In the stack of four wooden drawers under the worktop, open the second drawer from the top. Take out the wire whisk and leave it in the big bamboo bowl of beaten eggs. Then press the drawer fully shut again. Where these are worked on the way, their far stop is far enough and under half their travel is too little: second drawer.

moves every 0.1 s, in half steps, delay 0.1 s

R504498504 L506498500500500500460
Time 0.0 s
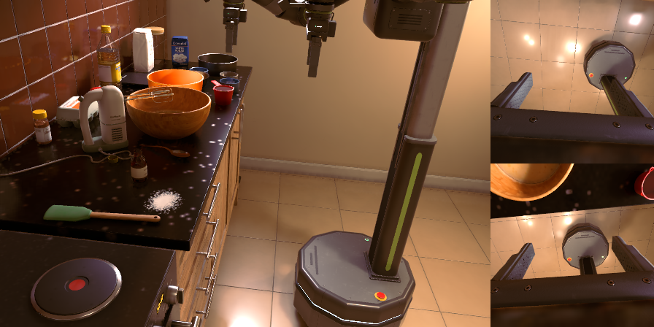C528 R494579602500600500510500599110e556550632 L548570513500600500510500599110e604508467

R501502513497504503500 L497502500503496503460
R495508530493508507500 L482506501508492506460
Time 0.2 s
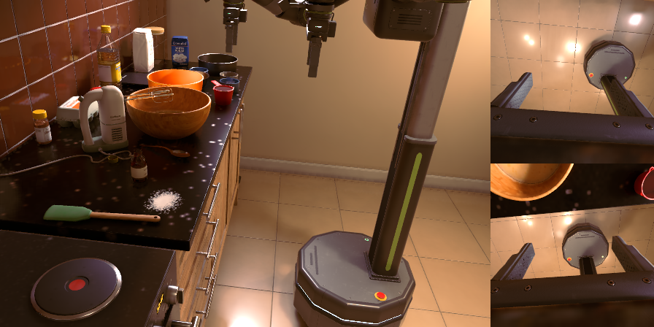C528 R494579602500600500510500599110e556550632 L548570513500600500511500599110e605508467

R491516551490512510500 L467512501517486509500
R491522571487516513500 L456518501521480510500
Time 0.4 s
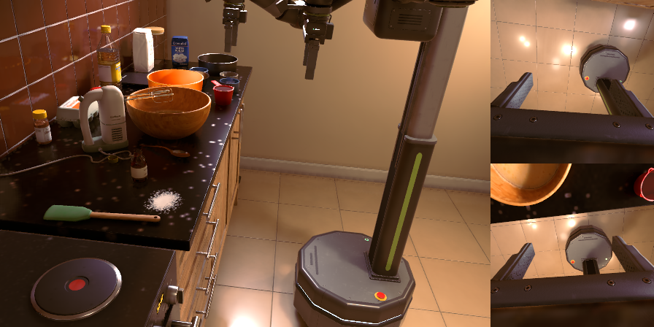C528 R493580606497600497515504599110e557553634 L545572513498600505506495600102e605510467

R496524582487518515500 L450520501522478512460
R502524585489520514500 L449522499525476512460
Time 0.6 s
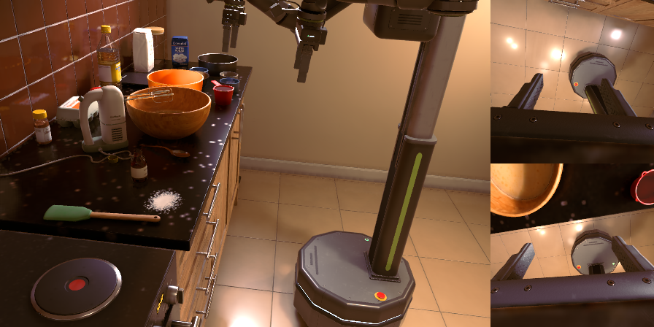C528 R492582612493599493519508598110e558559639 L541574513494599511500489599080e605514467

R510522585491520514500 L451524495525476512470
R516520585493518515500 L452526494524476510500
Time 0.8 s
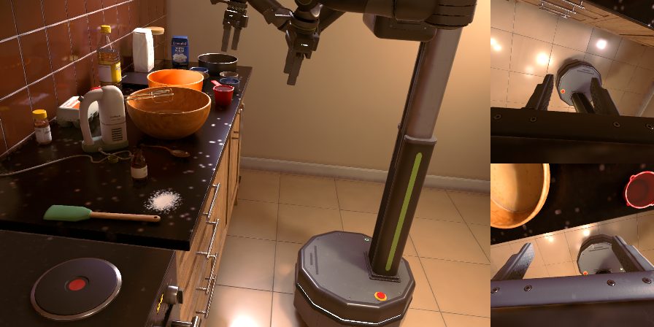C528 R492586624485598488528515595110e561566644 L533577513487597522490476597044e605520467

R523518584496516516500 L453526492521474510500
R529518584498516516500 L452528491521474510500
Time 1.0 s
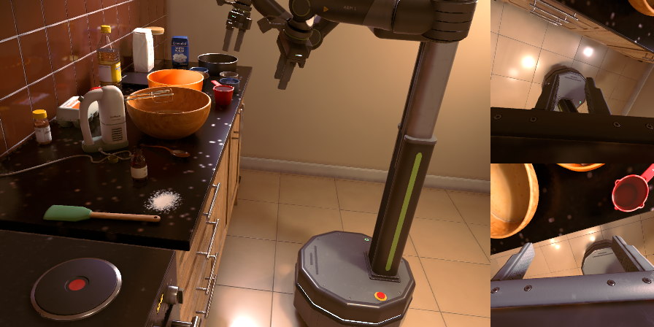C528 R494588633478597487533520592110e566573649 L527580512481594530482467593036e605526468

R536516582498516516500 L455530491523474509500
R542514580500516514500 L455534491523474509500
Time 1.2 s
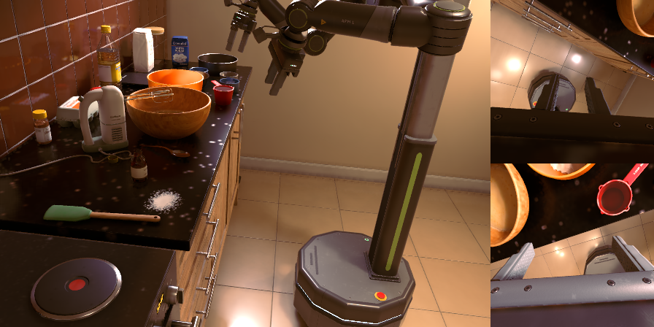C528 R496589640473595488536522591110e571579653 L523583511477591534476461589036e605533469

R546510578501516516500 L456536490523474509500
R551506576504514516500 L461540488523472506500
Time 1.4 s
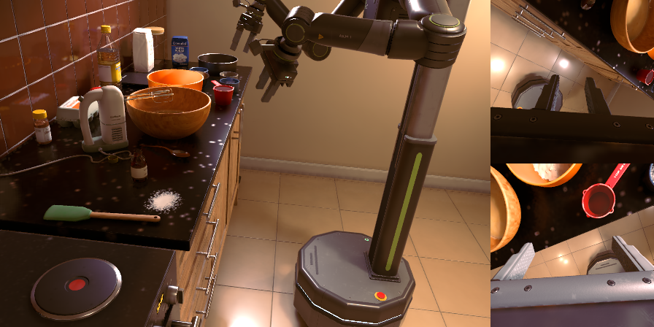C528 R501591651465593490541525588110e576585658 L516588509469586541467450580036e605540471

R556504571505512514500 L463546488521472504500
R560502567505512514500 L465550490520472506500
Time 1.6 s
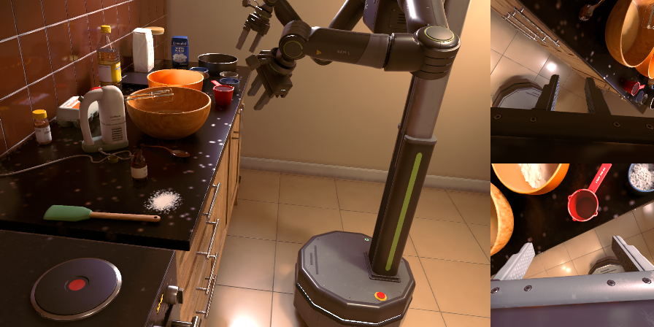C528 R507592659459591493544526586110e583589662 L511593508463581545459442571036e605546473

R563498562505512514500 L469552491520470503500
R564494557507510513500 L472556491520470503500
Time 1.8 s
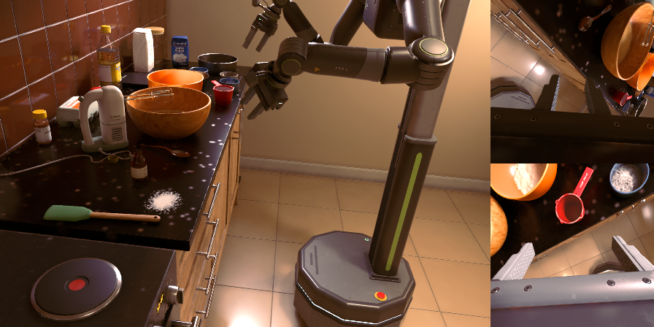C528 R514592666453588497546527584110e590594666 L507599506456577546453436561036e605553476

R555494544506506511500 L475564494518470502500
R539494532504504507500 L479570496518470499500
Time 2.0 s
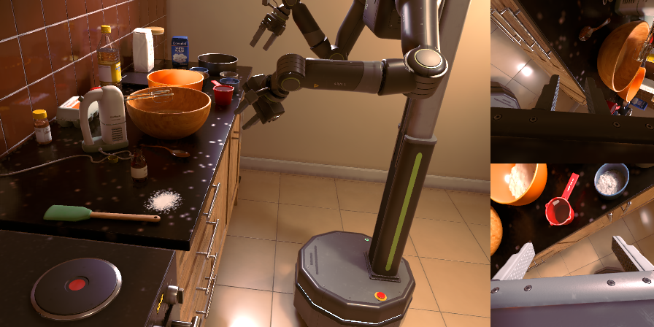C528 R521591672449586501548528583110e597597669 L504606505450573547447432550036e605559479

R522496517503502503500 L483574500520470497500
L487578501518470499500
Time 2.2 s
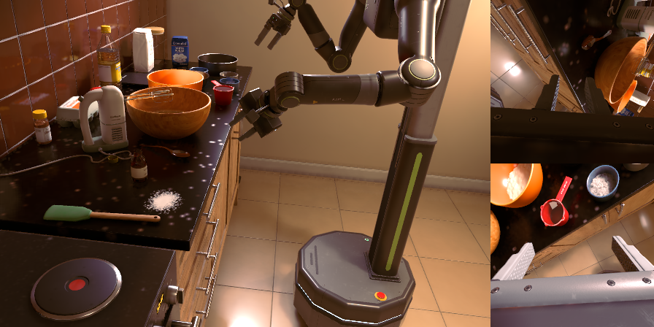C528 R524591675447585503548528583110e602598671 L501615505446570546441429538036e604566484

R503500503 L493584507517470497500
L500588511517472495500
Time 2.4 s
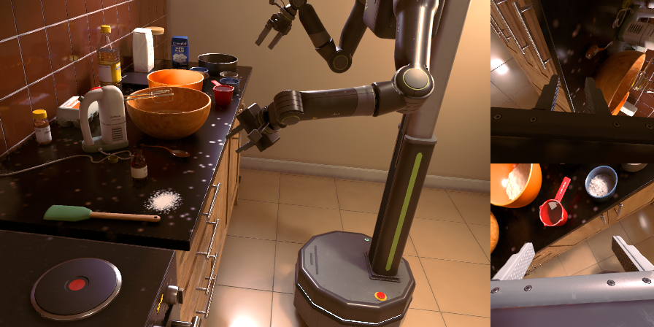C528 R525591675447585503548528583110e603598672 L500621505442567545438427529036e604572488

L504574516514476495500
L507554516509482494500
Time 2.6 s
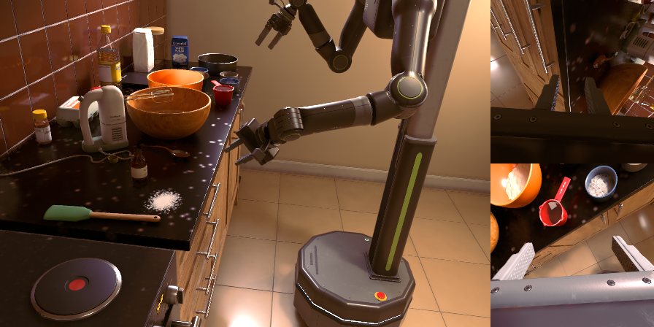C528 R524591675447585503548527583110e603598672 L500634506438565543433427514036e604577494

L506532511504490496500
L504512504501496499500
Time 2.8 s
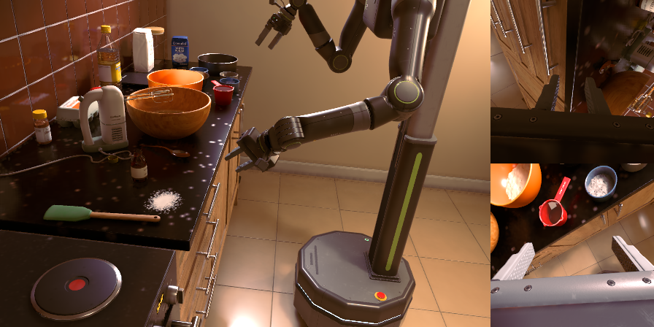C528 R525591675447585503548527583110e603598672 L500639508437565541431428508036e604581498

hold
hold
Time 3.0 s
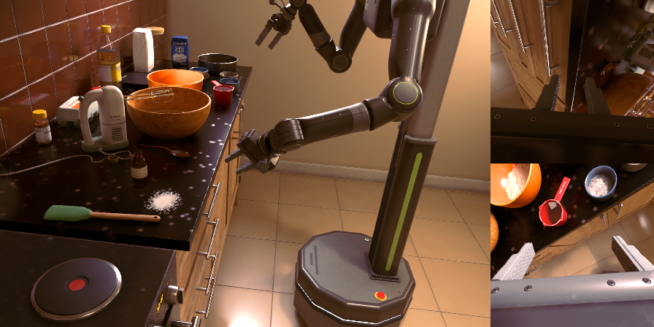C528 R525591675447585503548527583110e603598672 L500640508436565541431428507036e604582499

L503496503
hold
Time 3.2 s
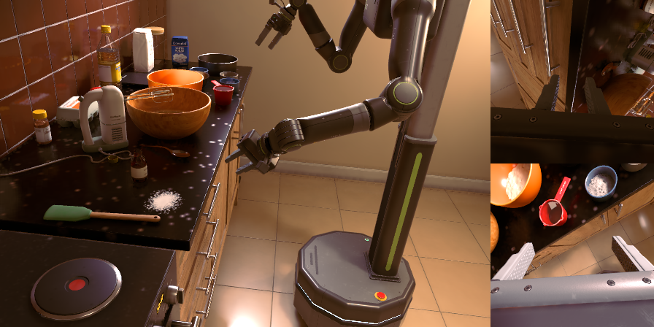C528 R525591675447585503548527583110e603598672 L500640508436565541431428507036e604582499

hold
R504498504
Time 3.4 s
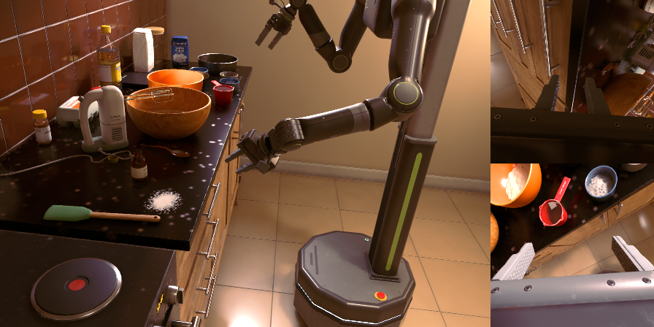C528 R525591675447585503548527583110e603598672 L500640508436565541431428507036e604582499

hold
hold
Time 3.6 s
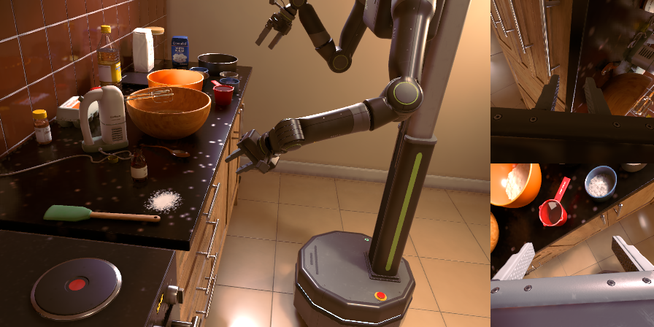C528 R525591675447585503548527583110e603598672 L500640508436565541431428507036e604582499

R504500501
R503502503 L501500501
R503510503e499510499 L501508501e496510501
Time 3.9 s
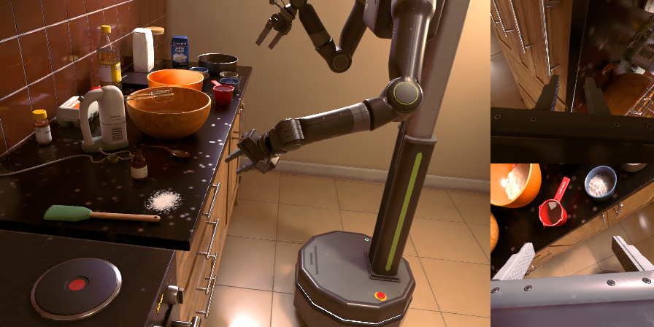C528 R525591675447585503548527583110e603599672 L500640508436565541431428507036e604582499

R503520503e497522497 L501518501e496522501
R501528501e496530499 L501526501e497532500
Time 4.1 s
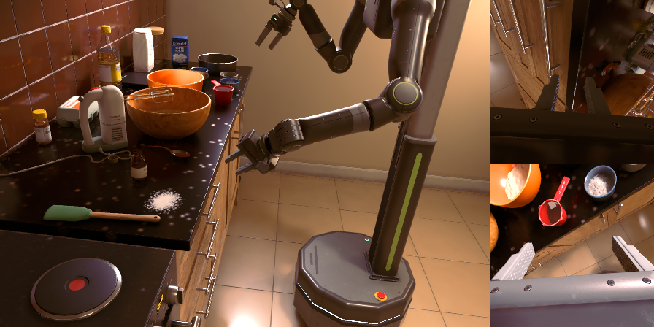C528 R525592675447585503548527583110e603599672 L500641508436565541431428507036e604583499

R501534501e496536499 L501534501e496538501
R501544501e503542497 L504542501e496542504
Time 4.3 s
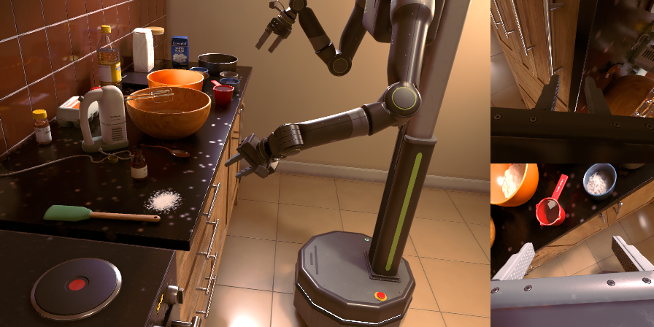C528 R525595675447585503548527583110e603603672 L500644508436565541431428507036e604586499

R503548503e507542496 L504548501e494544506
R504546501e504540496 L503546503e494542506
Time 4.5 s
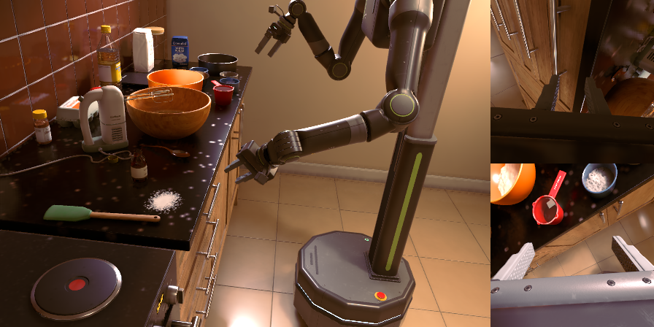C528 R525600675447585503548527583110e603607672 L500650508436565541431428507036e604591499

R504540501e500540497 L501538501e494540503
R503538503e499538499 L501536501e496540501
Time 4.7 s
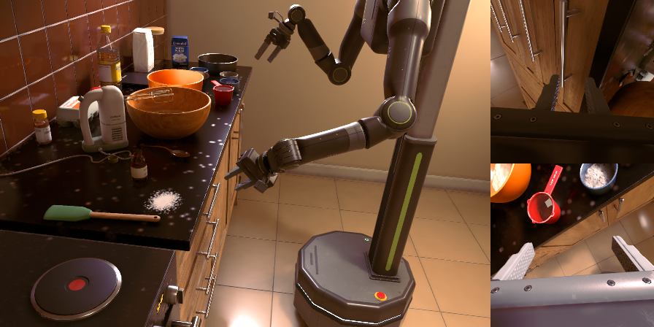C528 R525604675447585503548527583110e604612671 L500654508436565541431428507036e603595500

R503536503e497538500 L501534501e497538500
R503538503e497538500 L501536501e496540501
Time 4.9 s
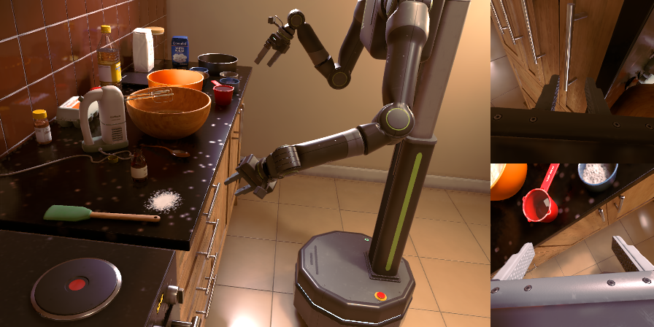C528 R525609675447585503548527583110e604617671 L500658508436565541431428507036e603600500

R501536501e496538499 L503536500e497540500
R501538501e499540499 L503536503e496540501
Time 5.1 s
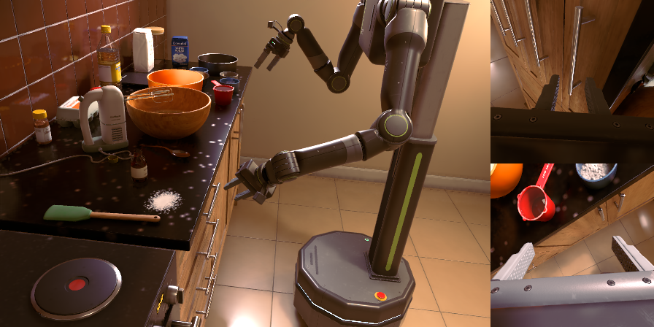C528 R525613675447585503548527583110e604621672 L500663508436565541431428507036e603604500

R503538503e497538500 L501536501e497540500
R503540503e497540500 L501538501e496540501
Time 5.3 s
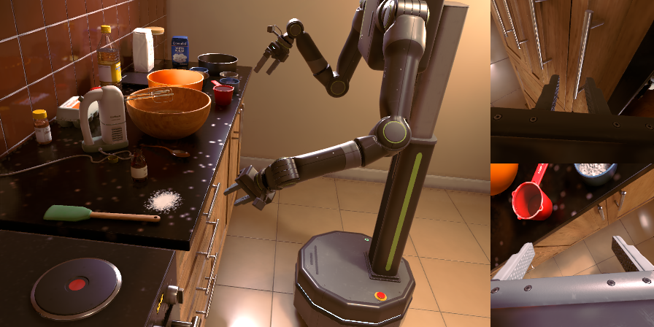C528 R525619675447585503548527583110e604625671 L500668508436565541431428507036e603609499

R501536501e496540499 L501534501e497540500
R501536501e496540499 L503536503e497540500
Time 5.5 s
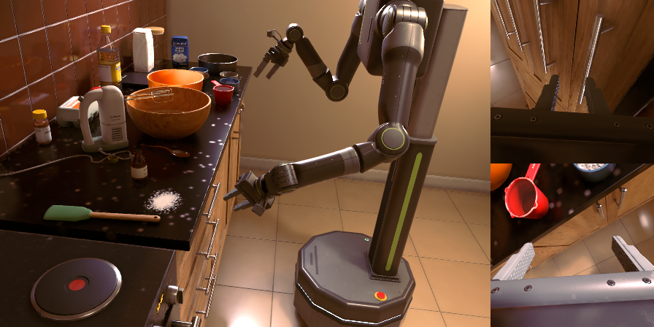C528 R525624675447585503548527583110e604630672 L500673508436565541431428507036e603613500

R503538503e499540499 L503538500e496540501
R503540503e499540499 L503538500e496540501
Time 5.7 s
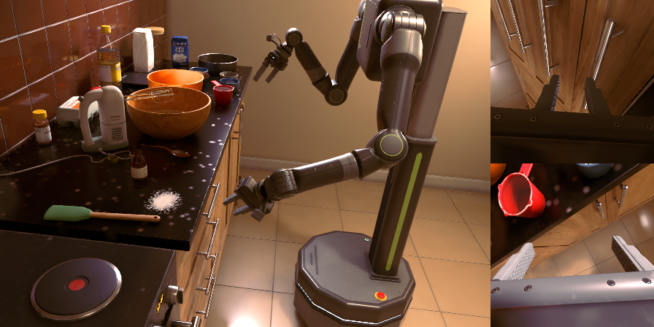C528 R525627675447585503548527583110e604634672 L500676508436565541431428507036e603618499

R503538503e499540499 L501536501e497540500
R501538501e499540499 L503536503e496540501
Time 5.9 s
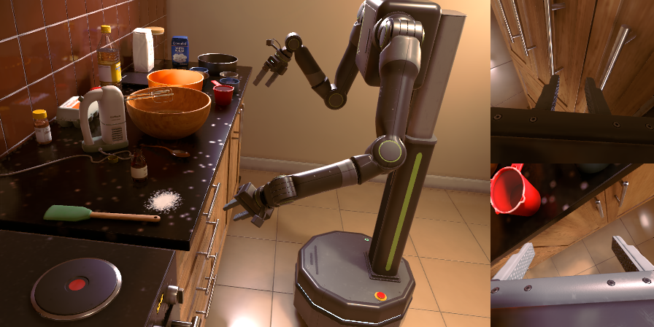C528 R525632675447585503548527583110e604639672 L500682508436565541431428507036e603622499

R501538501e499538499 L503536503e496540501
R503536500e497538497 L501534501e496540501
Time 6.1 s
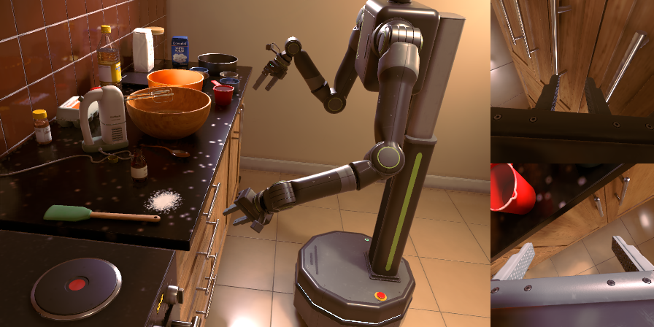C528 R525636675447585503548527583110e604643672 L500685508436565541431428507036e603626499

R504536501e496538499 L501536501e496540501
R503536503e497538500 L501534501e497540500
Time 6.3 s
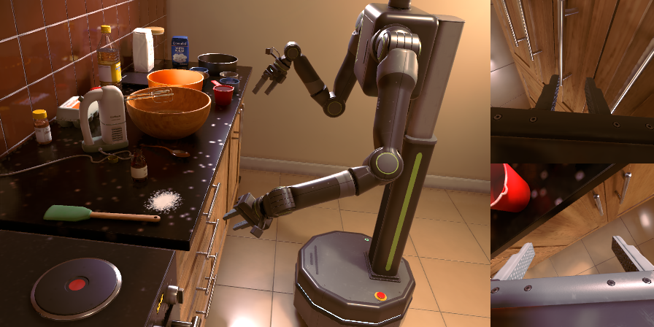C528 R525641675447585503548527583110e604648672 L500690508436565541431428507036e603631499

R501530501e493538501 L501530501e499538499
R501522501e489530503 L503520500e501532496
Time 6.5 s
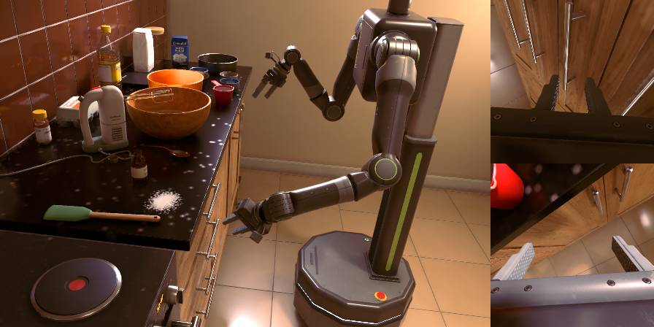C528 R525645675447585503548527583110e604652672 L500695508436565541431428507036e603635499

R501512501e493518501 L503510500e500518497
L501502501
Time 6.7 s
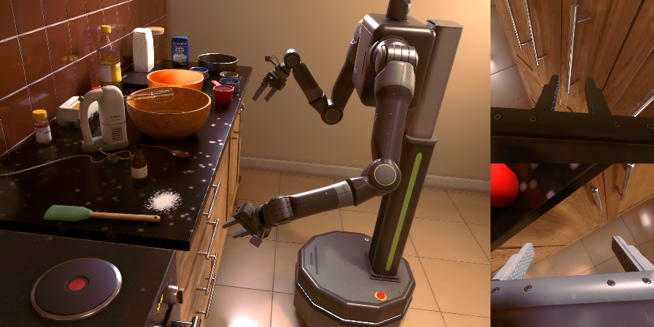C528 R525647675447585503548527583110e603656672 L500697508436565541431428507036e604639499

hold
hold
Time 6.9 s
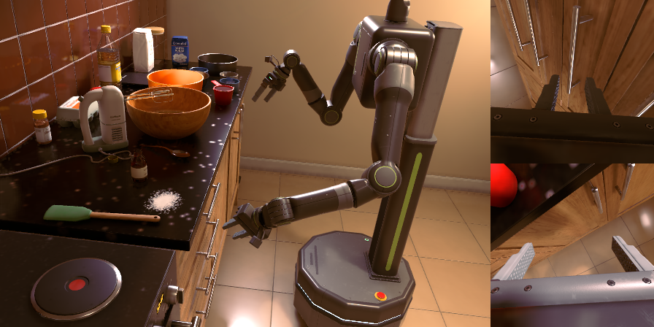C528 R525648675447585503548527583110e602656672 L500698508436565541431428507036e604639498

hold
hold
L487514510
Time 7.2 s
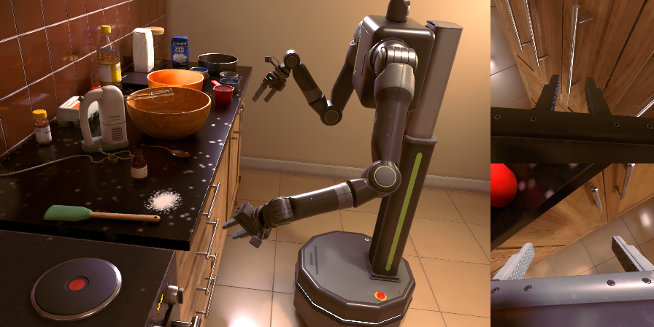C528 R525648675447585503548527583110e603656672 L500698508436565541431428507036e604639499

L471530519
L457544531
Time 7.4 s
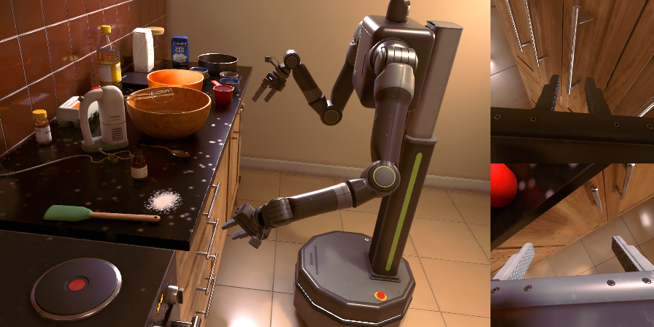C528 R525648675447585503548527583110e603656672 L499699509436565541431428507036e602640500

L450552535
L456544532
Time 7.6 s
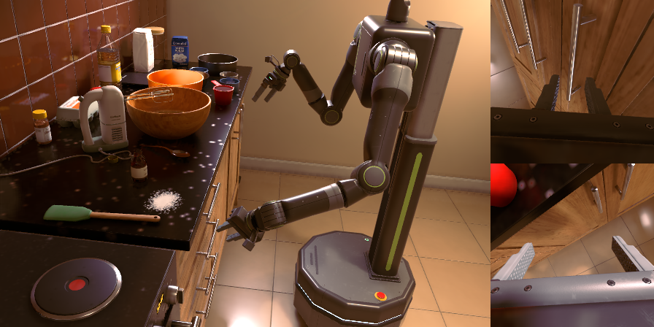C528 R525648675447585503548527583110e603656672 L494704512436565541431428507036e596642505

L469532522
L479524515
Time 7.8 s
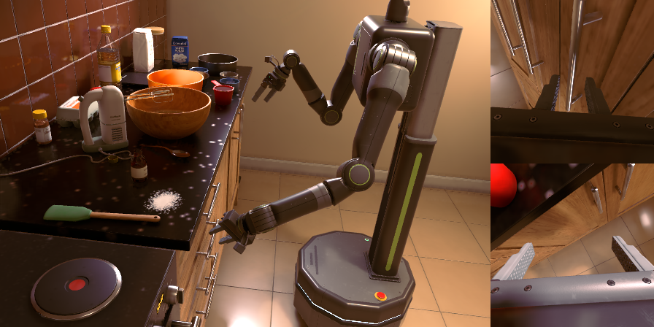C528 R525649675447585503548527583110e603656672 L489710515436565541431428507036e588643510

L483516514500500500464
L490510510
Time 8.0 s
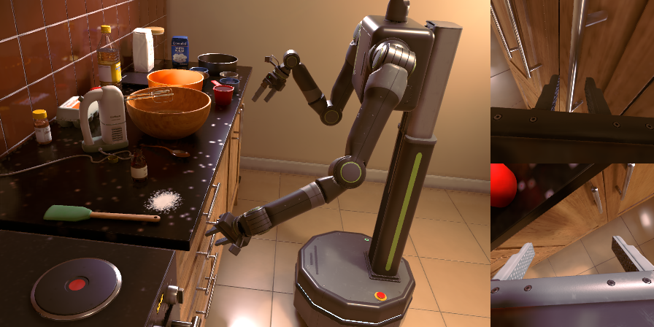C528 R525648675447585503548527583110e603656672 L486713517436565541431428507036e583643513

L496504504
hold
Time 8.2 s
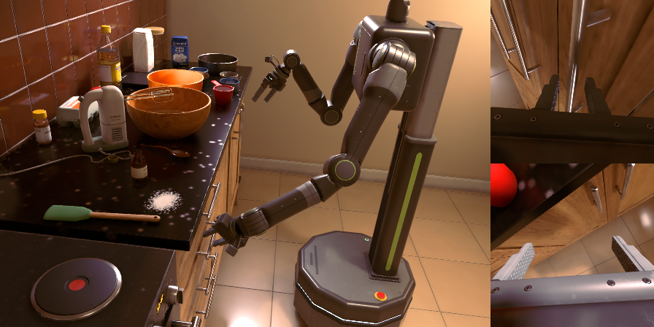C528 R525648675447585503548527583110e603656672 L484714518436565542431428507035e580642515

L501496501
hold
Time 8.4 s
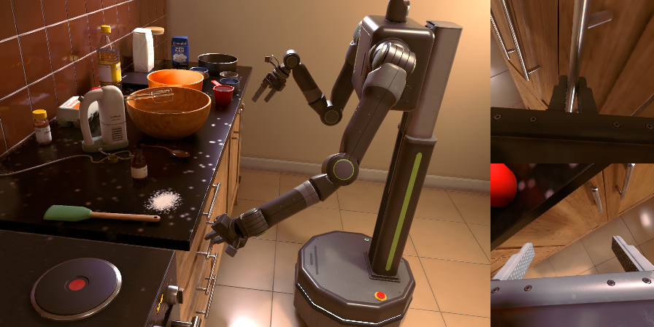C528 R525648675447585503548527583110e603656672 L484715518437565541431428507011e579642515

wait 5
L503492503
hold
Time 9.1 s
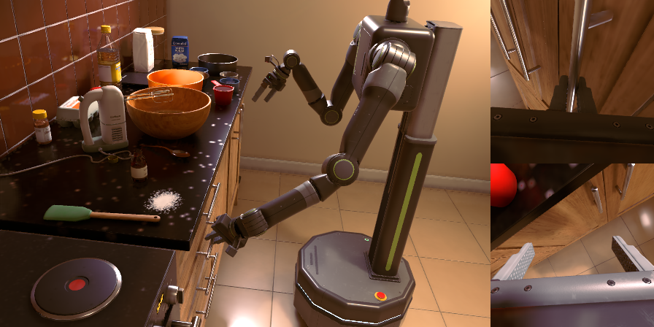C528 R525648675447585503548527583110e603656672 L484715518437565541431428507012e579642515

hold
hold
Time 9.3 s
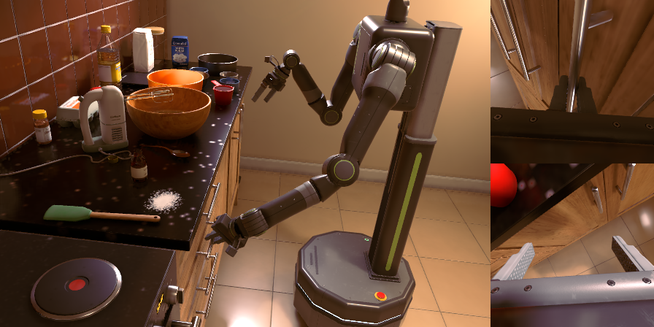C528 R525649675447585503548527583110e603656672 L484715518437565541431428507012e580642515

L508490503
L517490503
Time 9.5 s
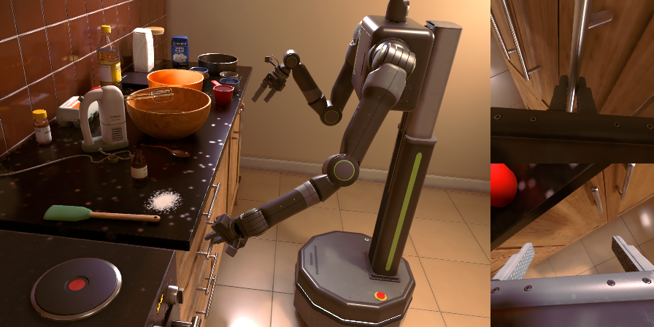C528 R525648675447585503548527583110e603656672 L484715518437565541431428507012e580642515

L521490502
L527490502
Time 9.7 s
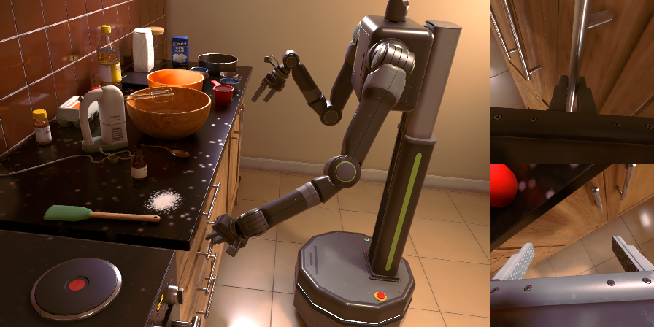C528 R524649675447585503548527583110e603656672 L485715518436565541431428507012e582643515

L533492502
L535492502
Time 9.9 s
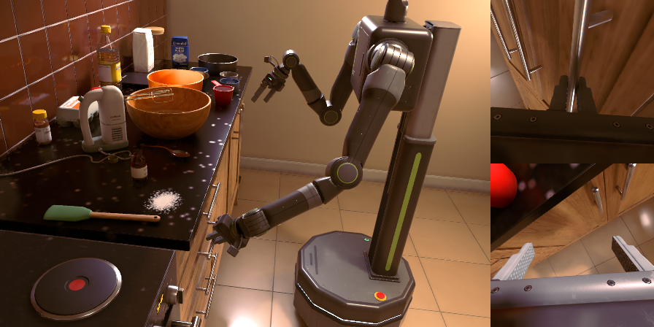C528 R524649675447585503548527583110e603656672 L486715518436565541431428507012e583643514

L537492500
L538492499
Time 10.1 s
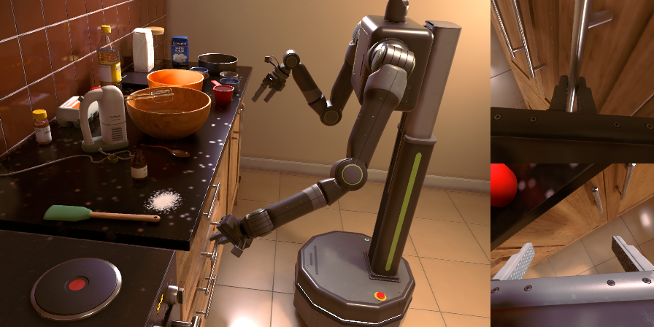C528 R525648675447585503548527583110e603656672 L489715518436565541431428507012e586644513

L542492500
L550492499
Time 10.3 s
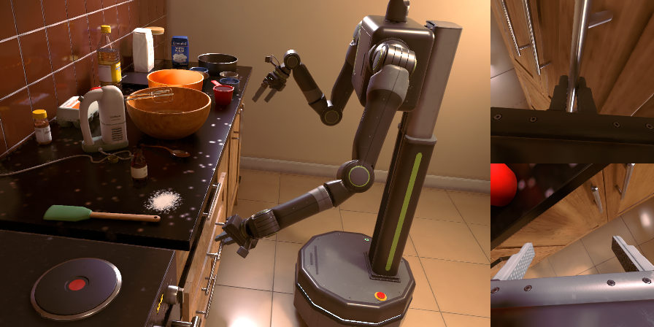C528 R525648675447585503548527583110e603656672 L493715517436565541431428507012e591645512

L562492498
L575492497
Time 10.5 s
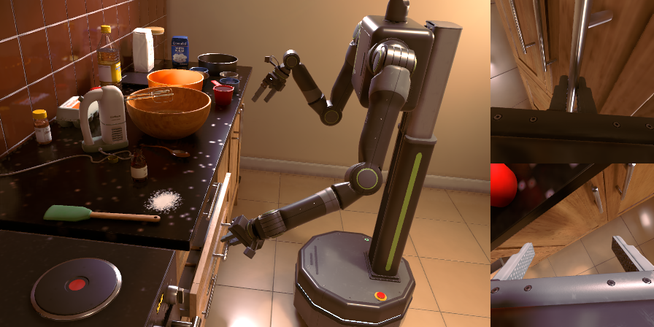C528 R525649675447585503548527583110e603656672 L497715517436565540431428507012e596646511

L588492495
L595492494
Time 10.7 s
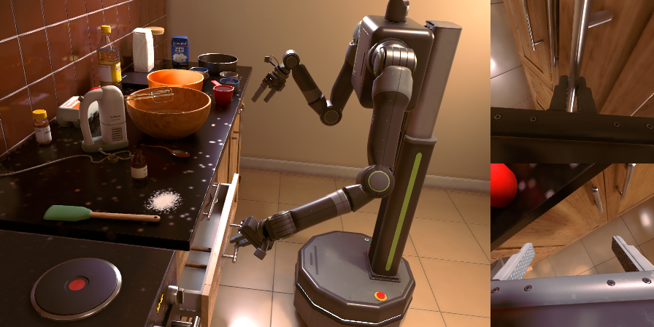C528 R525649675447585503548527583110e603656672 L507715516436566540431428507012e605646508

L602492493
L605492493
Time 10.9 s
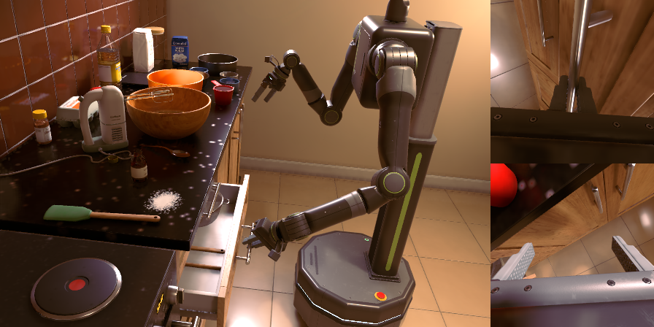C528 R525648675447585503548527583110e603656672 L517715515436565540431428507012e615646506

L605492493
L605492493
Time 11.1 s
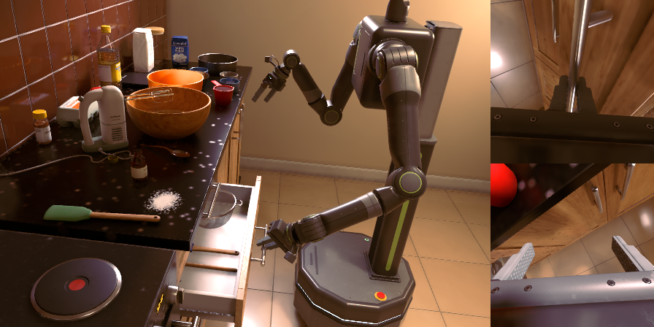C528 R525649675447585503548527583110e603656672 L529715514436565541431428507012e625644503

L605492493
L605492493
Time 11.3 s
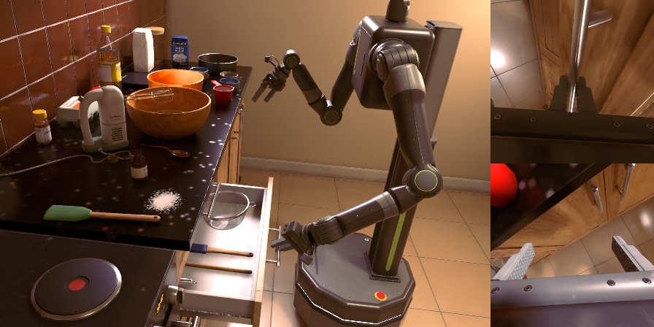C528 R525648675447585503548527583110e603656672 L540715512436565541431428507012e635641502

L605492493
L606492491
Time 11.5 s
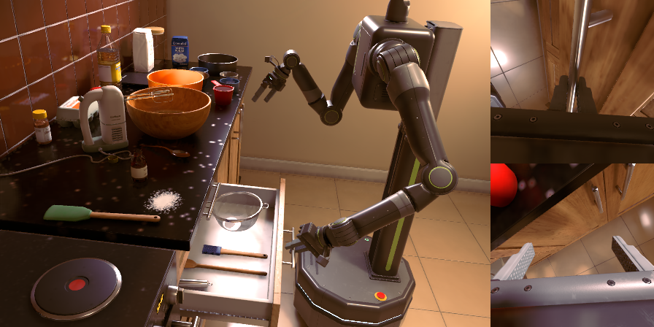C528 R525648675447585503548527583110e603656672 L551715511436565541431428507012e644637500

L605494493
L602494493
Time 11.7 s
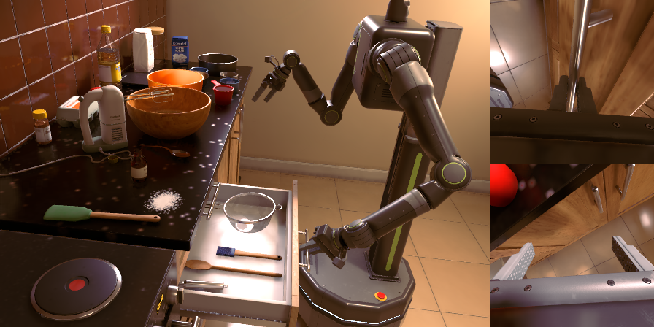C528 R525648675447585503548527583110e603656673 L563715510436565541431428507012e652633500

L589494494
L574494495500500500526
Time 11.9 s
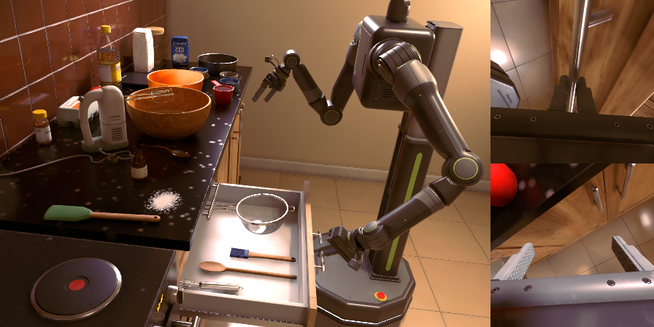C528 R525648675447585503548527583110e603656673 L573715509436565541431428507012e659629500

L554494498
L538494499
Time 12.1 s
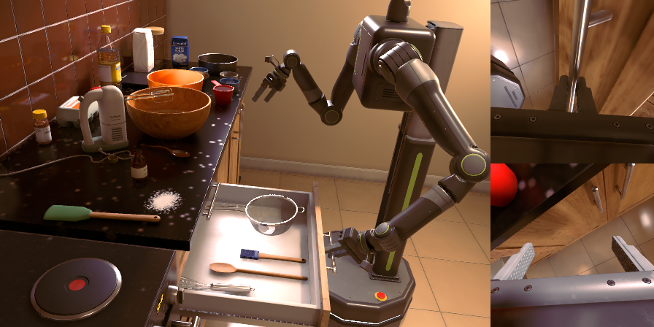C528 R525648675447585503548527583110e603656673 L580715508436565541431428507012e663626500

L521494502
hold
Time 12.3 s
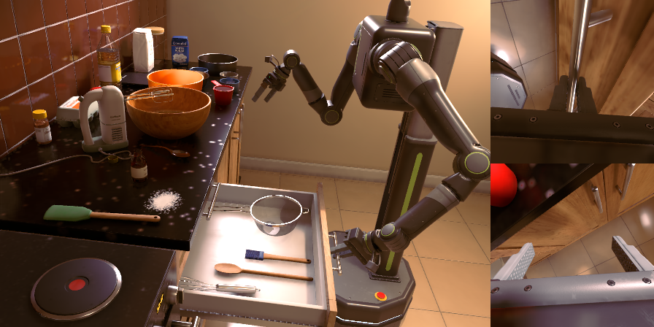C528 R525648675447585503548527583110e603656673 L583714508436565541431428507013e665625500

hold
hold
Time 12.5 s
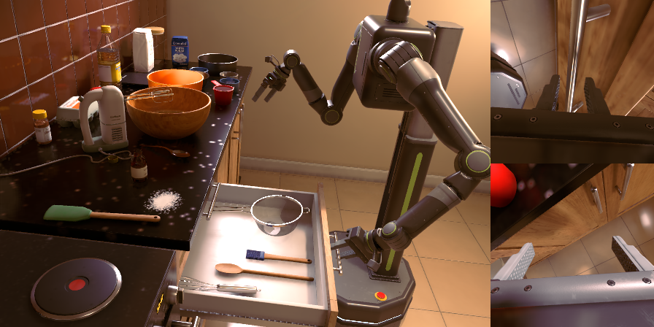C528 R525648675447585503548527583110e603656672 L584714509436565541431428507038e666624500

hold
hold
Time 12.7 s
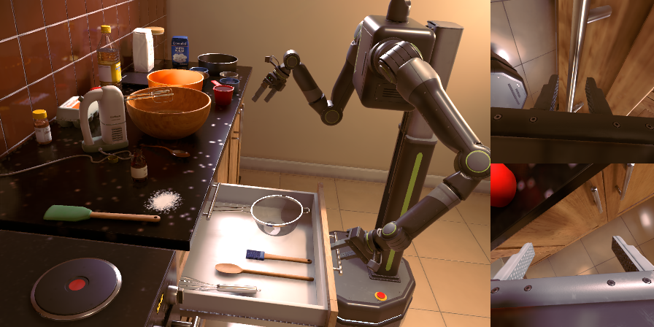C528 R525649675447585503548527583110e603656672 L584714508436565541431428507038e666624500

hold
R503498503
hold
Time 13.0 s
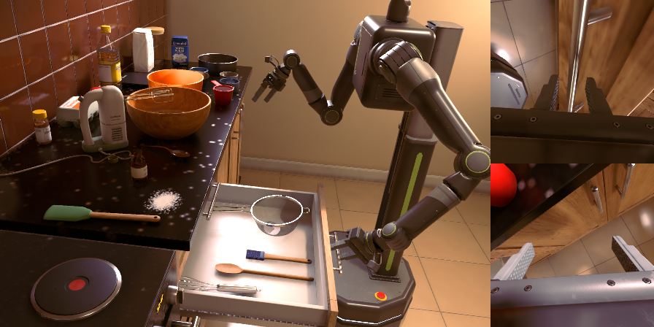C528 R525649675447585503548527583110e603656672 L584714508436565541431428507038e666624500

hold
L501500499
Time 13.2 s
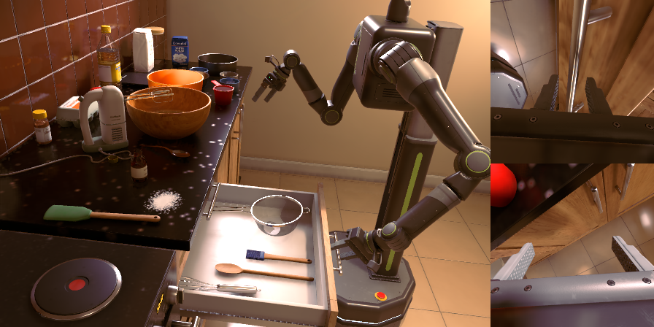C528 R525649675447585503548527583110e603656672 L584714508436565541431428507038e666624500

hold
hold
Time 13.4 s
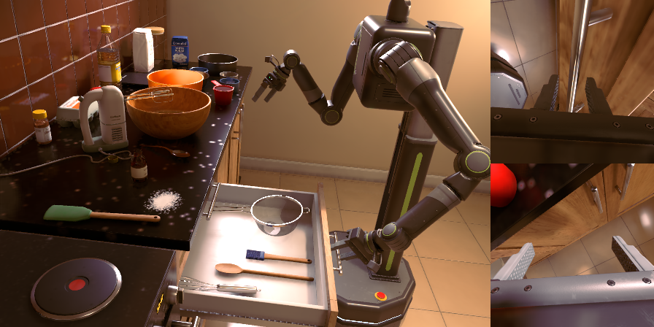C528 R525649675447585503548527583110e603656672 L584714508436565541431428507038e666624500

hold
L516482490499502499500
L530462476497508497500
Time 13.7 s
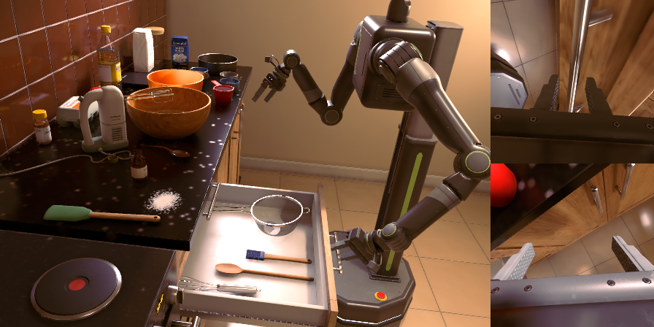C528 R525648675447585503548527583110e603656672 L584714508436565541431428507038e665624500

L530446462494518494500
L519436454490526493500
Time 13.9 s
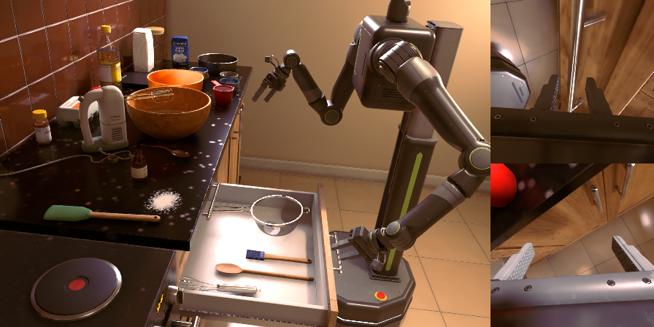C528 R525649675447585503548527583110e603656672 L587710505438566542430429510038e667619497

L505438453487530490500
L493444459486530489500
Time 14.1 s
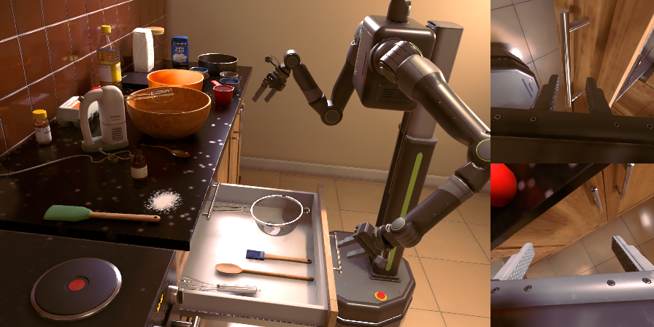C528 R525648675447585503548527583110e603656672 L589703500444570545430432519038e665610489

L482450462485530490500
L476456464483530491500
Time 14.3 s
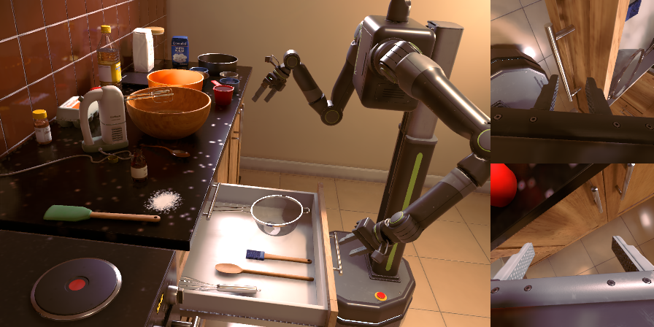C528 R525648675447585503548527583110e603656672 L589699496451573547429435528038e660601481

L469460466483530491500
L461464468483530494500
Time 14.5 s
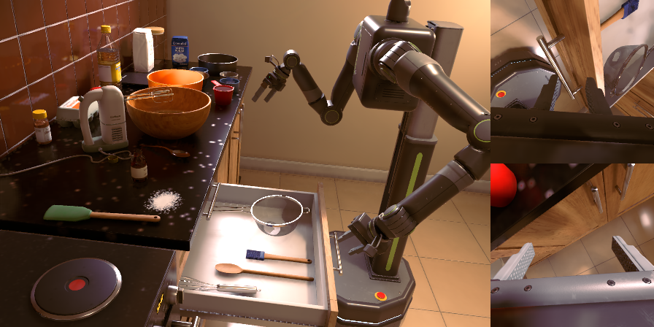C528 R525649675447585503548527583110e603656672 L586693492460578548431440540038e654594476

L452470468482530496500
L447474468479528496500
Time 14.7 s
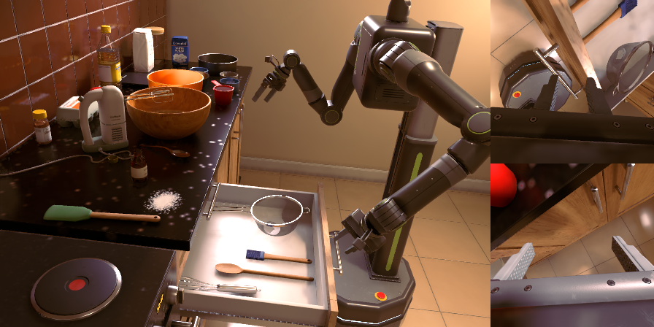C528 R525648675447585503548527583110e603656672 L581688487470583546436446555038e647589472

L441478471477526500500
L435484474475526503500
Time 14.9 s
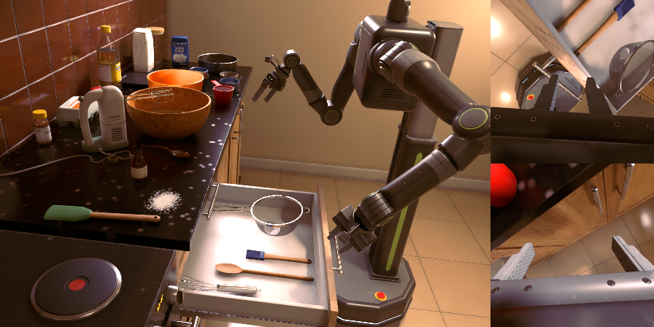C528 R525648675447585503548527583110e603656672 L575686483476587542442452566038e640587470

L431490475475526503500
L427494477474524505500
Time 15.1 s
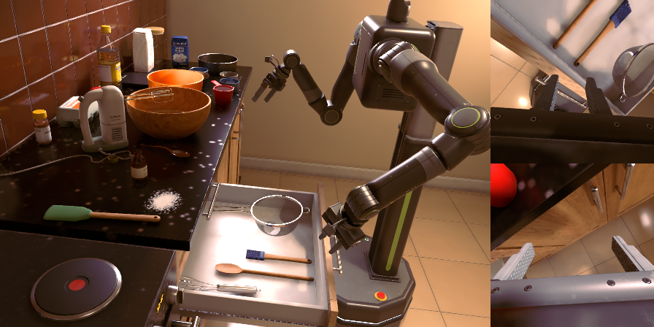C528 R525648675447585503548527583110e603656672 L567684480480591536449459576038e635588469

L425498481473522507500
L424502482473522507500
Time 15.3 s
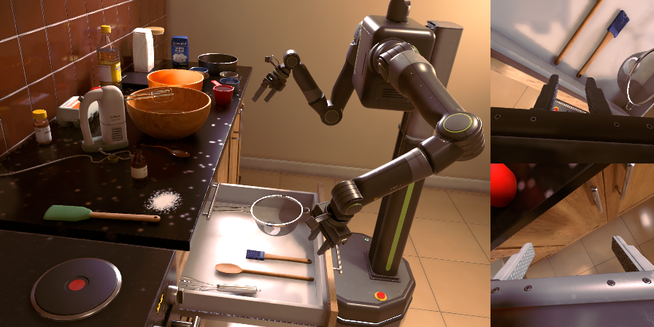C528 R525648675447585503548527583110e603656672 L559684477482594529458466584038e631593469

L421506485472520508500
L420508489472520508500
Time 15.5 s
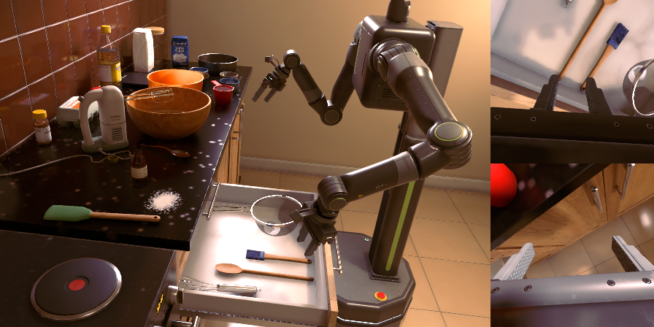C528 R525648675447585503548527583110e603656672 L553684475482596523464472589038e626600471

L418508491470518507500
L417510492469518508500
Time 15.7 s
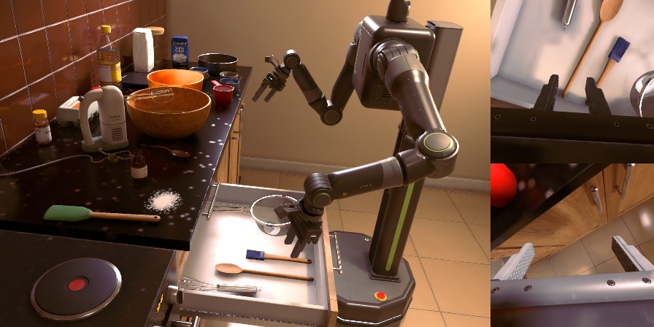C528 R525648675447585503548527583110e603656672 L541685473480597512474483595038e621608474

L415514496467518507500
L414516500467516507500
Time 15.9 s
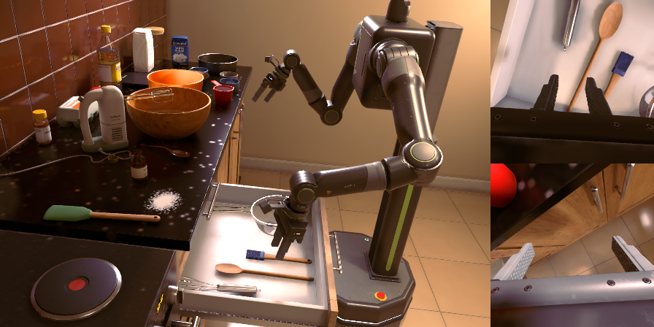C528 R525648675447585503548527583110e603656672 L531687472478597502481493598038e615616477

L415518502467516507500
L421524502470514507500
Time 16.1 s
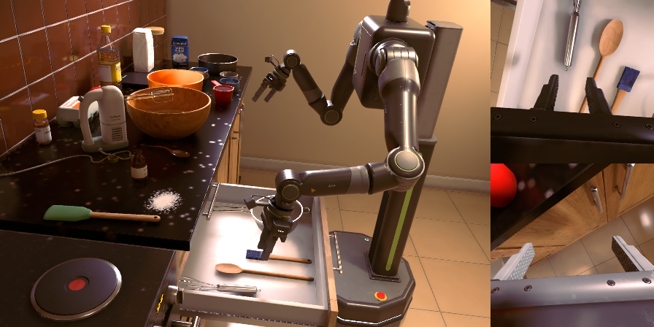C528 R525648675447585503548527583110e603656672 L521689472476597492487505599038e607624483

L442528501480510503500
L470528498490506501500
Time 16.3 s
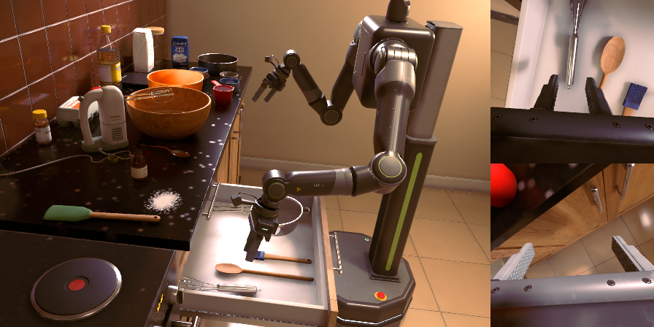C528 R525648675447585503548527583110e603656672 L512691472473595482492516598038e599630490

L490518498496502501500
hold
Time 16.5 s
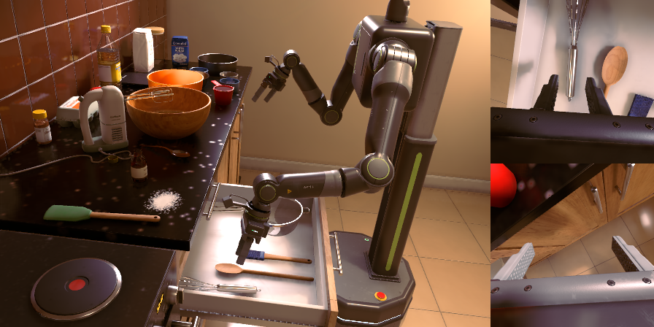C528 R525649675447585503548527583110e603656672 L508694472473594480495519598038e595632494

hold
hold
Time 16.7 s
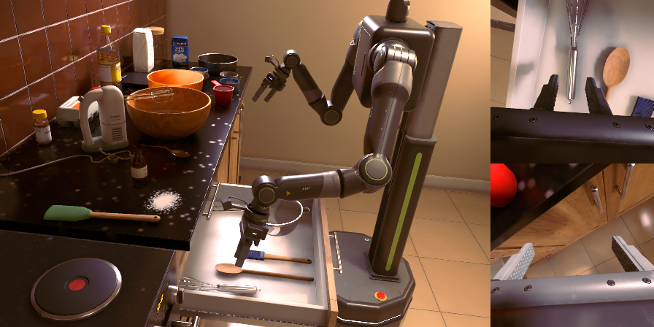C528 R525648675447585503548527583110e603656672 L508696472472594479495521598038e595633494

L494518497
L487540490
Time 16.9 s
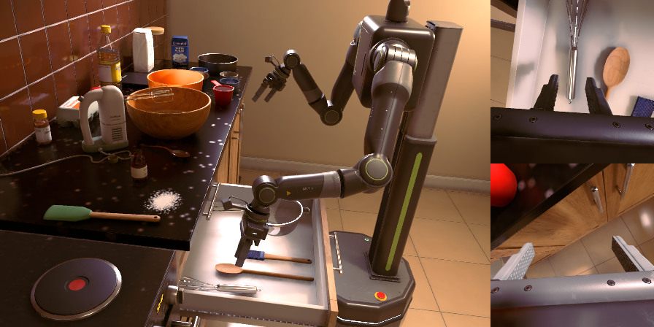C528 R525648675447585503548527583110e603656672 L508696472472594479495521598038e595633494

L482558487
L480566486
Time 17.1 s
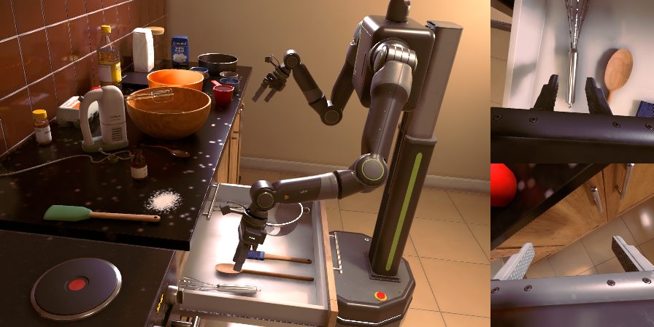C528 R525648675447585503548527583110e603656672 L507699471472594479495520598038e592634497

L482558487
L486542491
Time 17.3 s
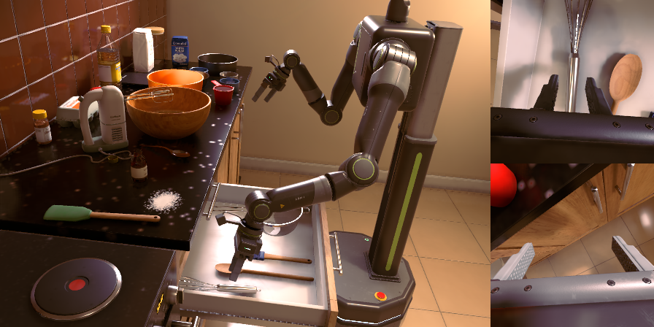C528 R525648675447585503548527583110e603656672 L504708469472594479495520598038e586635501

L492530494
L496522496499500501462
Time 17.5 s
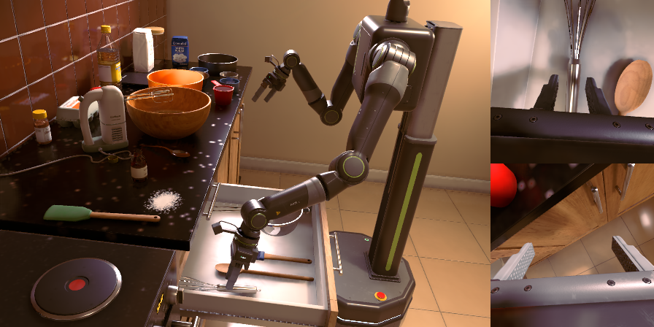C528 R525648675447585503548527583110e603656672 L502714467472594479495520598038e581635504

L497514497
L500506500
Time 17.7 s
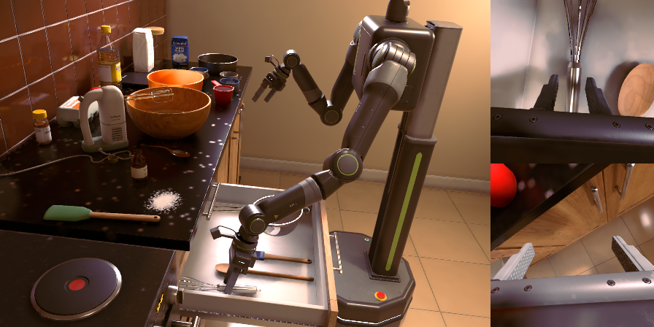C528 R525648675447585503548527583110e603656672 L501717467472594479495521598038e577634505

hold
hold
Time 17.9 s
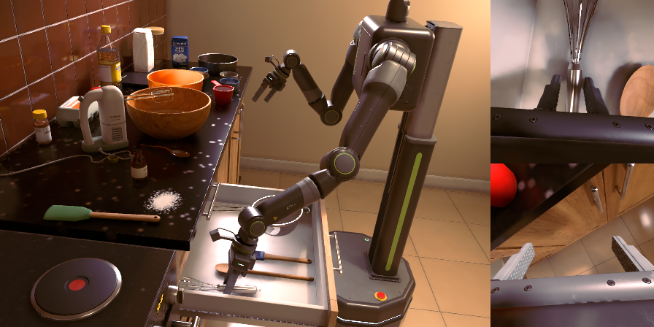C528 R525648675447585503548527583110e603656672 L500718466472594479495521598025e576634506

hold
hold
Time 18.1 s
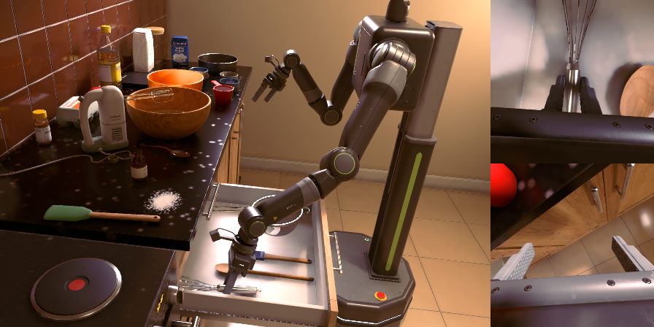C528 R525648675447585503548527583110e603656672 L501718467472594479495521598020e576634506

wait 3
L503494503
hold
hold
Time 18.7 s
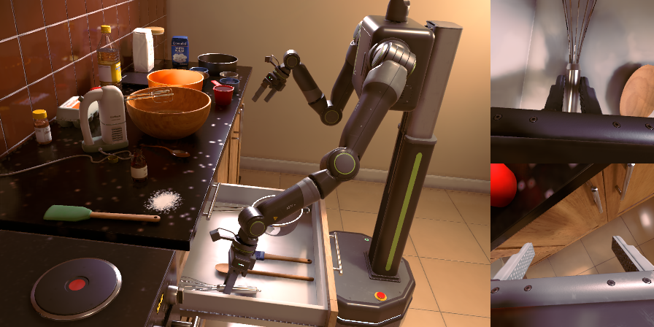C528 R525648675447585503548527583110e603656672 L501718467472594479495521598020e576634506

hold
L504484501
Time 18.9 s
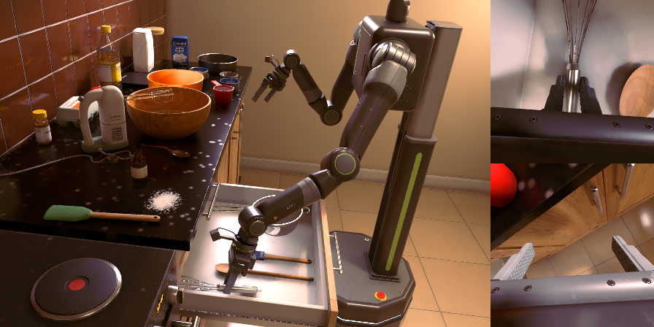C528 R525648675447585503548527583110e603656672 L501718467472594479495521598020e576634506

L508470503
L521462504500498497500
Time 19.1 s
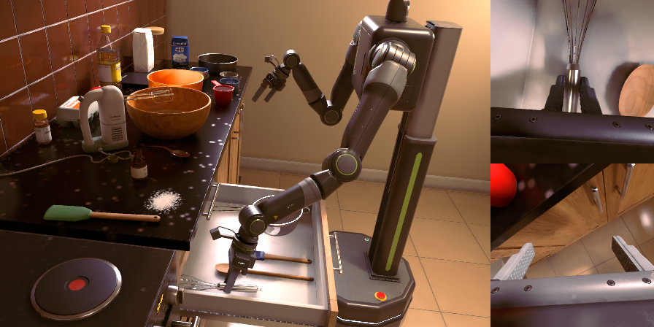C528 R525649675447585503548527583110e603656672 L501716467472594479495521598020e577634505

L538456505500498494500
L558452502501500493500
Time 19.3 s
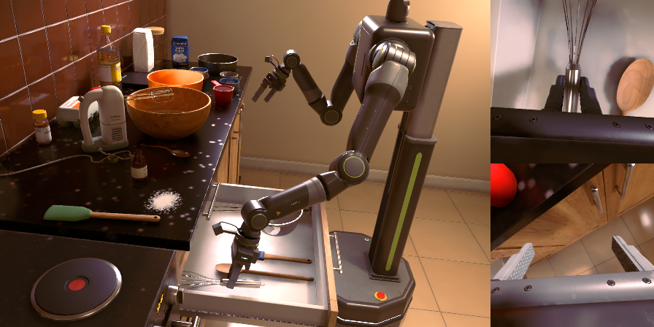C528 R525648675447585503548527583110e603656672 L503713467473594478494521598020e582635503

L575452502502500490500
L583448502503500489500
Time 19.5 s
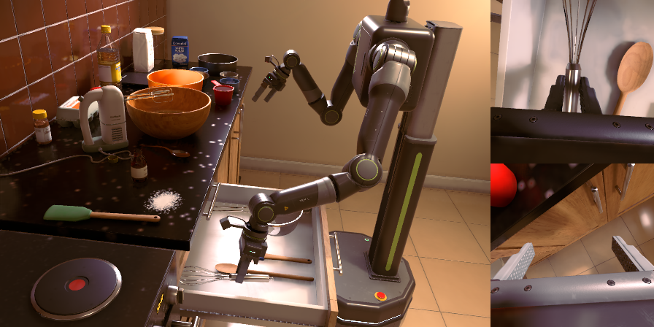C528 R525648675447585503548527583110e603656672 L509708467476595478495521598020e590635498

L582444504503500489500
L576442504502500490500
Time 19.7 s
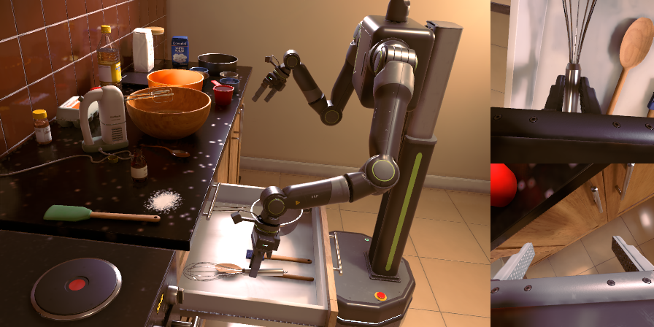C528 R525648675447585503548527583110e603656672 L520701467481596479496520598020e599633493

L569444505500500492500
L552454505499502493500
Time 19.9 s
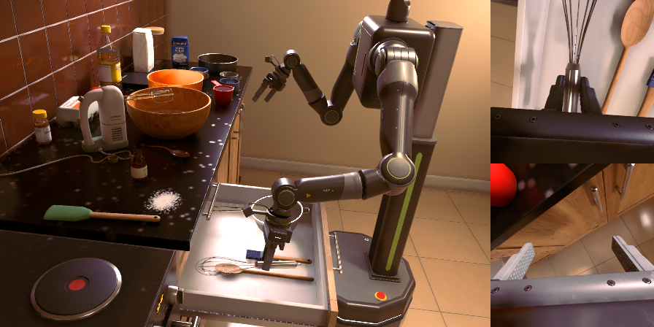C528 R525648675447585503548527583110e603656672 L526696468483596479496520598020e607629487

L535468505500502494500
L517484503
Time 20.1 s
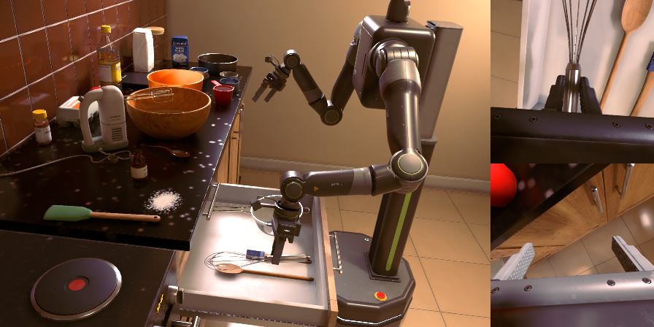C528 R525648675447585503548527583110e603656672 L533690468486597479498521598020e612624483

hold
hold
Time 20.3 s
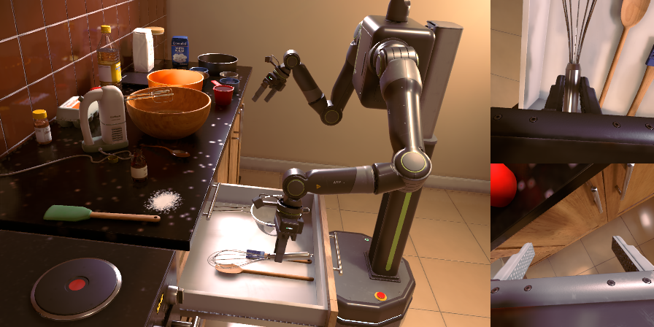C528 R525648675447585503548527583110e603656672 L534689469487597479498521598020e613622482

hold
hold
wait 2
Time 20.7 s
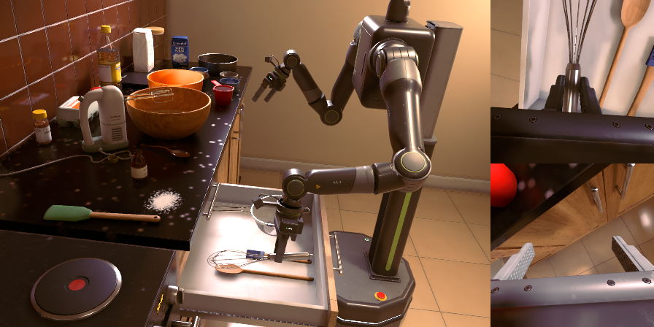C528 R525648675447585503548527583110e603656672 L534689468487597479498520598020e613622482

L503498500
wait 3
R501496501 L501494501
R501486501e499486496 L501484501e497490503
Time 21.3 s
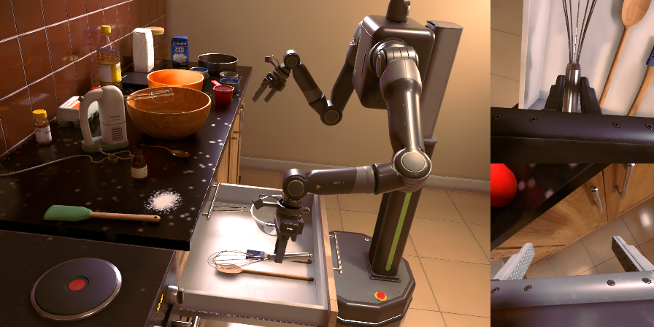C528 R525648675447585503548527583110e603656672 L534689468487597479498520598020e614622482

R503470503e501470496 L501470501e497474503
R503458503e500460497 L501456501e497462503
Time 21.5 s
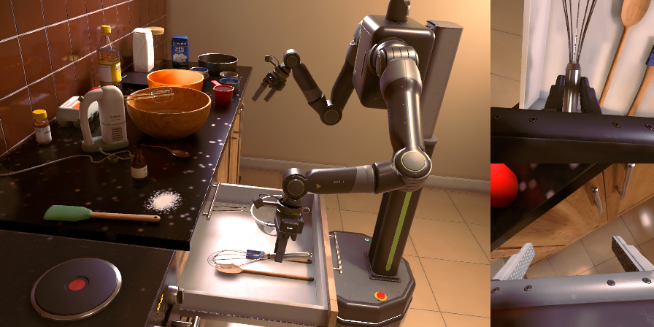C528 R525647675447585503548527583110e602655672 L534688468487597479498520598020e614621481

R503450503e494456500 L503448503e499456499
R503448503e492456500 L503446503e497454497
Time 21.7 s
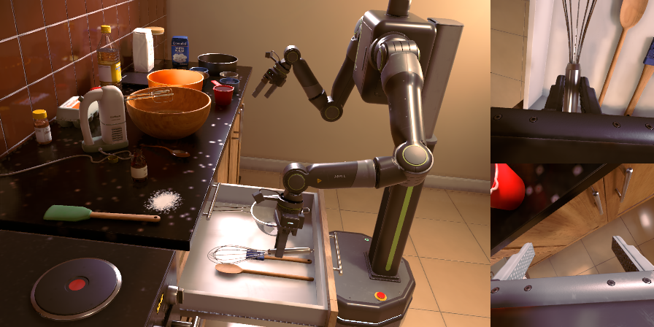C528 R525644675447585503548527583110e602651672 L534685468487597479498520598020e613616481

R501452501e493458499 L501450501e499456499
R501458501e497460497 L501456501e497460500
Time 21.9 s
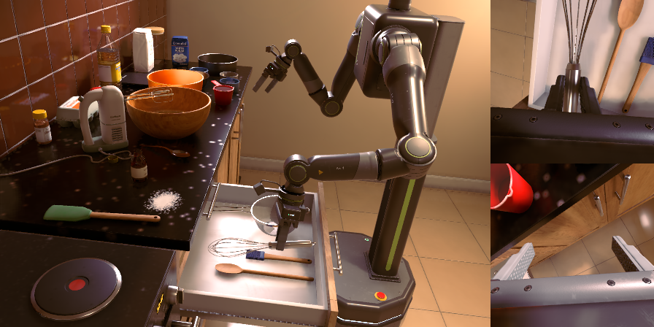C528 R525638675447585503548527583110e602645673 L534679468487597479498521598020e614611481

R501462501e500460497 L501458501e497464503
R503460503e500460497 L501458501e497462503
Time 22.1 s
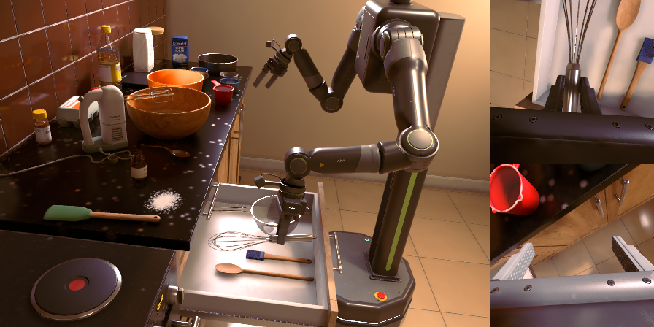C528 R525633675447585503548527583110e601641673 L534674468487597480498520598020e614606481

R503456503e497458497 L501456501e497460503
R503456503e497458497 L501456501e499460501
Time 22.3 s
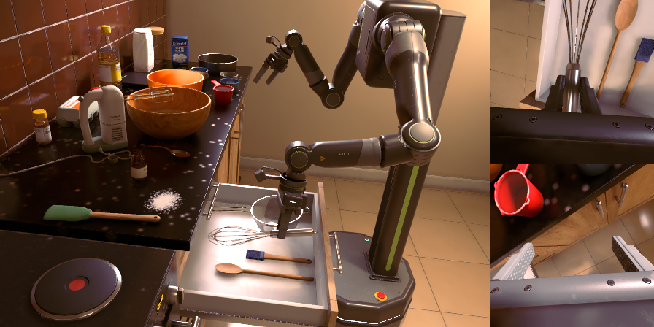C528 R525629675447585503548527583110e601636673 L534669468487597479498520598020e614601481

R501460501e501460496 L501458501e497464503
R501470501e509462492 L503468500e496470507
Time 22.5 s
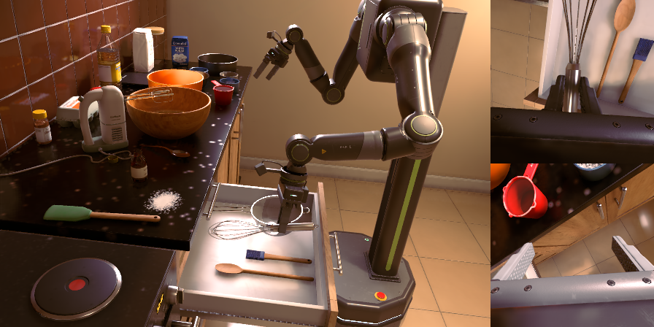C528 R525624675447585503548527583110e601631673 L534664468487597480498520598020e614597481

R503484503e510476493 L503482500e497484508
Re504494496 L503494503
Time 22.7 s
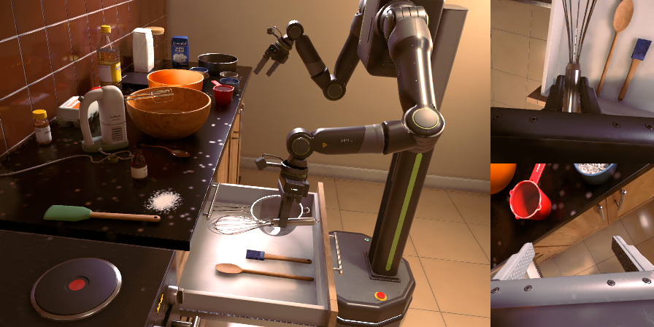C528 R525619675447585503548527583110e602627672 L534660468487597479498521598020e613593481

R501500501
hold
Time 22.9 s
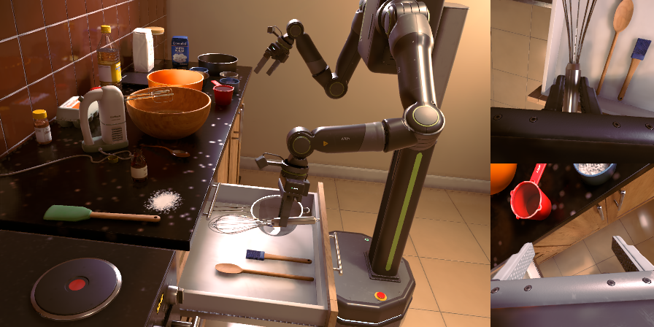C528 R525618675447585503548527583110e603626672 L534659468487597480498520598020e613592482

hold
L504494504
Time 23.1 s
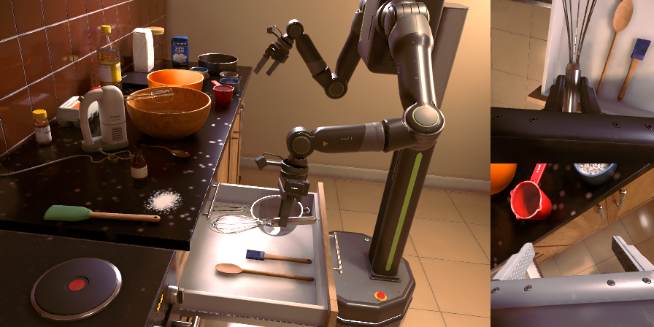C528 R525619675447585503548527583110e603626672 L534659468487597479498520598020e613592482

L514486523496504501500
L521474544493508501500
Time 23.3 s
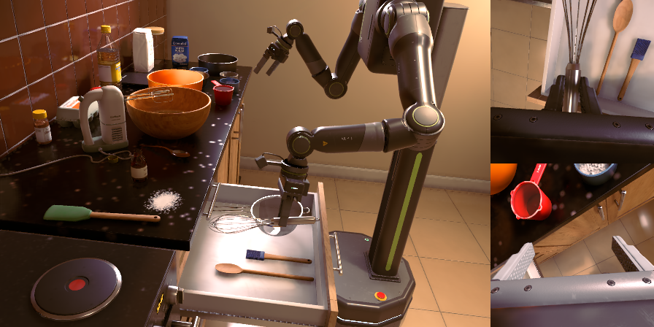C528 R525619675447585503548527583110e603626672 L534659468487597479498520598020e614592482

L523460567491512503500
L522450582490516504500
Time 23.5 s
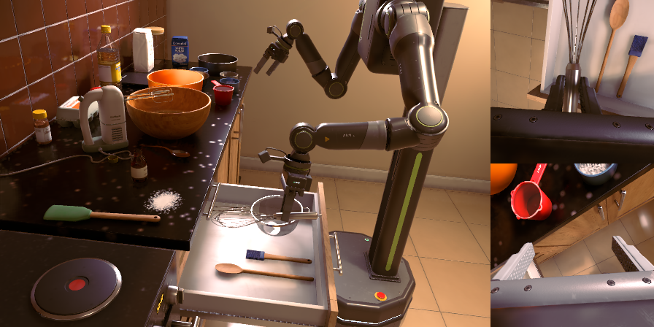C528 R525619675447585503548527583110e603626672 L536658472486596478500523597020e617592481

L512446589490518507500
L498442589490520510500
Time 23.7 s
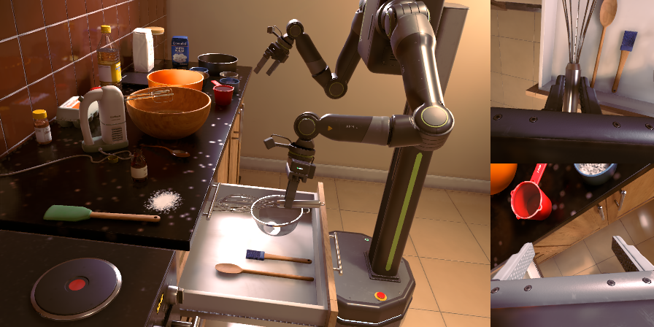C528 R525619675447585503548527583110e603626672 L539652482483595474506527596020e620592482

L482440587493520513500
L468440584496520516500
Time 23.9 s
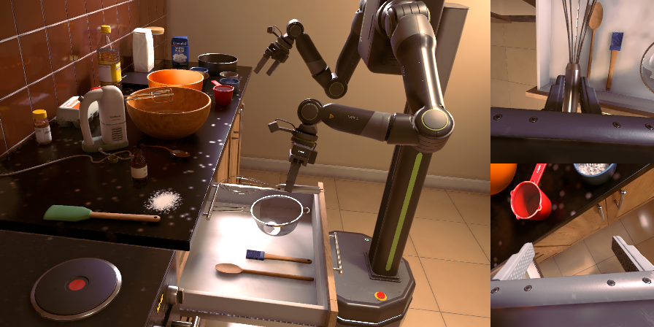C528 R525619675447585503548527583110e603626672 L538645492477593472513531594020e620595484

L458442583496520516500
L451444581496520516500
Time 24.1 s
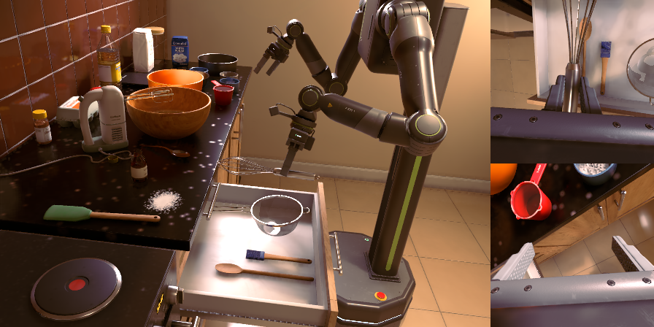C528 R525619675447585503548527583110e603626672 L535639501470591472518534592020e618600487

L444444580497518517500
L441444577498518516500
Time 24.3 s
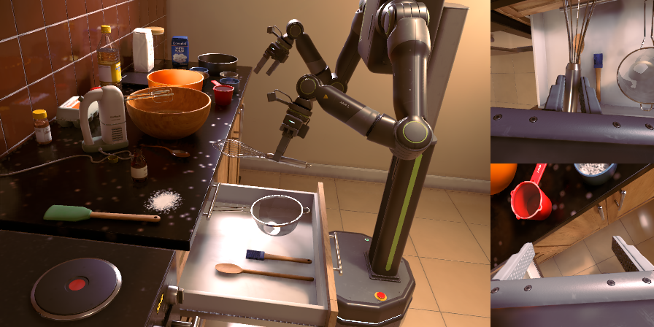C528 R525619675447585503548527583110e603626672 L529633510462589474523537590020e612606494

L440448576498520513500
L437450576498520513500
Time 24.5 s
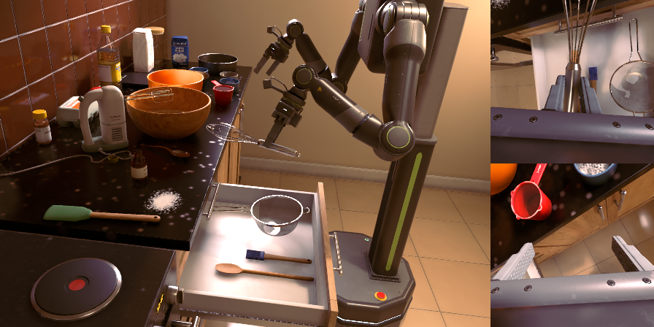C528 R525619675447585503548527583110e603626672 L522627519455586476527539588020e605612502

L435452577500518511500
L435456577498516510500
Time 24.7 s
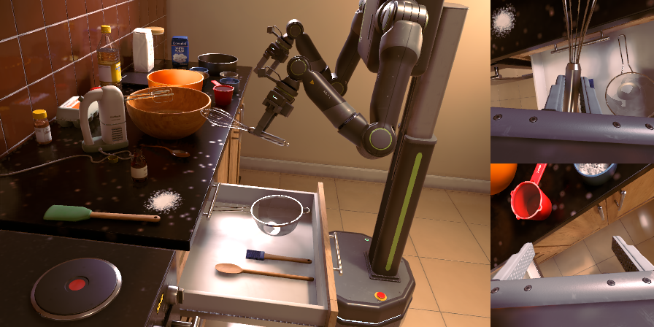C528 R525619675447585503548527583110e603626672 L515621527450584479532541586020e596616511

L437462578497516506500
L435466580494518503500
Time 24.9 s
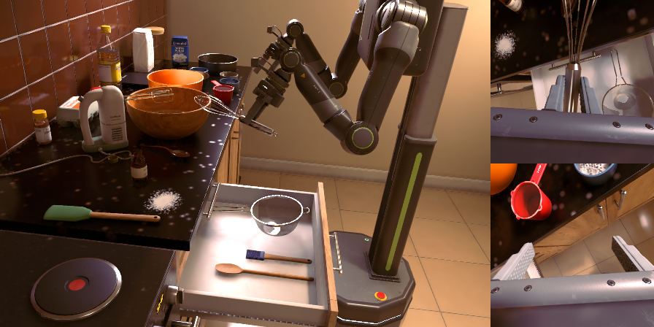C528 R525619675447585503548527583110e603626672 L507617536446582482536542583020e588619521

L435472580494518500500
L437478581494516497500
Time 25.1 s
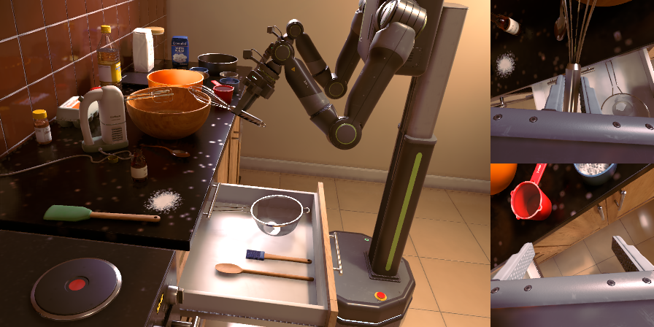C528 R525619675447585503548527583110e603626672 L500613544444581484541544580020e579619533

L437482581490514493500
L438484580489512489500
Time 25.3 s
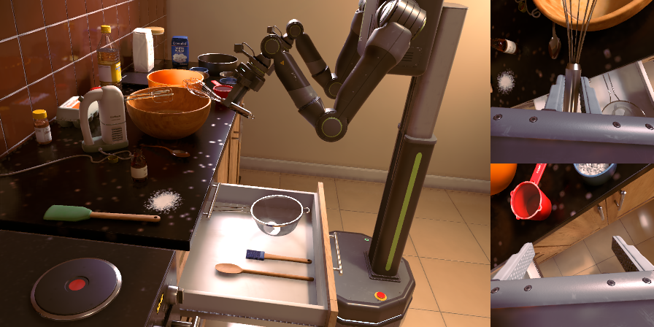C528 R525619675447585503548527583110e603626672 L494611551444582486546545577020e572617544

L438490577487510484500
L438498569483508480500
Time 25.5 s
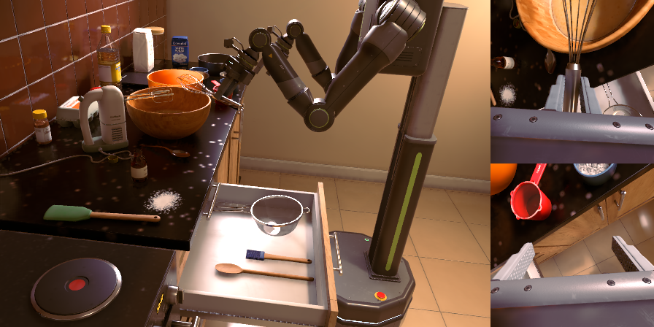C528 R525619675447585503548527583110e603626672 L485609562448584485553546572020e565613555

L444506555480504477500
L452512536480498474500
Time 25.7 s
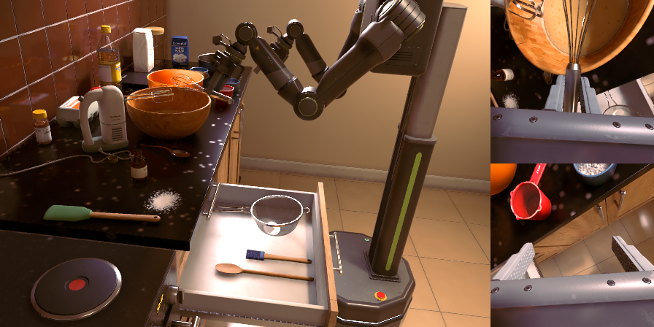C528 R525619675447585503548527583110e603626672 L479609569452586482557546568020e557607564

L460520514480496474500
L468528493479494476500
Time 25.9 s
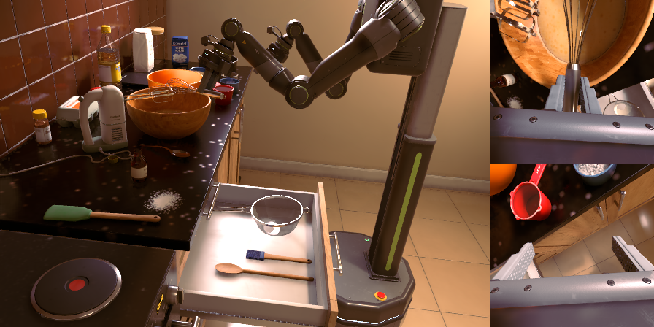C528 R525619676447585503548527583110e603626672 L472611575463589474563545563020e551600569

L472530474479490479500
L476526464482490481500
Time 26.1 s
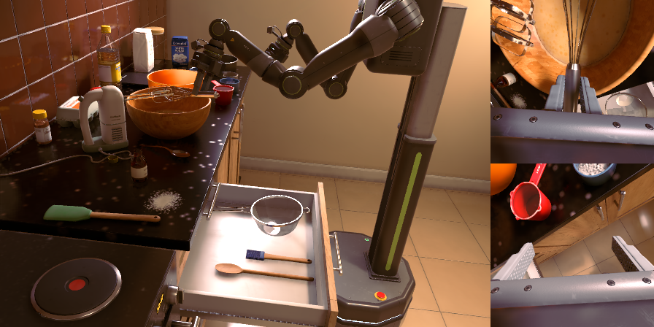C528 R525619676447585503548527583110e603626672 L467614575473590466567543561020e546594571

L488520476487494487500
L497516491492498491500
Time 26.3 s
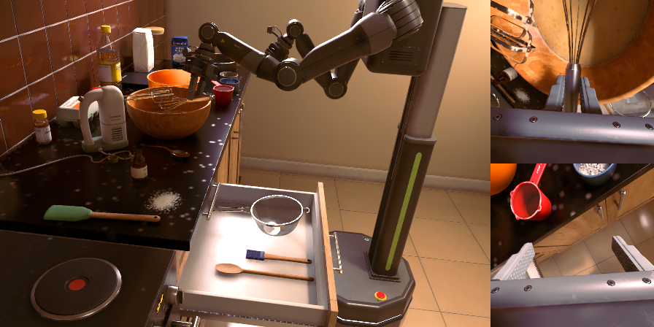C528 R525619675447585503548527583110e603626672 L464617571481589458568543560020e542588571

L503512500494500494500
L504508501496500496522
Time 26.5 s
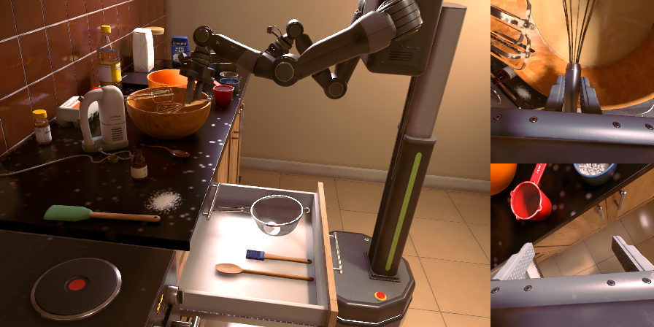C528 R525619675447585503548527583110e603626672 L464620570485588455569542559020e540585572

L504506501
L503502500
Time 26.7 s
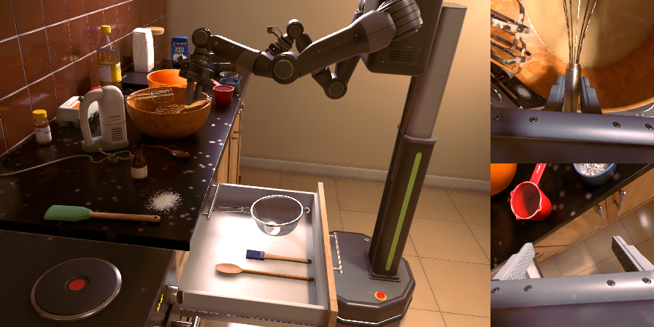C528 R525619675447585503548528583110e603626672 L464621571487587453569542559020e540584573

hold
hold
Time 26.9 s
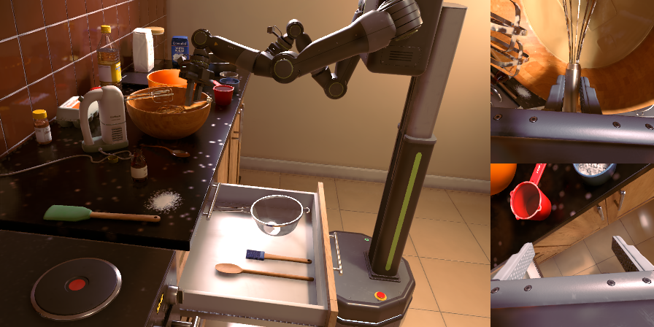C528 R525619675447585503548528583110e603626672 L464621571487587453569542558020e540584573

L504500499
L504500499
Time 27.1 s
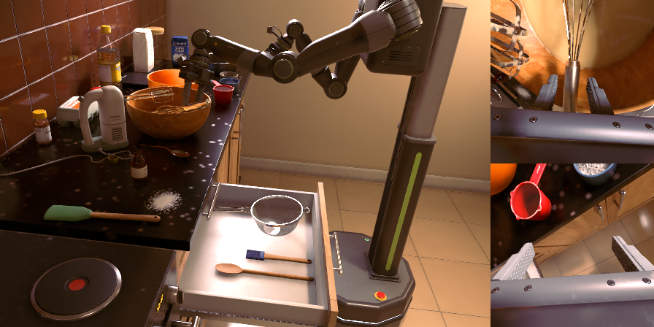C528 R525619675447585503548527583110e603626672 L464621571487587453569542559041e540584573

hold
hold
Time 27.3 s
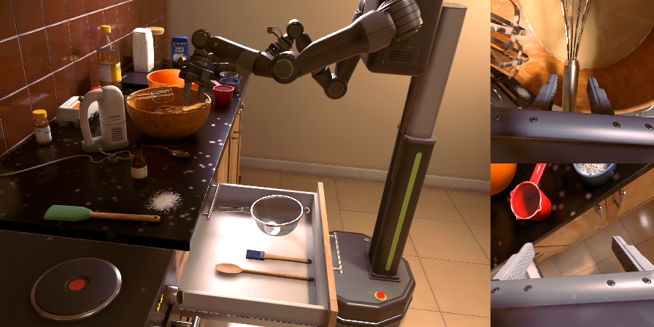C528 R525619675447585503548528583110e603626672 L464622571487587453569542559042e540584573

hold
hold
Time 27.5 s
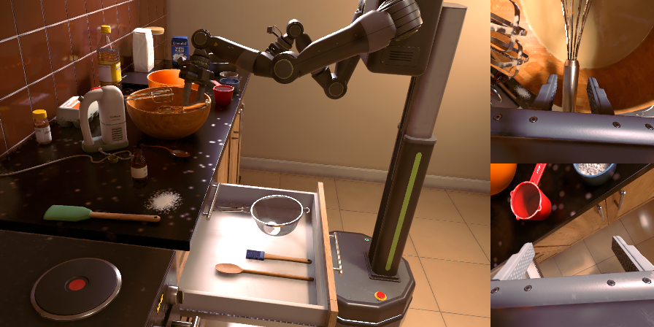C528 R525619675447585503548528583110e603626672 L464622571487587453569542559042e540584573

L503498497
L504498496
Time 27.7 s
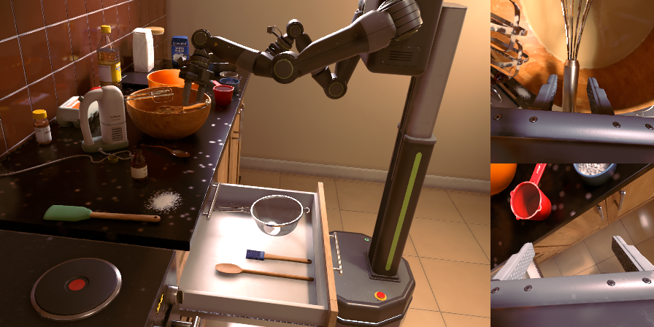C528 R525619675447585503548527583110e603626672 L464622571487587453569542559042e540584573

hold
L504498499
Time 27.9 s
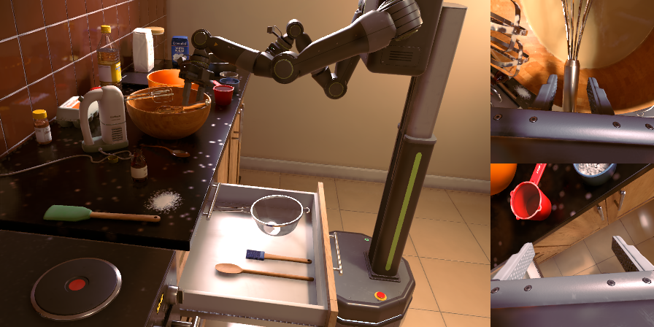C528 R525619675447585503548528583110e603626672 L464622571487587453569542559042e540584573

hold
L504494501
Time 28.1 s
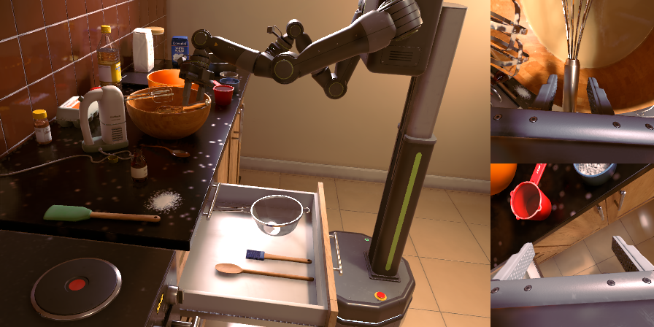C528 R525619675447585503548528583110e603626672 L464622570487587453569542559042e540584573

L506476511503502503500
L505458523507502510500
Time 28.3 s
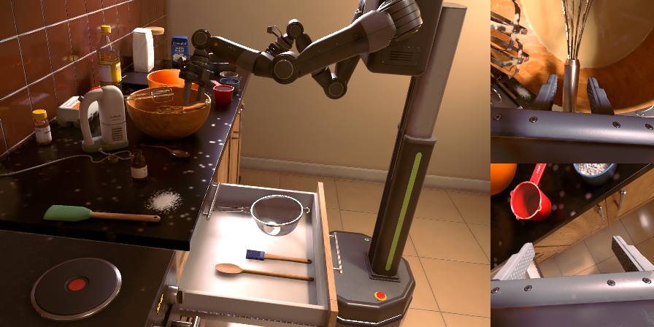C528 R525619675447585503548528583110e603626672 L464621571487587453569542559042e540584573

L511450528513504519500
L518452527517504526500
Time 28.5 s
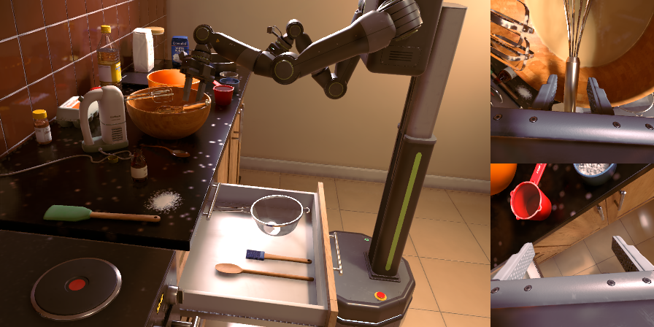C528 R525619675447585503548527583110e603626672 L464617573483588455568543559042e541585573

L527460522521504527500
L537472515524504527500
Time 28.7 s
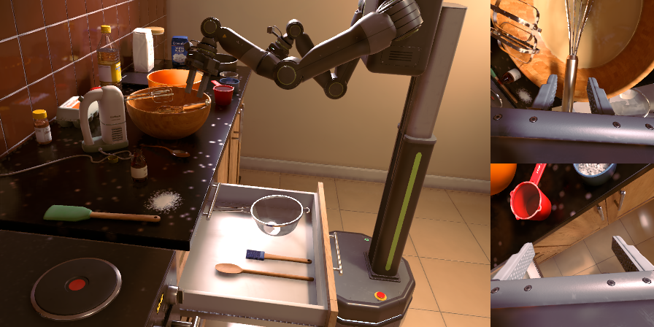C528 R525619676447585503548528583110e603626672 L465611577474589462565546561042e544590574

L552492505525504526500
L568508495524502521500
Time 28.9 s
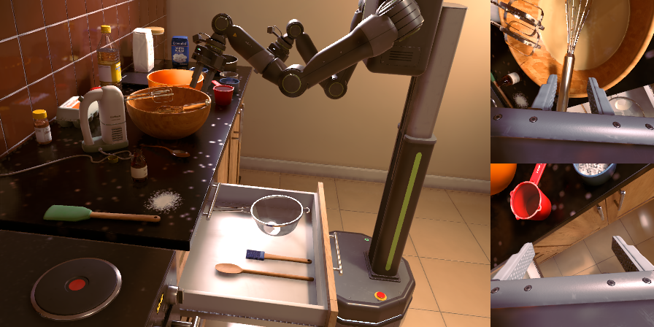C528 R525619676447585503548528583110e603626672 L469608578464588470561547564042e549596573

L579528484521498516500
L585546475521496510500
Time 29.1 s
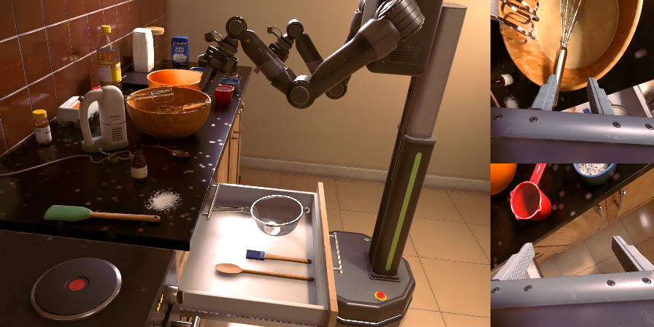C528 R525619675447585503548528583110e603626672 L477609578456587479558546568042e557605571

L585556470518494504500
L585560467517492500500
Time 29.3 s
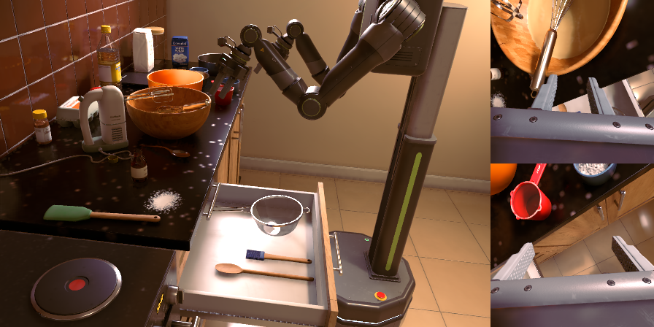C528 R525619675447585503548528583110e603626672 L483612577453587484556543571042e566613569

L584562468514492497500
L584562468511492497500
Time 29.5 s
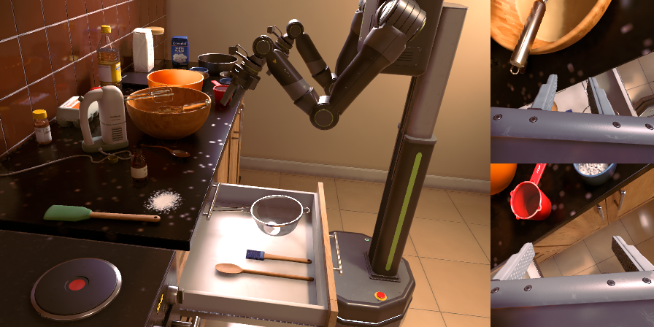C528 R525619675447585503548528583110e603626672 L493619573452587489553539575042e577620566

L584562471510492496500
L587564474510492493500
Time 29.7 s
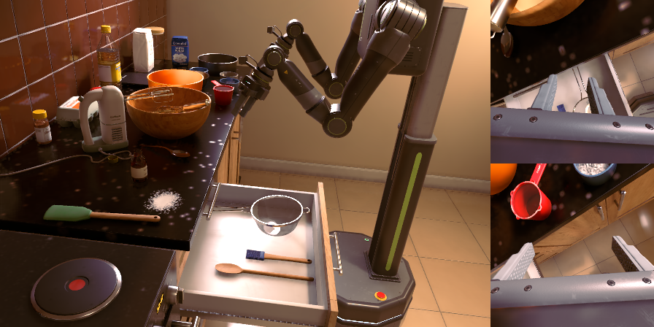C528 R525619675447585503548527583110e603626672 L504627569453588493550534579042e587624564

L587562474509490494500
L587562474507490493500
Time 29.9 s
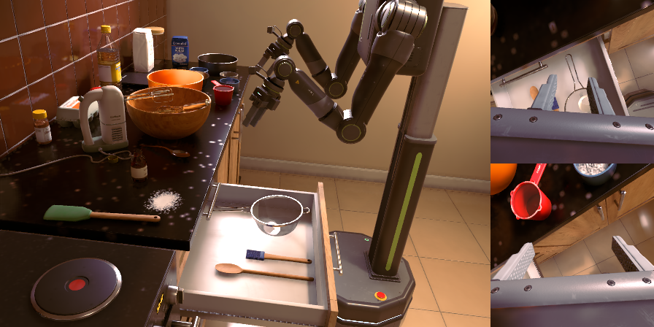C528 R525619675447585503548528583110e603626672 L514635566455589495549529582042e598628562

L588560476507490493500
L588560476507490493500
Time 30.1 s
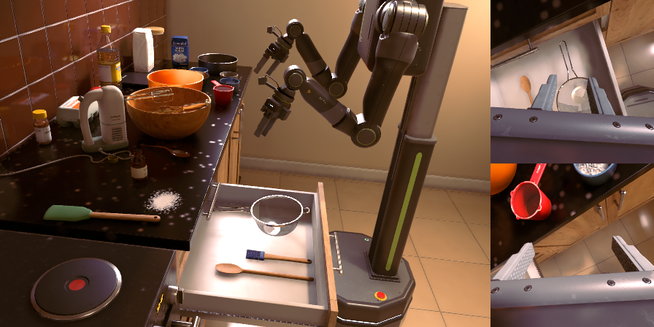C528 R525619675447585503548528583110e603626672 L524642563457590496546526585042e610629561

L589560477509490492500
L589558477507488490500
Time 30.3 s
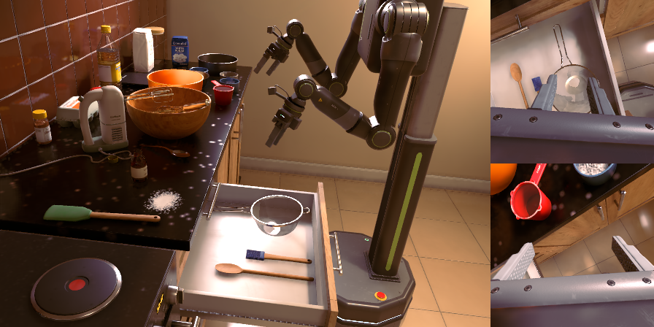C528 R525619675447585503548528583110e603626672 L533649560460592497543522587042e621630559

L589558480506488492500
L591558484506488492500
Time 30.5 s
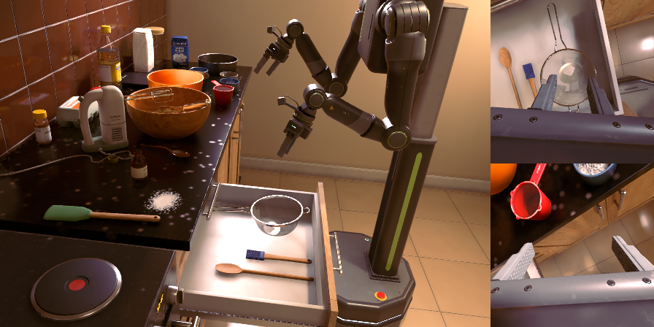C528 R525619675447585503548528583110e603626672 L541654558462593498541519589042e632629558

L592558485506488492500
L592558485506488492500
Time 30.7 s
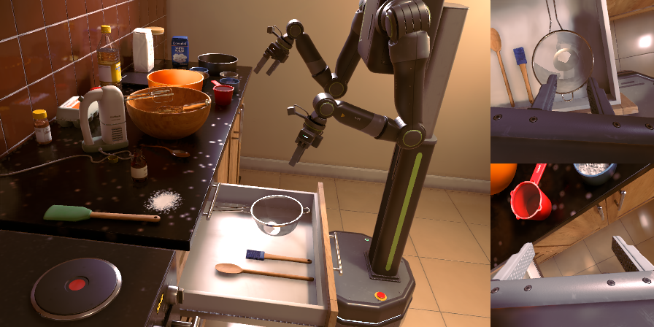C528 R525619675447585503548527583110e603626672 L553662556466594498536515592042e643626558

L592560485507488493500
L591562487507488493500
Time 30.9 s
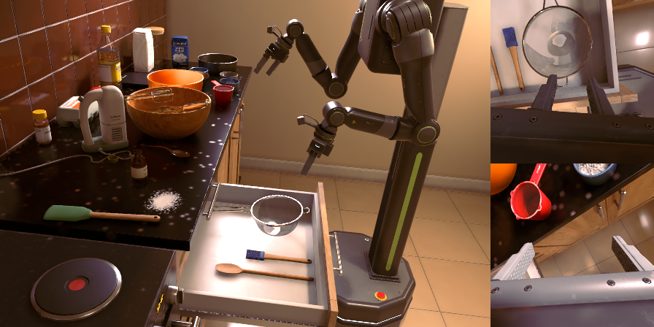C528 R525619675447585503548527583110e603626672 L561667555469595499533512594042e653623558

L588564490506486494500
L584566494506484494500
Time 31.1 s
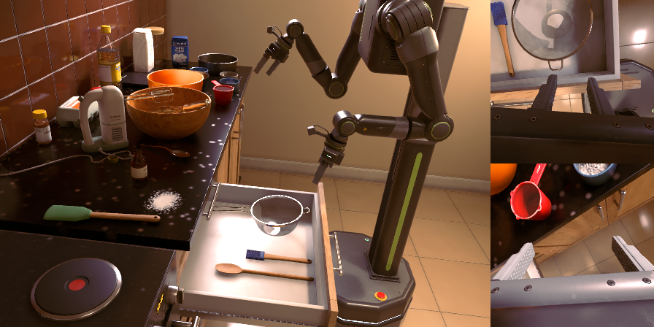C528 R525619675447585503548527583110e603626672 L571674553471596500529509595042e662619557

L574572498507482496500
L558576502509482497500
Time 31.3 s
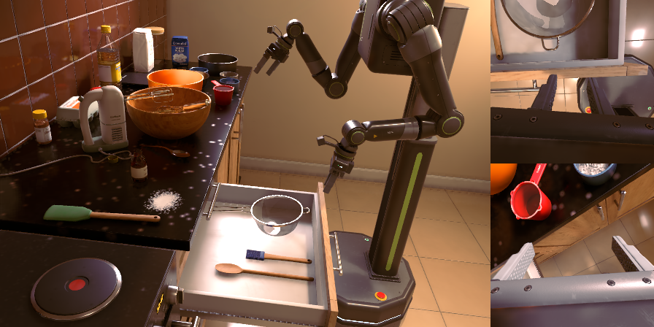C528 R525619675447585503548527583110e603626672 L581681552473596500524506597042e668615558

L535566505507486499500
L513548507504490501500
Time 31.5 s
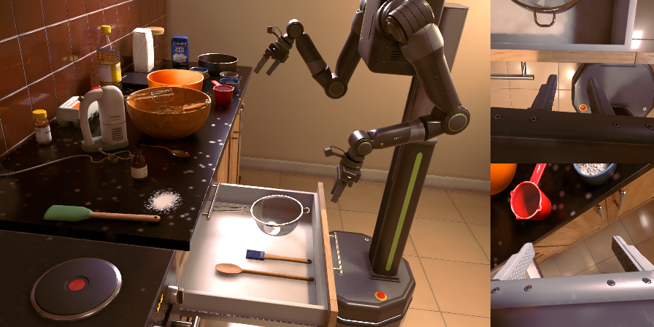C528 R525619675447585503548528583110e603626672 L590692552475597502515502599042e671613558

L501524504
hold
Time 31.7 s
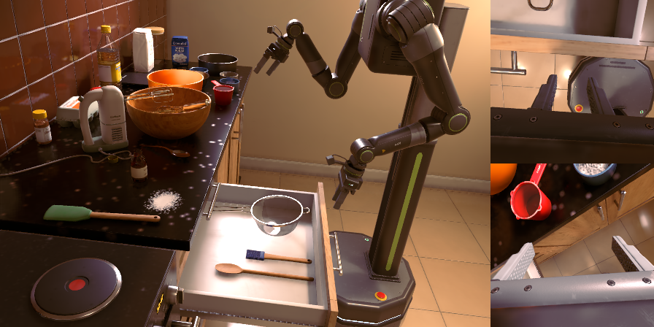C528 R525619675447585503548527583110e603626672 L591698553474597502511500599042e671613558

hold
hold
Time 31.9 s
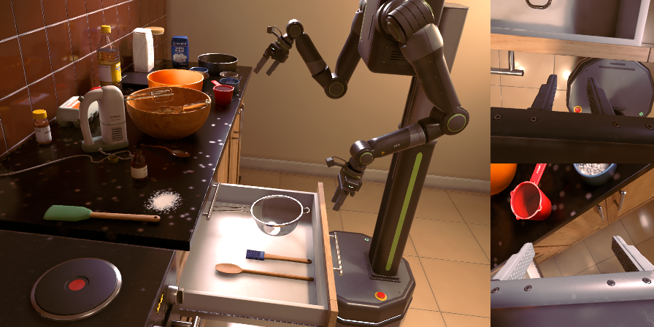C528 R525619675447585503548527583110e603626672 L591698553474597502510500599042e670613558

hold
hold
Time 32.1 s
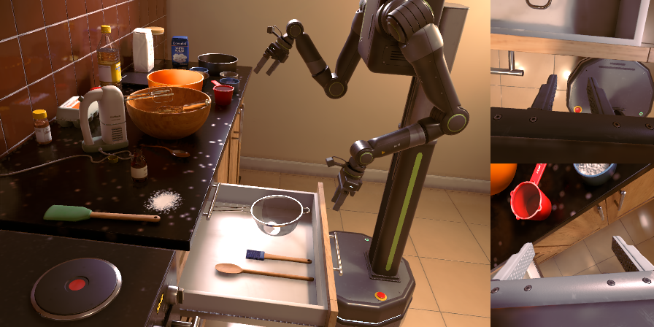C528 R525619675447585503548527583110e603626672 L591698553474597502511500599042e670613558

L500500500
L499502501
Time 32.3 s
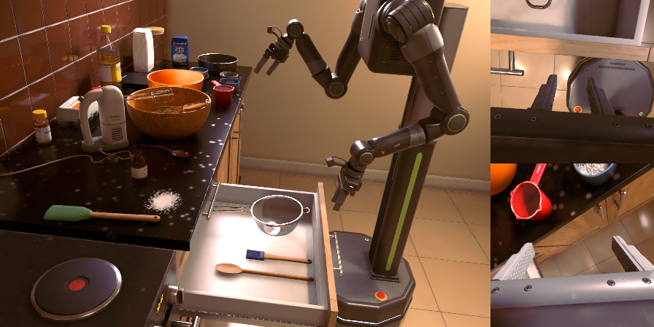C528 R525619675447585503548527583110e603626672 L591698553474597502511500599042e670613558

hold
hold
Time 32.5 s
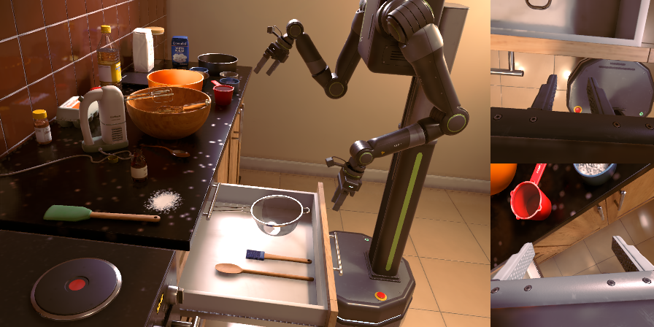C528 R525619675447585503548527583110e603626672 L591699553474597502511500599042e670613558

hold
L487498501
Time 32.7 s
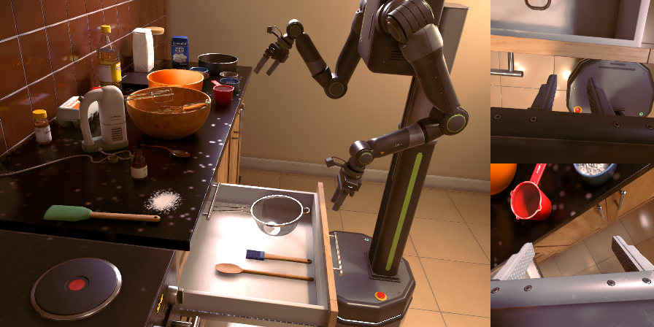C528 R525619675447585503548527583110e603626672 L591699553474597502511500599042e670613558

L472498503
L465498504501500501500
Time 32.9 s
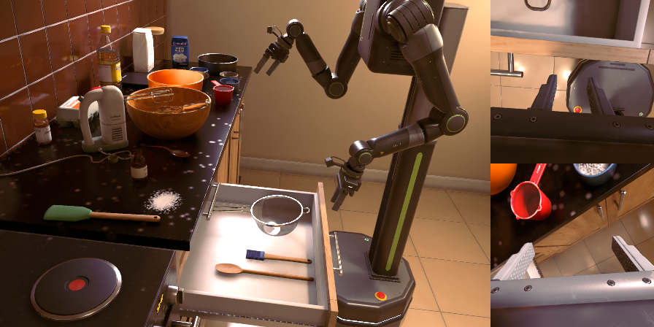C528 R525619675447585503548528583110e603626672 L589699553474597502511500599042e669614558

L462500504
L455500505500500503500
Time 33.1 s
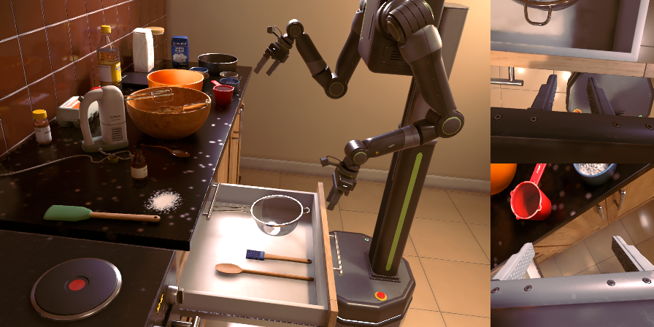C528 R525619675447585503548527583110e603626672 L585698554474596503511500599042e666616557

L439498506500500508500
L424498508500500511500
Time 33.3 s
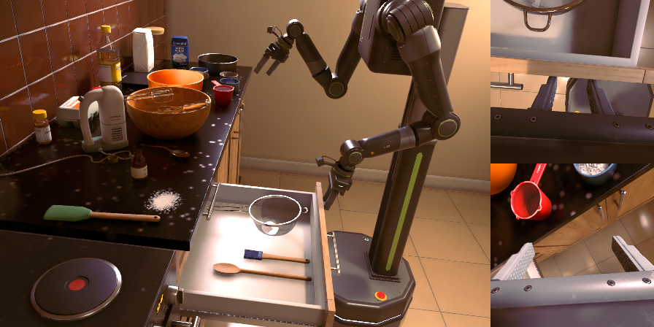C528 R525618675447585503548528583110e603626672 L581699554474596503510500599042e663618557

L414498509501500513500
L404498510501500513500
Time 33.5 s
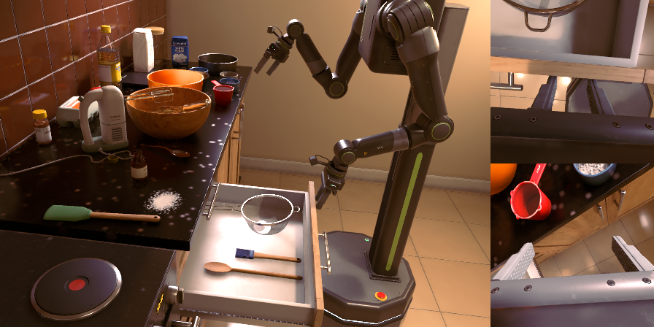C528 R525618675447585503548528583110e603626672 L576699555471596503510500599042e658621556

L401498510501500513500
L401496510501500513500
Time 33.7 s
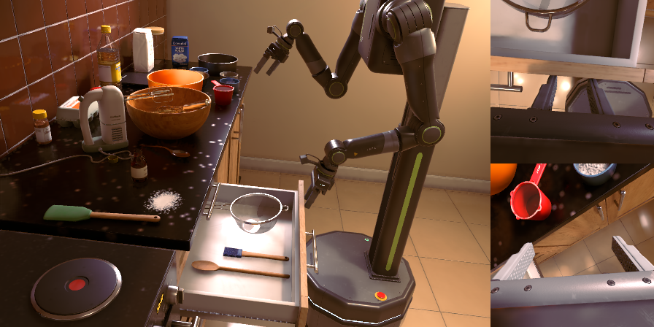C528 R525619675447585503548527583110e603626672 L564699556467594503510500599042e651624555

L402496512501500513500
L402496512501500513500
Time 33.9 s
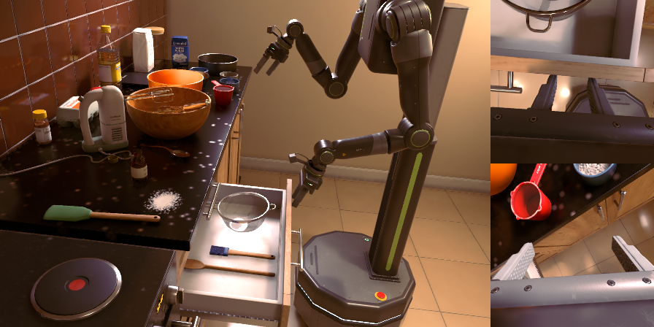C528 R525619675447585503548527583110e603626672 L553699557463593504510500599042e643626554

L402496512503500514500
L404498510503500514500
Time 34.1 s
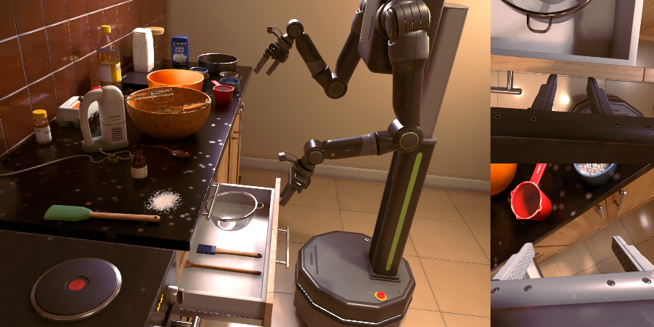C528 R525618675447585503548527583110e603626672 L542699558459591504510500599042e635628553

L404498510501500513500
L404498510500500511500
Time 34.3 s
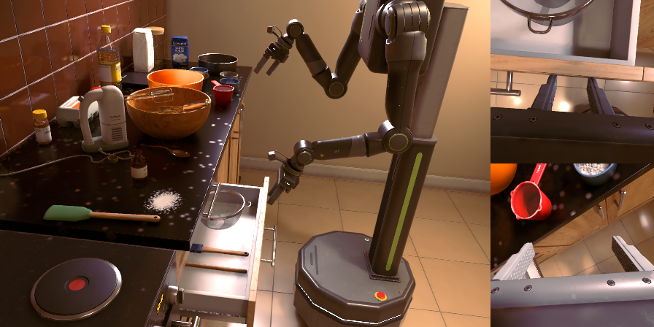C528 R525618675447585503548527583110e603626672 L532699559455589505510500599042e626630552

L405496509501500513500
L408496509501500513500
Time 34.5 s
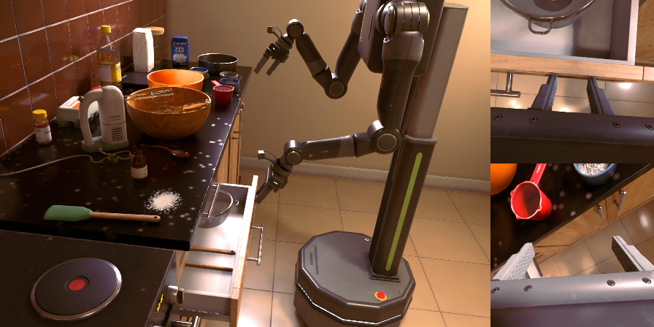C528 R525618675447585503548527583110e603626672 L524699560452588505510500599042e617630552

L411498509500500511500
L419498509501500510500
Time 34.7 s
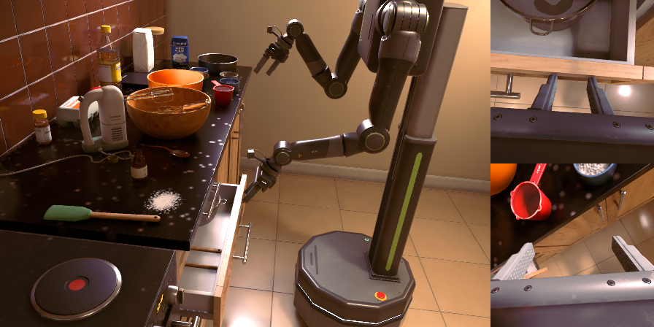C528 R525619675447585503548527583110e603626672 L510699561447585505510500599042e609630552

L432498508501500507500
L450498507500500506500
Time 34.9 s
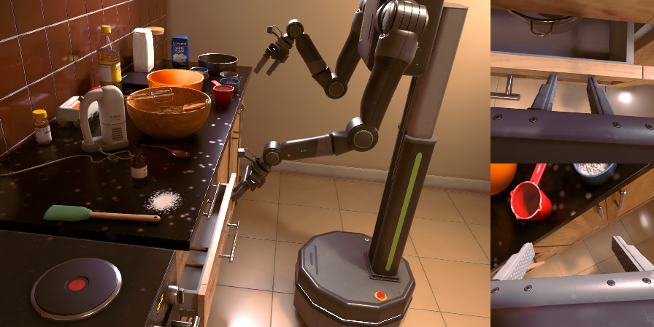C528 R525619675447585503548527583110e603626672 L501699563444582506510500599042e600628552

L463498505500500506500
L472498503
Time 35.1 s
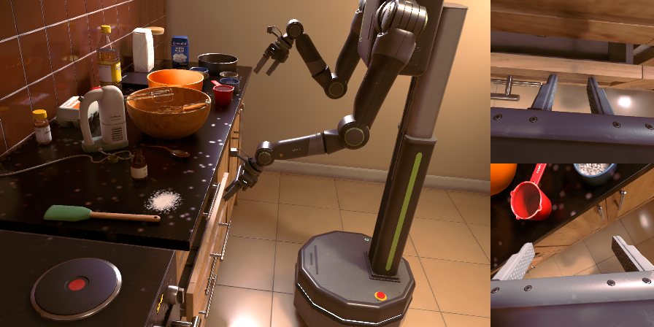C528 R525619675447585503548527583110e603626672 L494699563442581506510500599042e594627552

L475496503500500503500
L475496503
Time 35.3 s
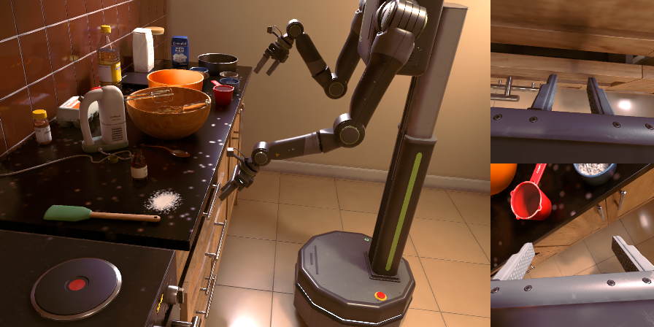C528 R525619675447585503548527583110e603626672 L491700564441581506510500599042e590626552

L475498503501500504500
L477498503
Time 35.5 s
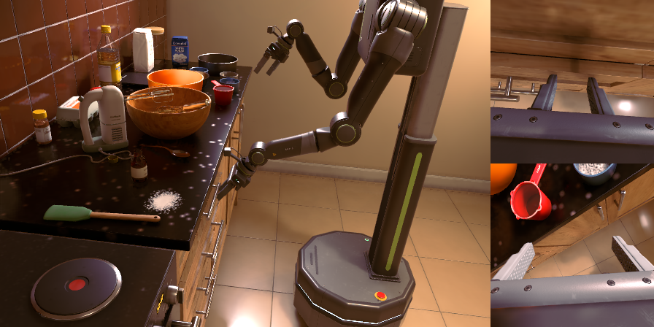C528 R525619675447585503548528583110e603626672 L489699564441580506510500599042e587625553

L484500501
L490496501
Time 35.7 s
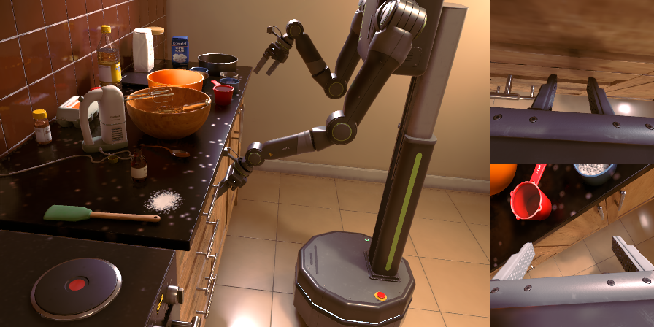C528 R525619675447585503548527583110e603626672 L486699564439579506510500599042e584624553

L494496500500500503500
hold
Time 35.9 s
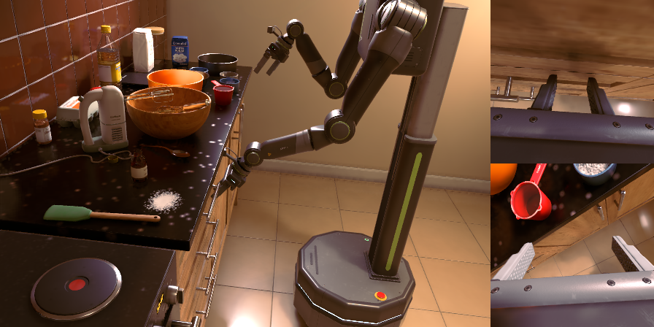C528 R525618675447585503548528583110e603626672 L485700564440580506510500599042e583623553

hold
L517488497
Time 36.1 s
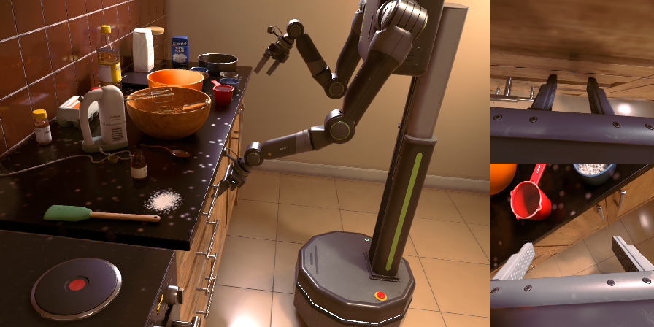C528 R525618675447585503548528583110e603626672 L485700564439579506510500599042e583624553

L541478496
L572476494
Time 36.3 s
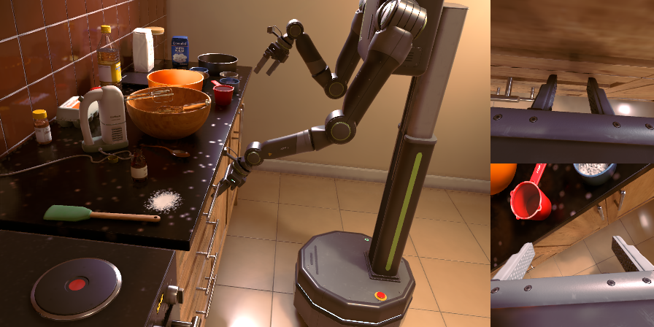C528 R525619675447585503548527583110e603626672 L485698564439579506510500599042e586624552

L584470491
L571474492
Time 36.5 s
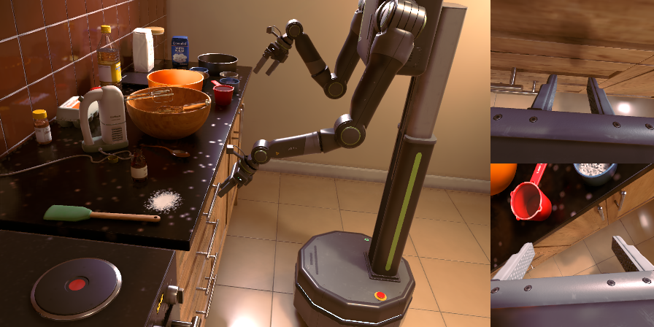C528 R524619675447585503548527583110e603626672 L493696563439579506510500599042e595627552

L548482495
L524492499
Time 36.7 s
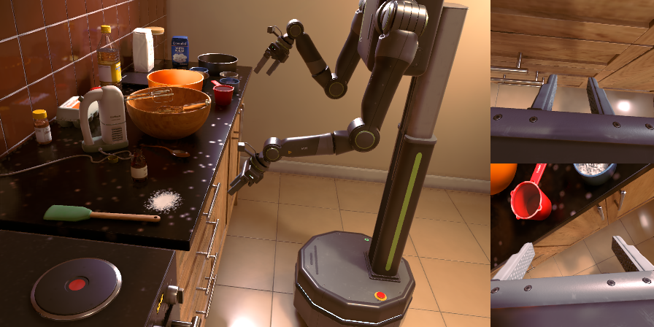C528 R525618675447585503548528583110e603626672 L501693562439579506510500599042e605629551

hold
hold
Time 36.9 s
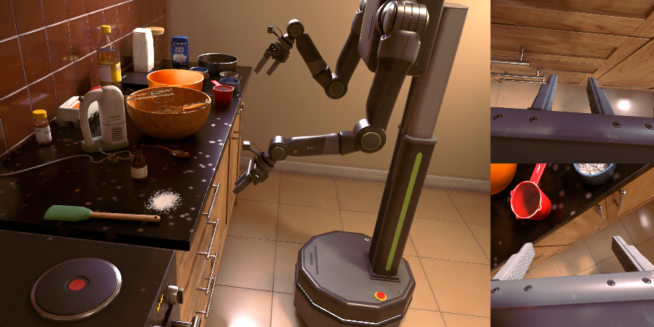C528 R525619675447585503548528583110e603626672 L504692562439579506510500599042e608630551

hold
hold
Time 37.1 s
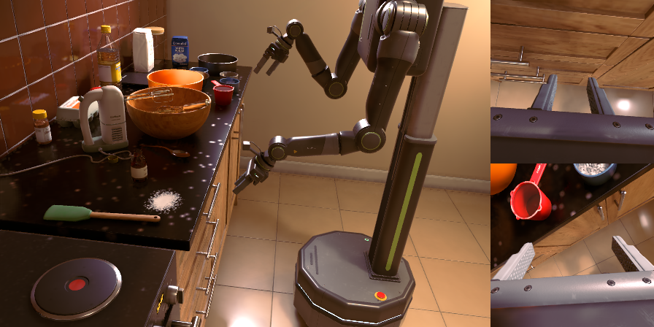C528 R525619675447585503548527583110e603626672 L504692562439579506510500599042e608630552

hold
hold
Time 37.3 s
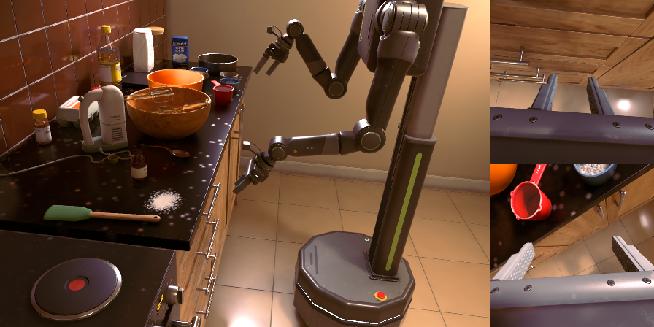C528 R525619675447585503548527583110e603626672 L504692562439579506510500599042e608630552

hold
hold
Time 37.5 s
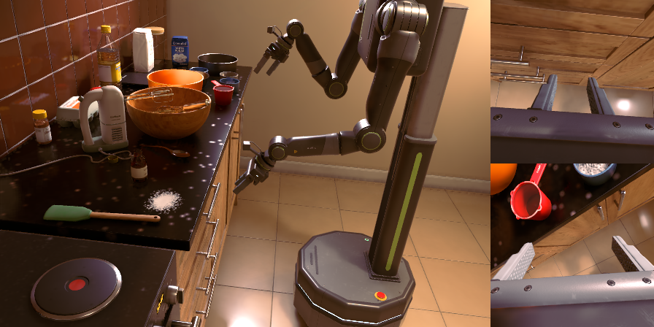C528 R525619675447585503548527583110e603626672 L504692562439579506510500599042e608630552

hold
hold
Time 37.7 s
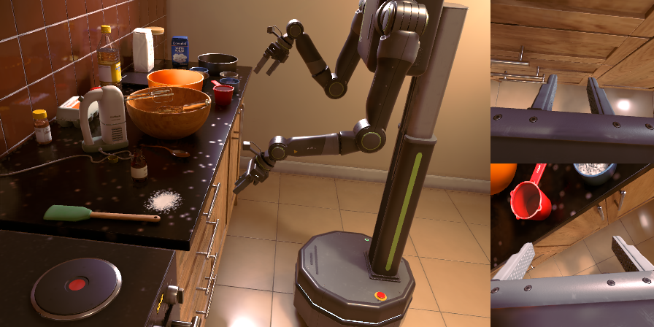C528 R525619675447585503548527583110e603626672 L504692562439579506510500599042e608630552

hold
hold
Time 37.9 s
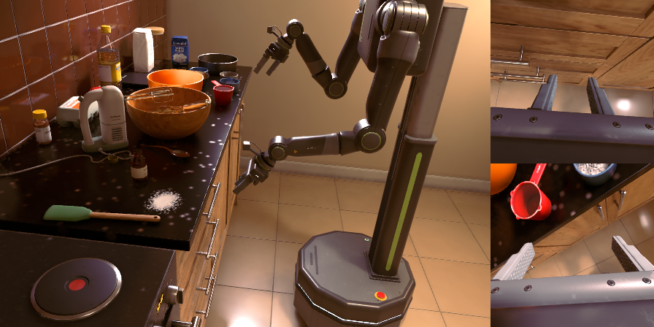C528 R525619675447585503548527583110e603626672 L504692562439579506510500599042e608630552

hold
hold
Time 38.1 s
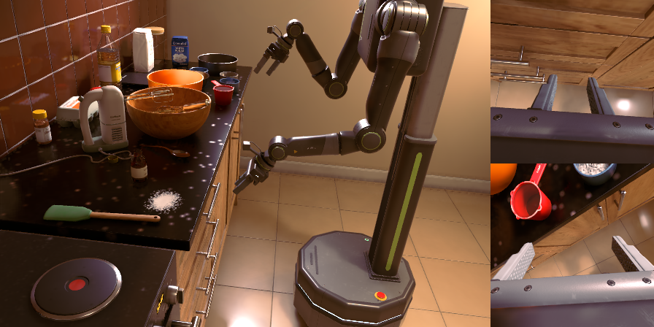C528 R525619675447585503548527583110e603626672 L504692562439579506510500599042e608630552

hold
hold
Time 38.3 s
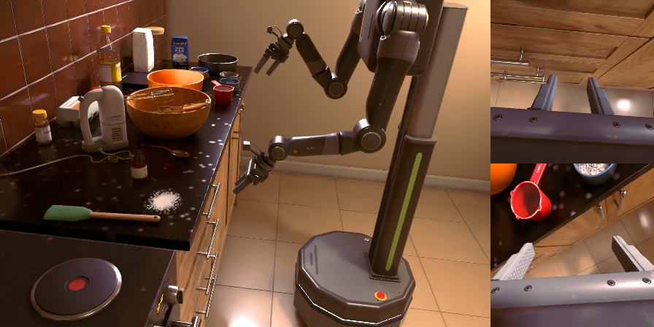C528 R525619675447585503548527583110e603626672 L504692562439579506510500599042e608630552

done
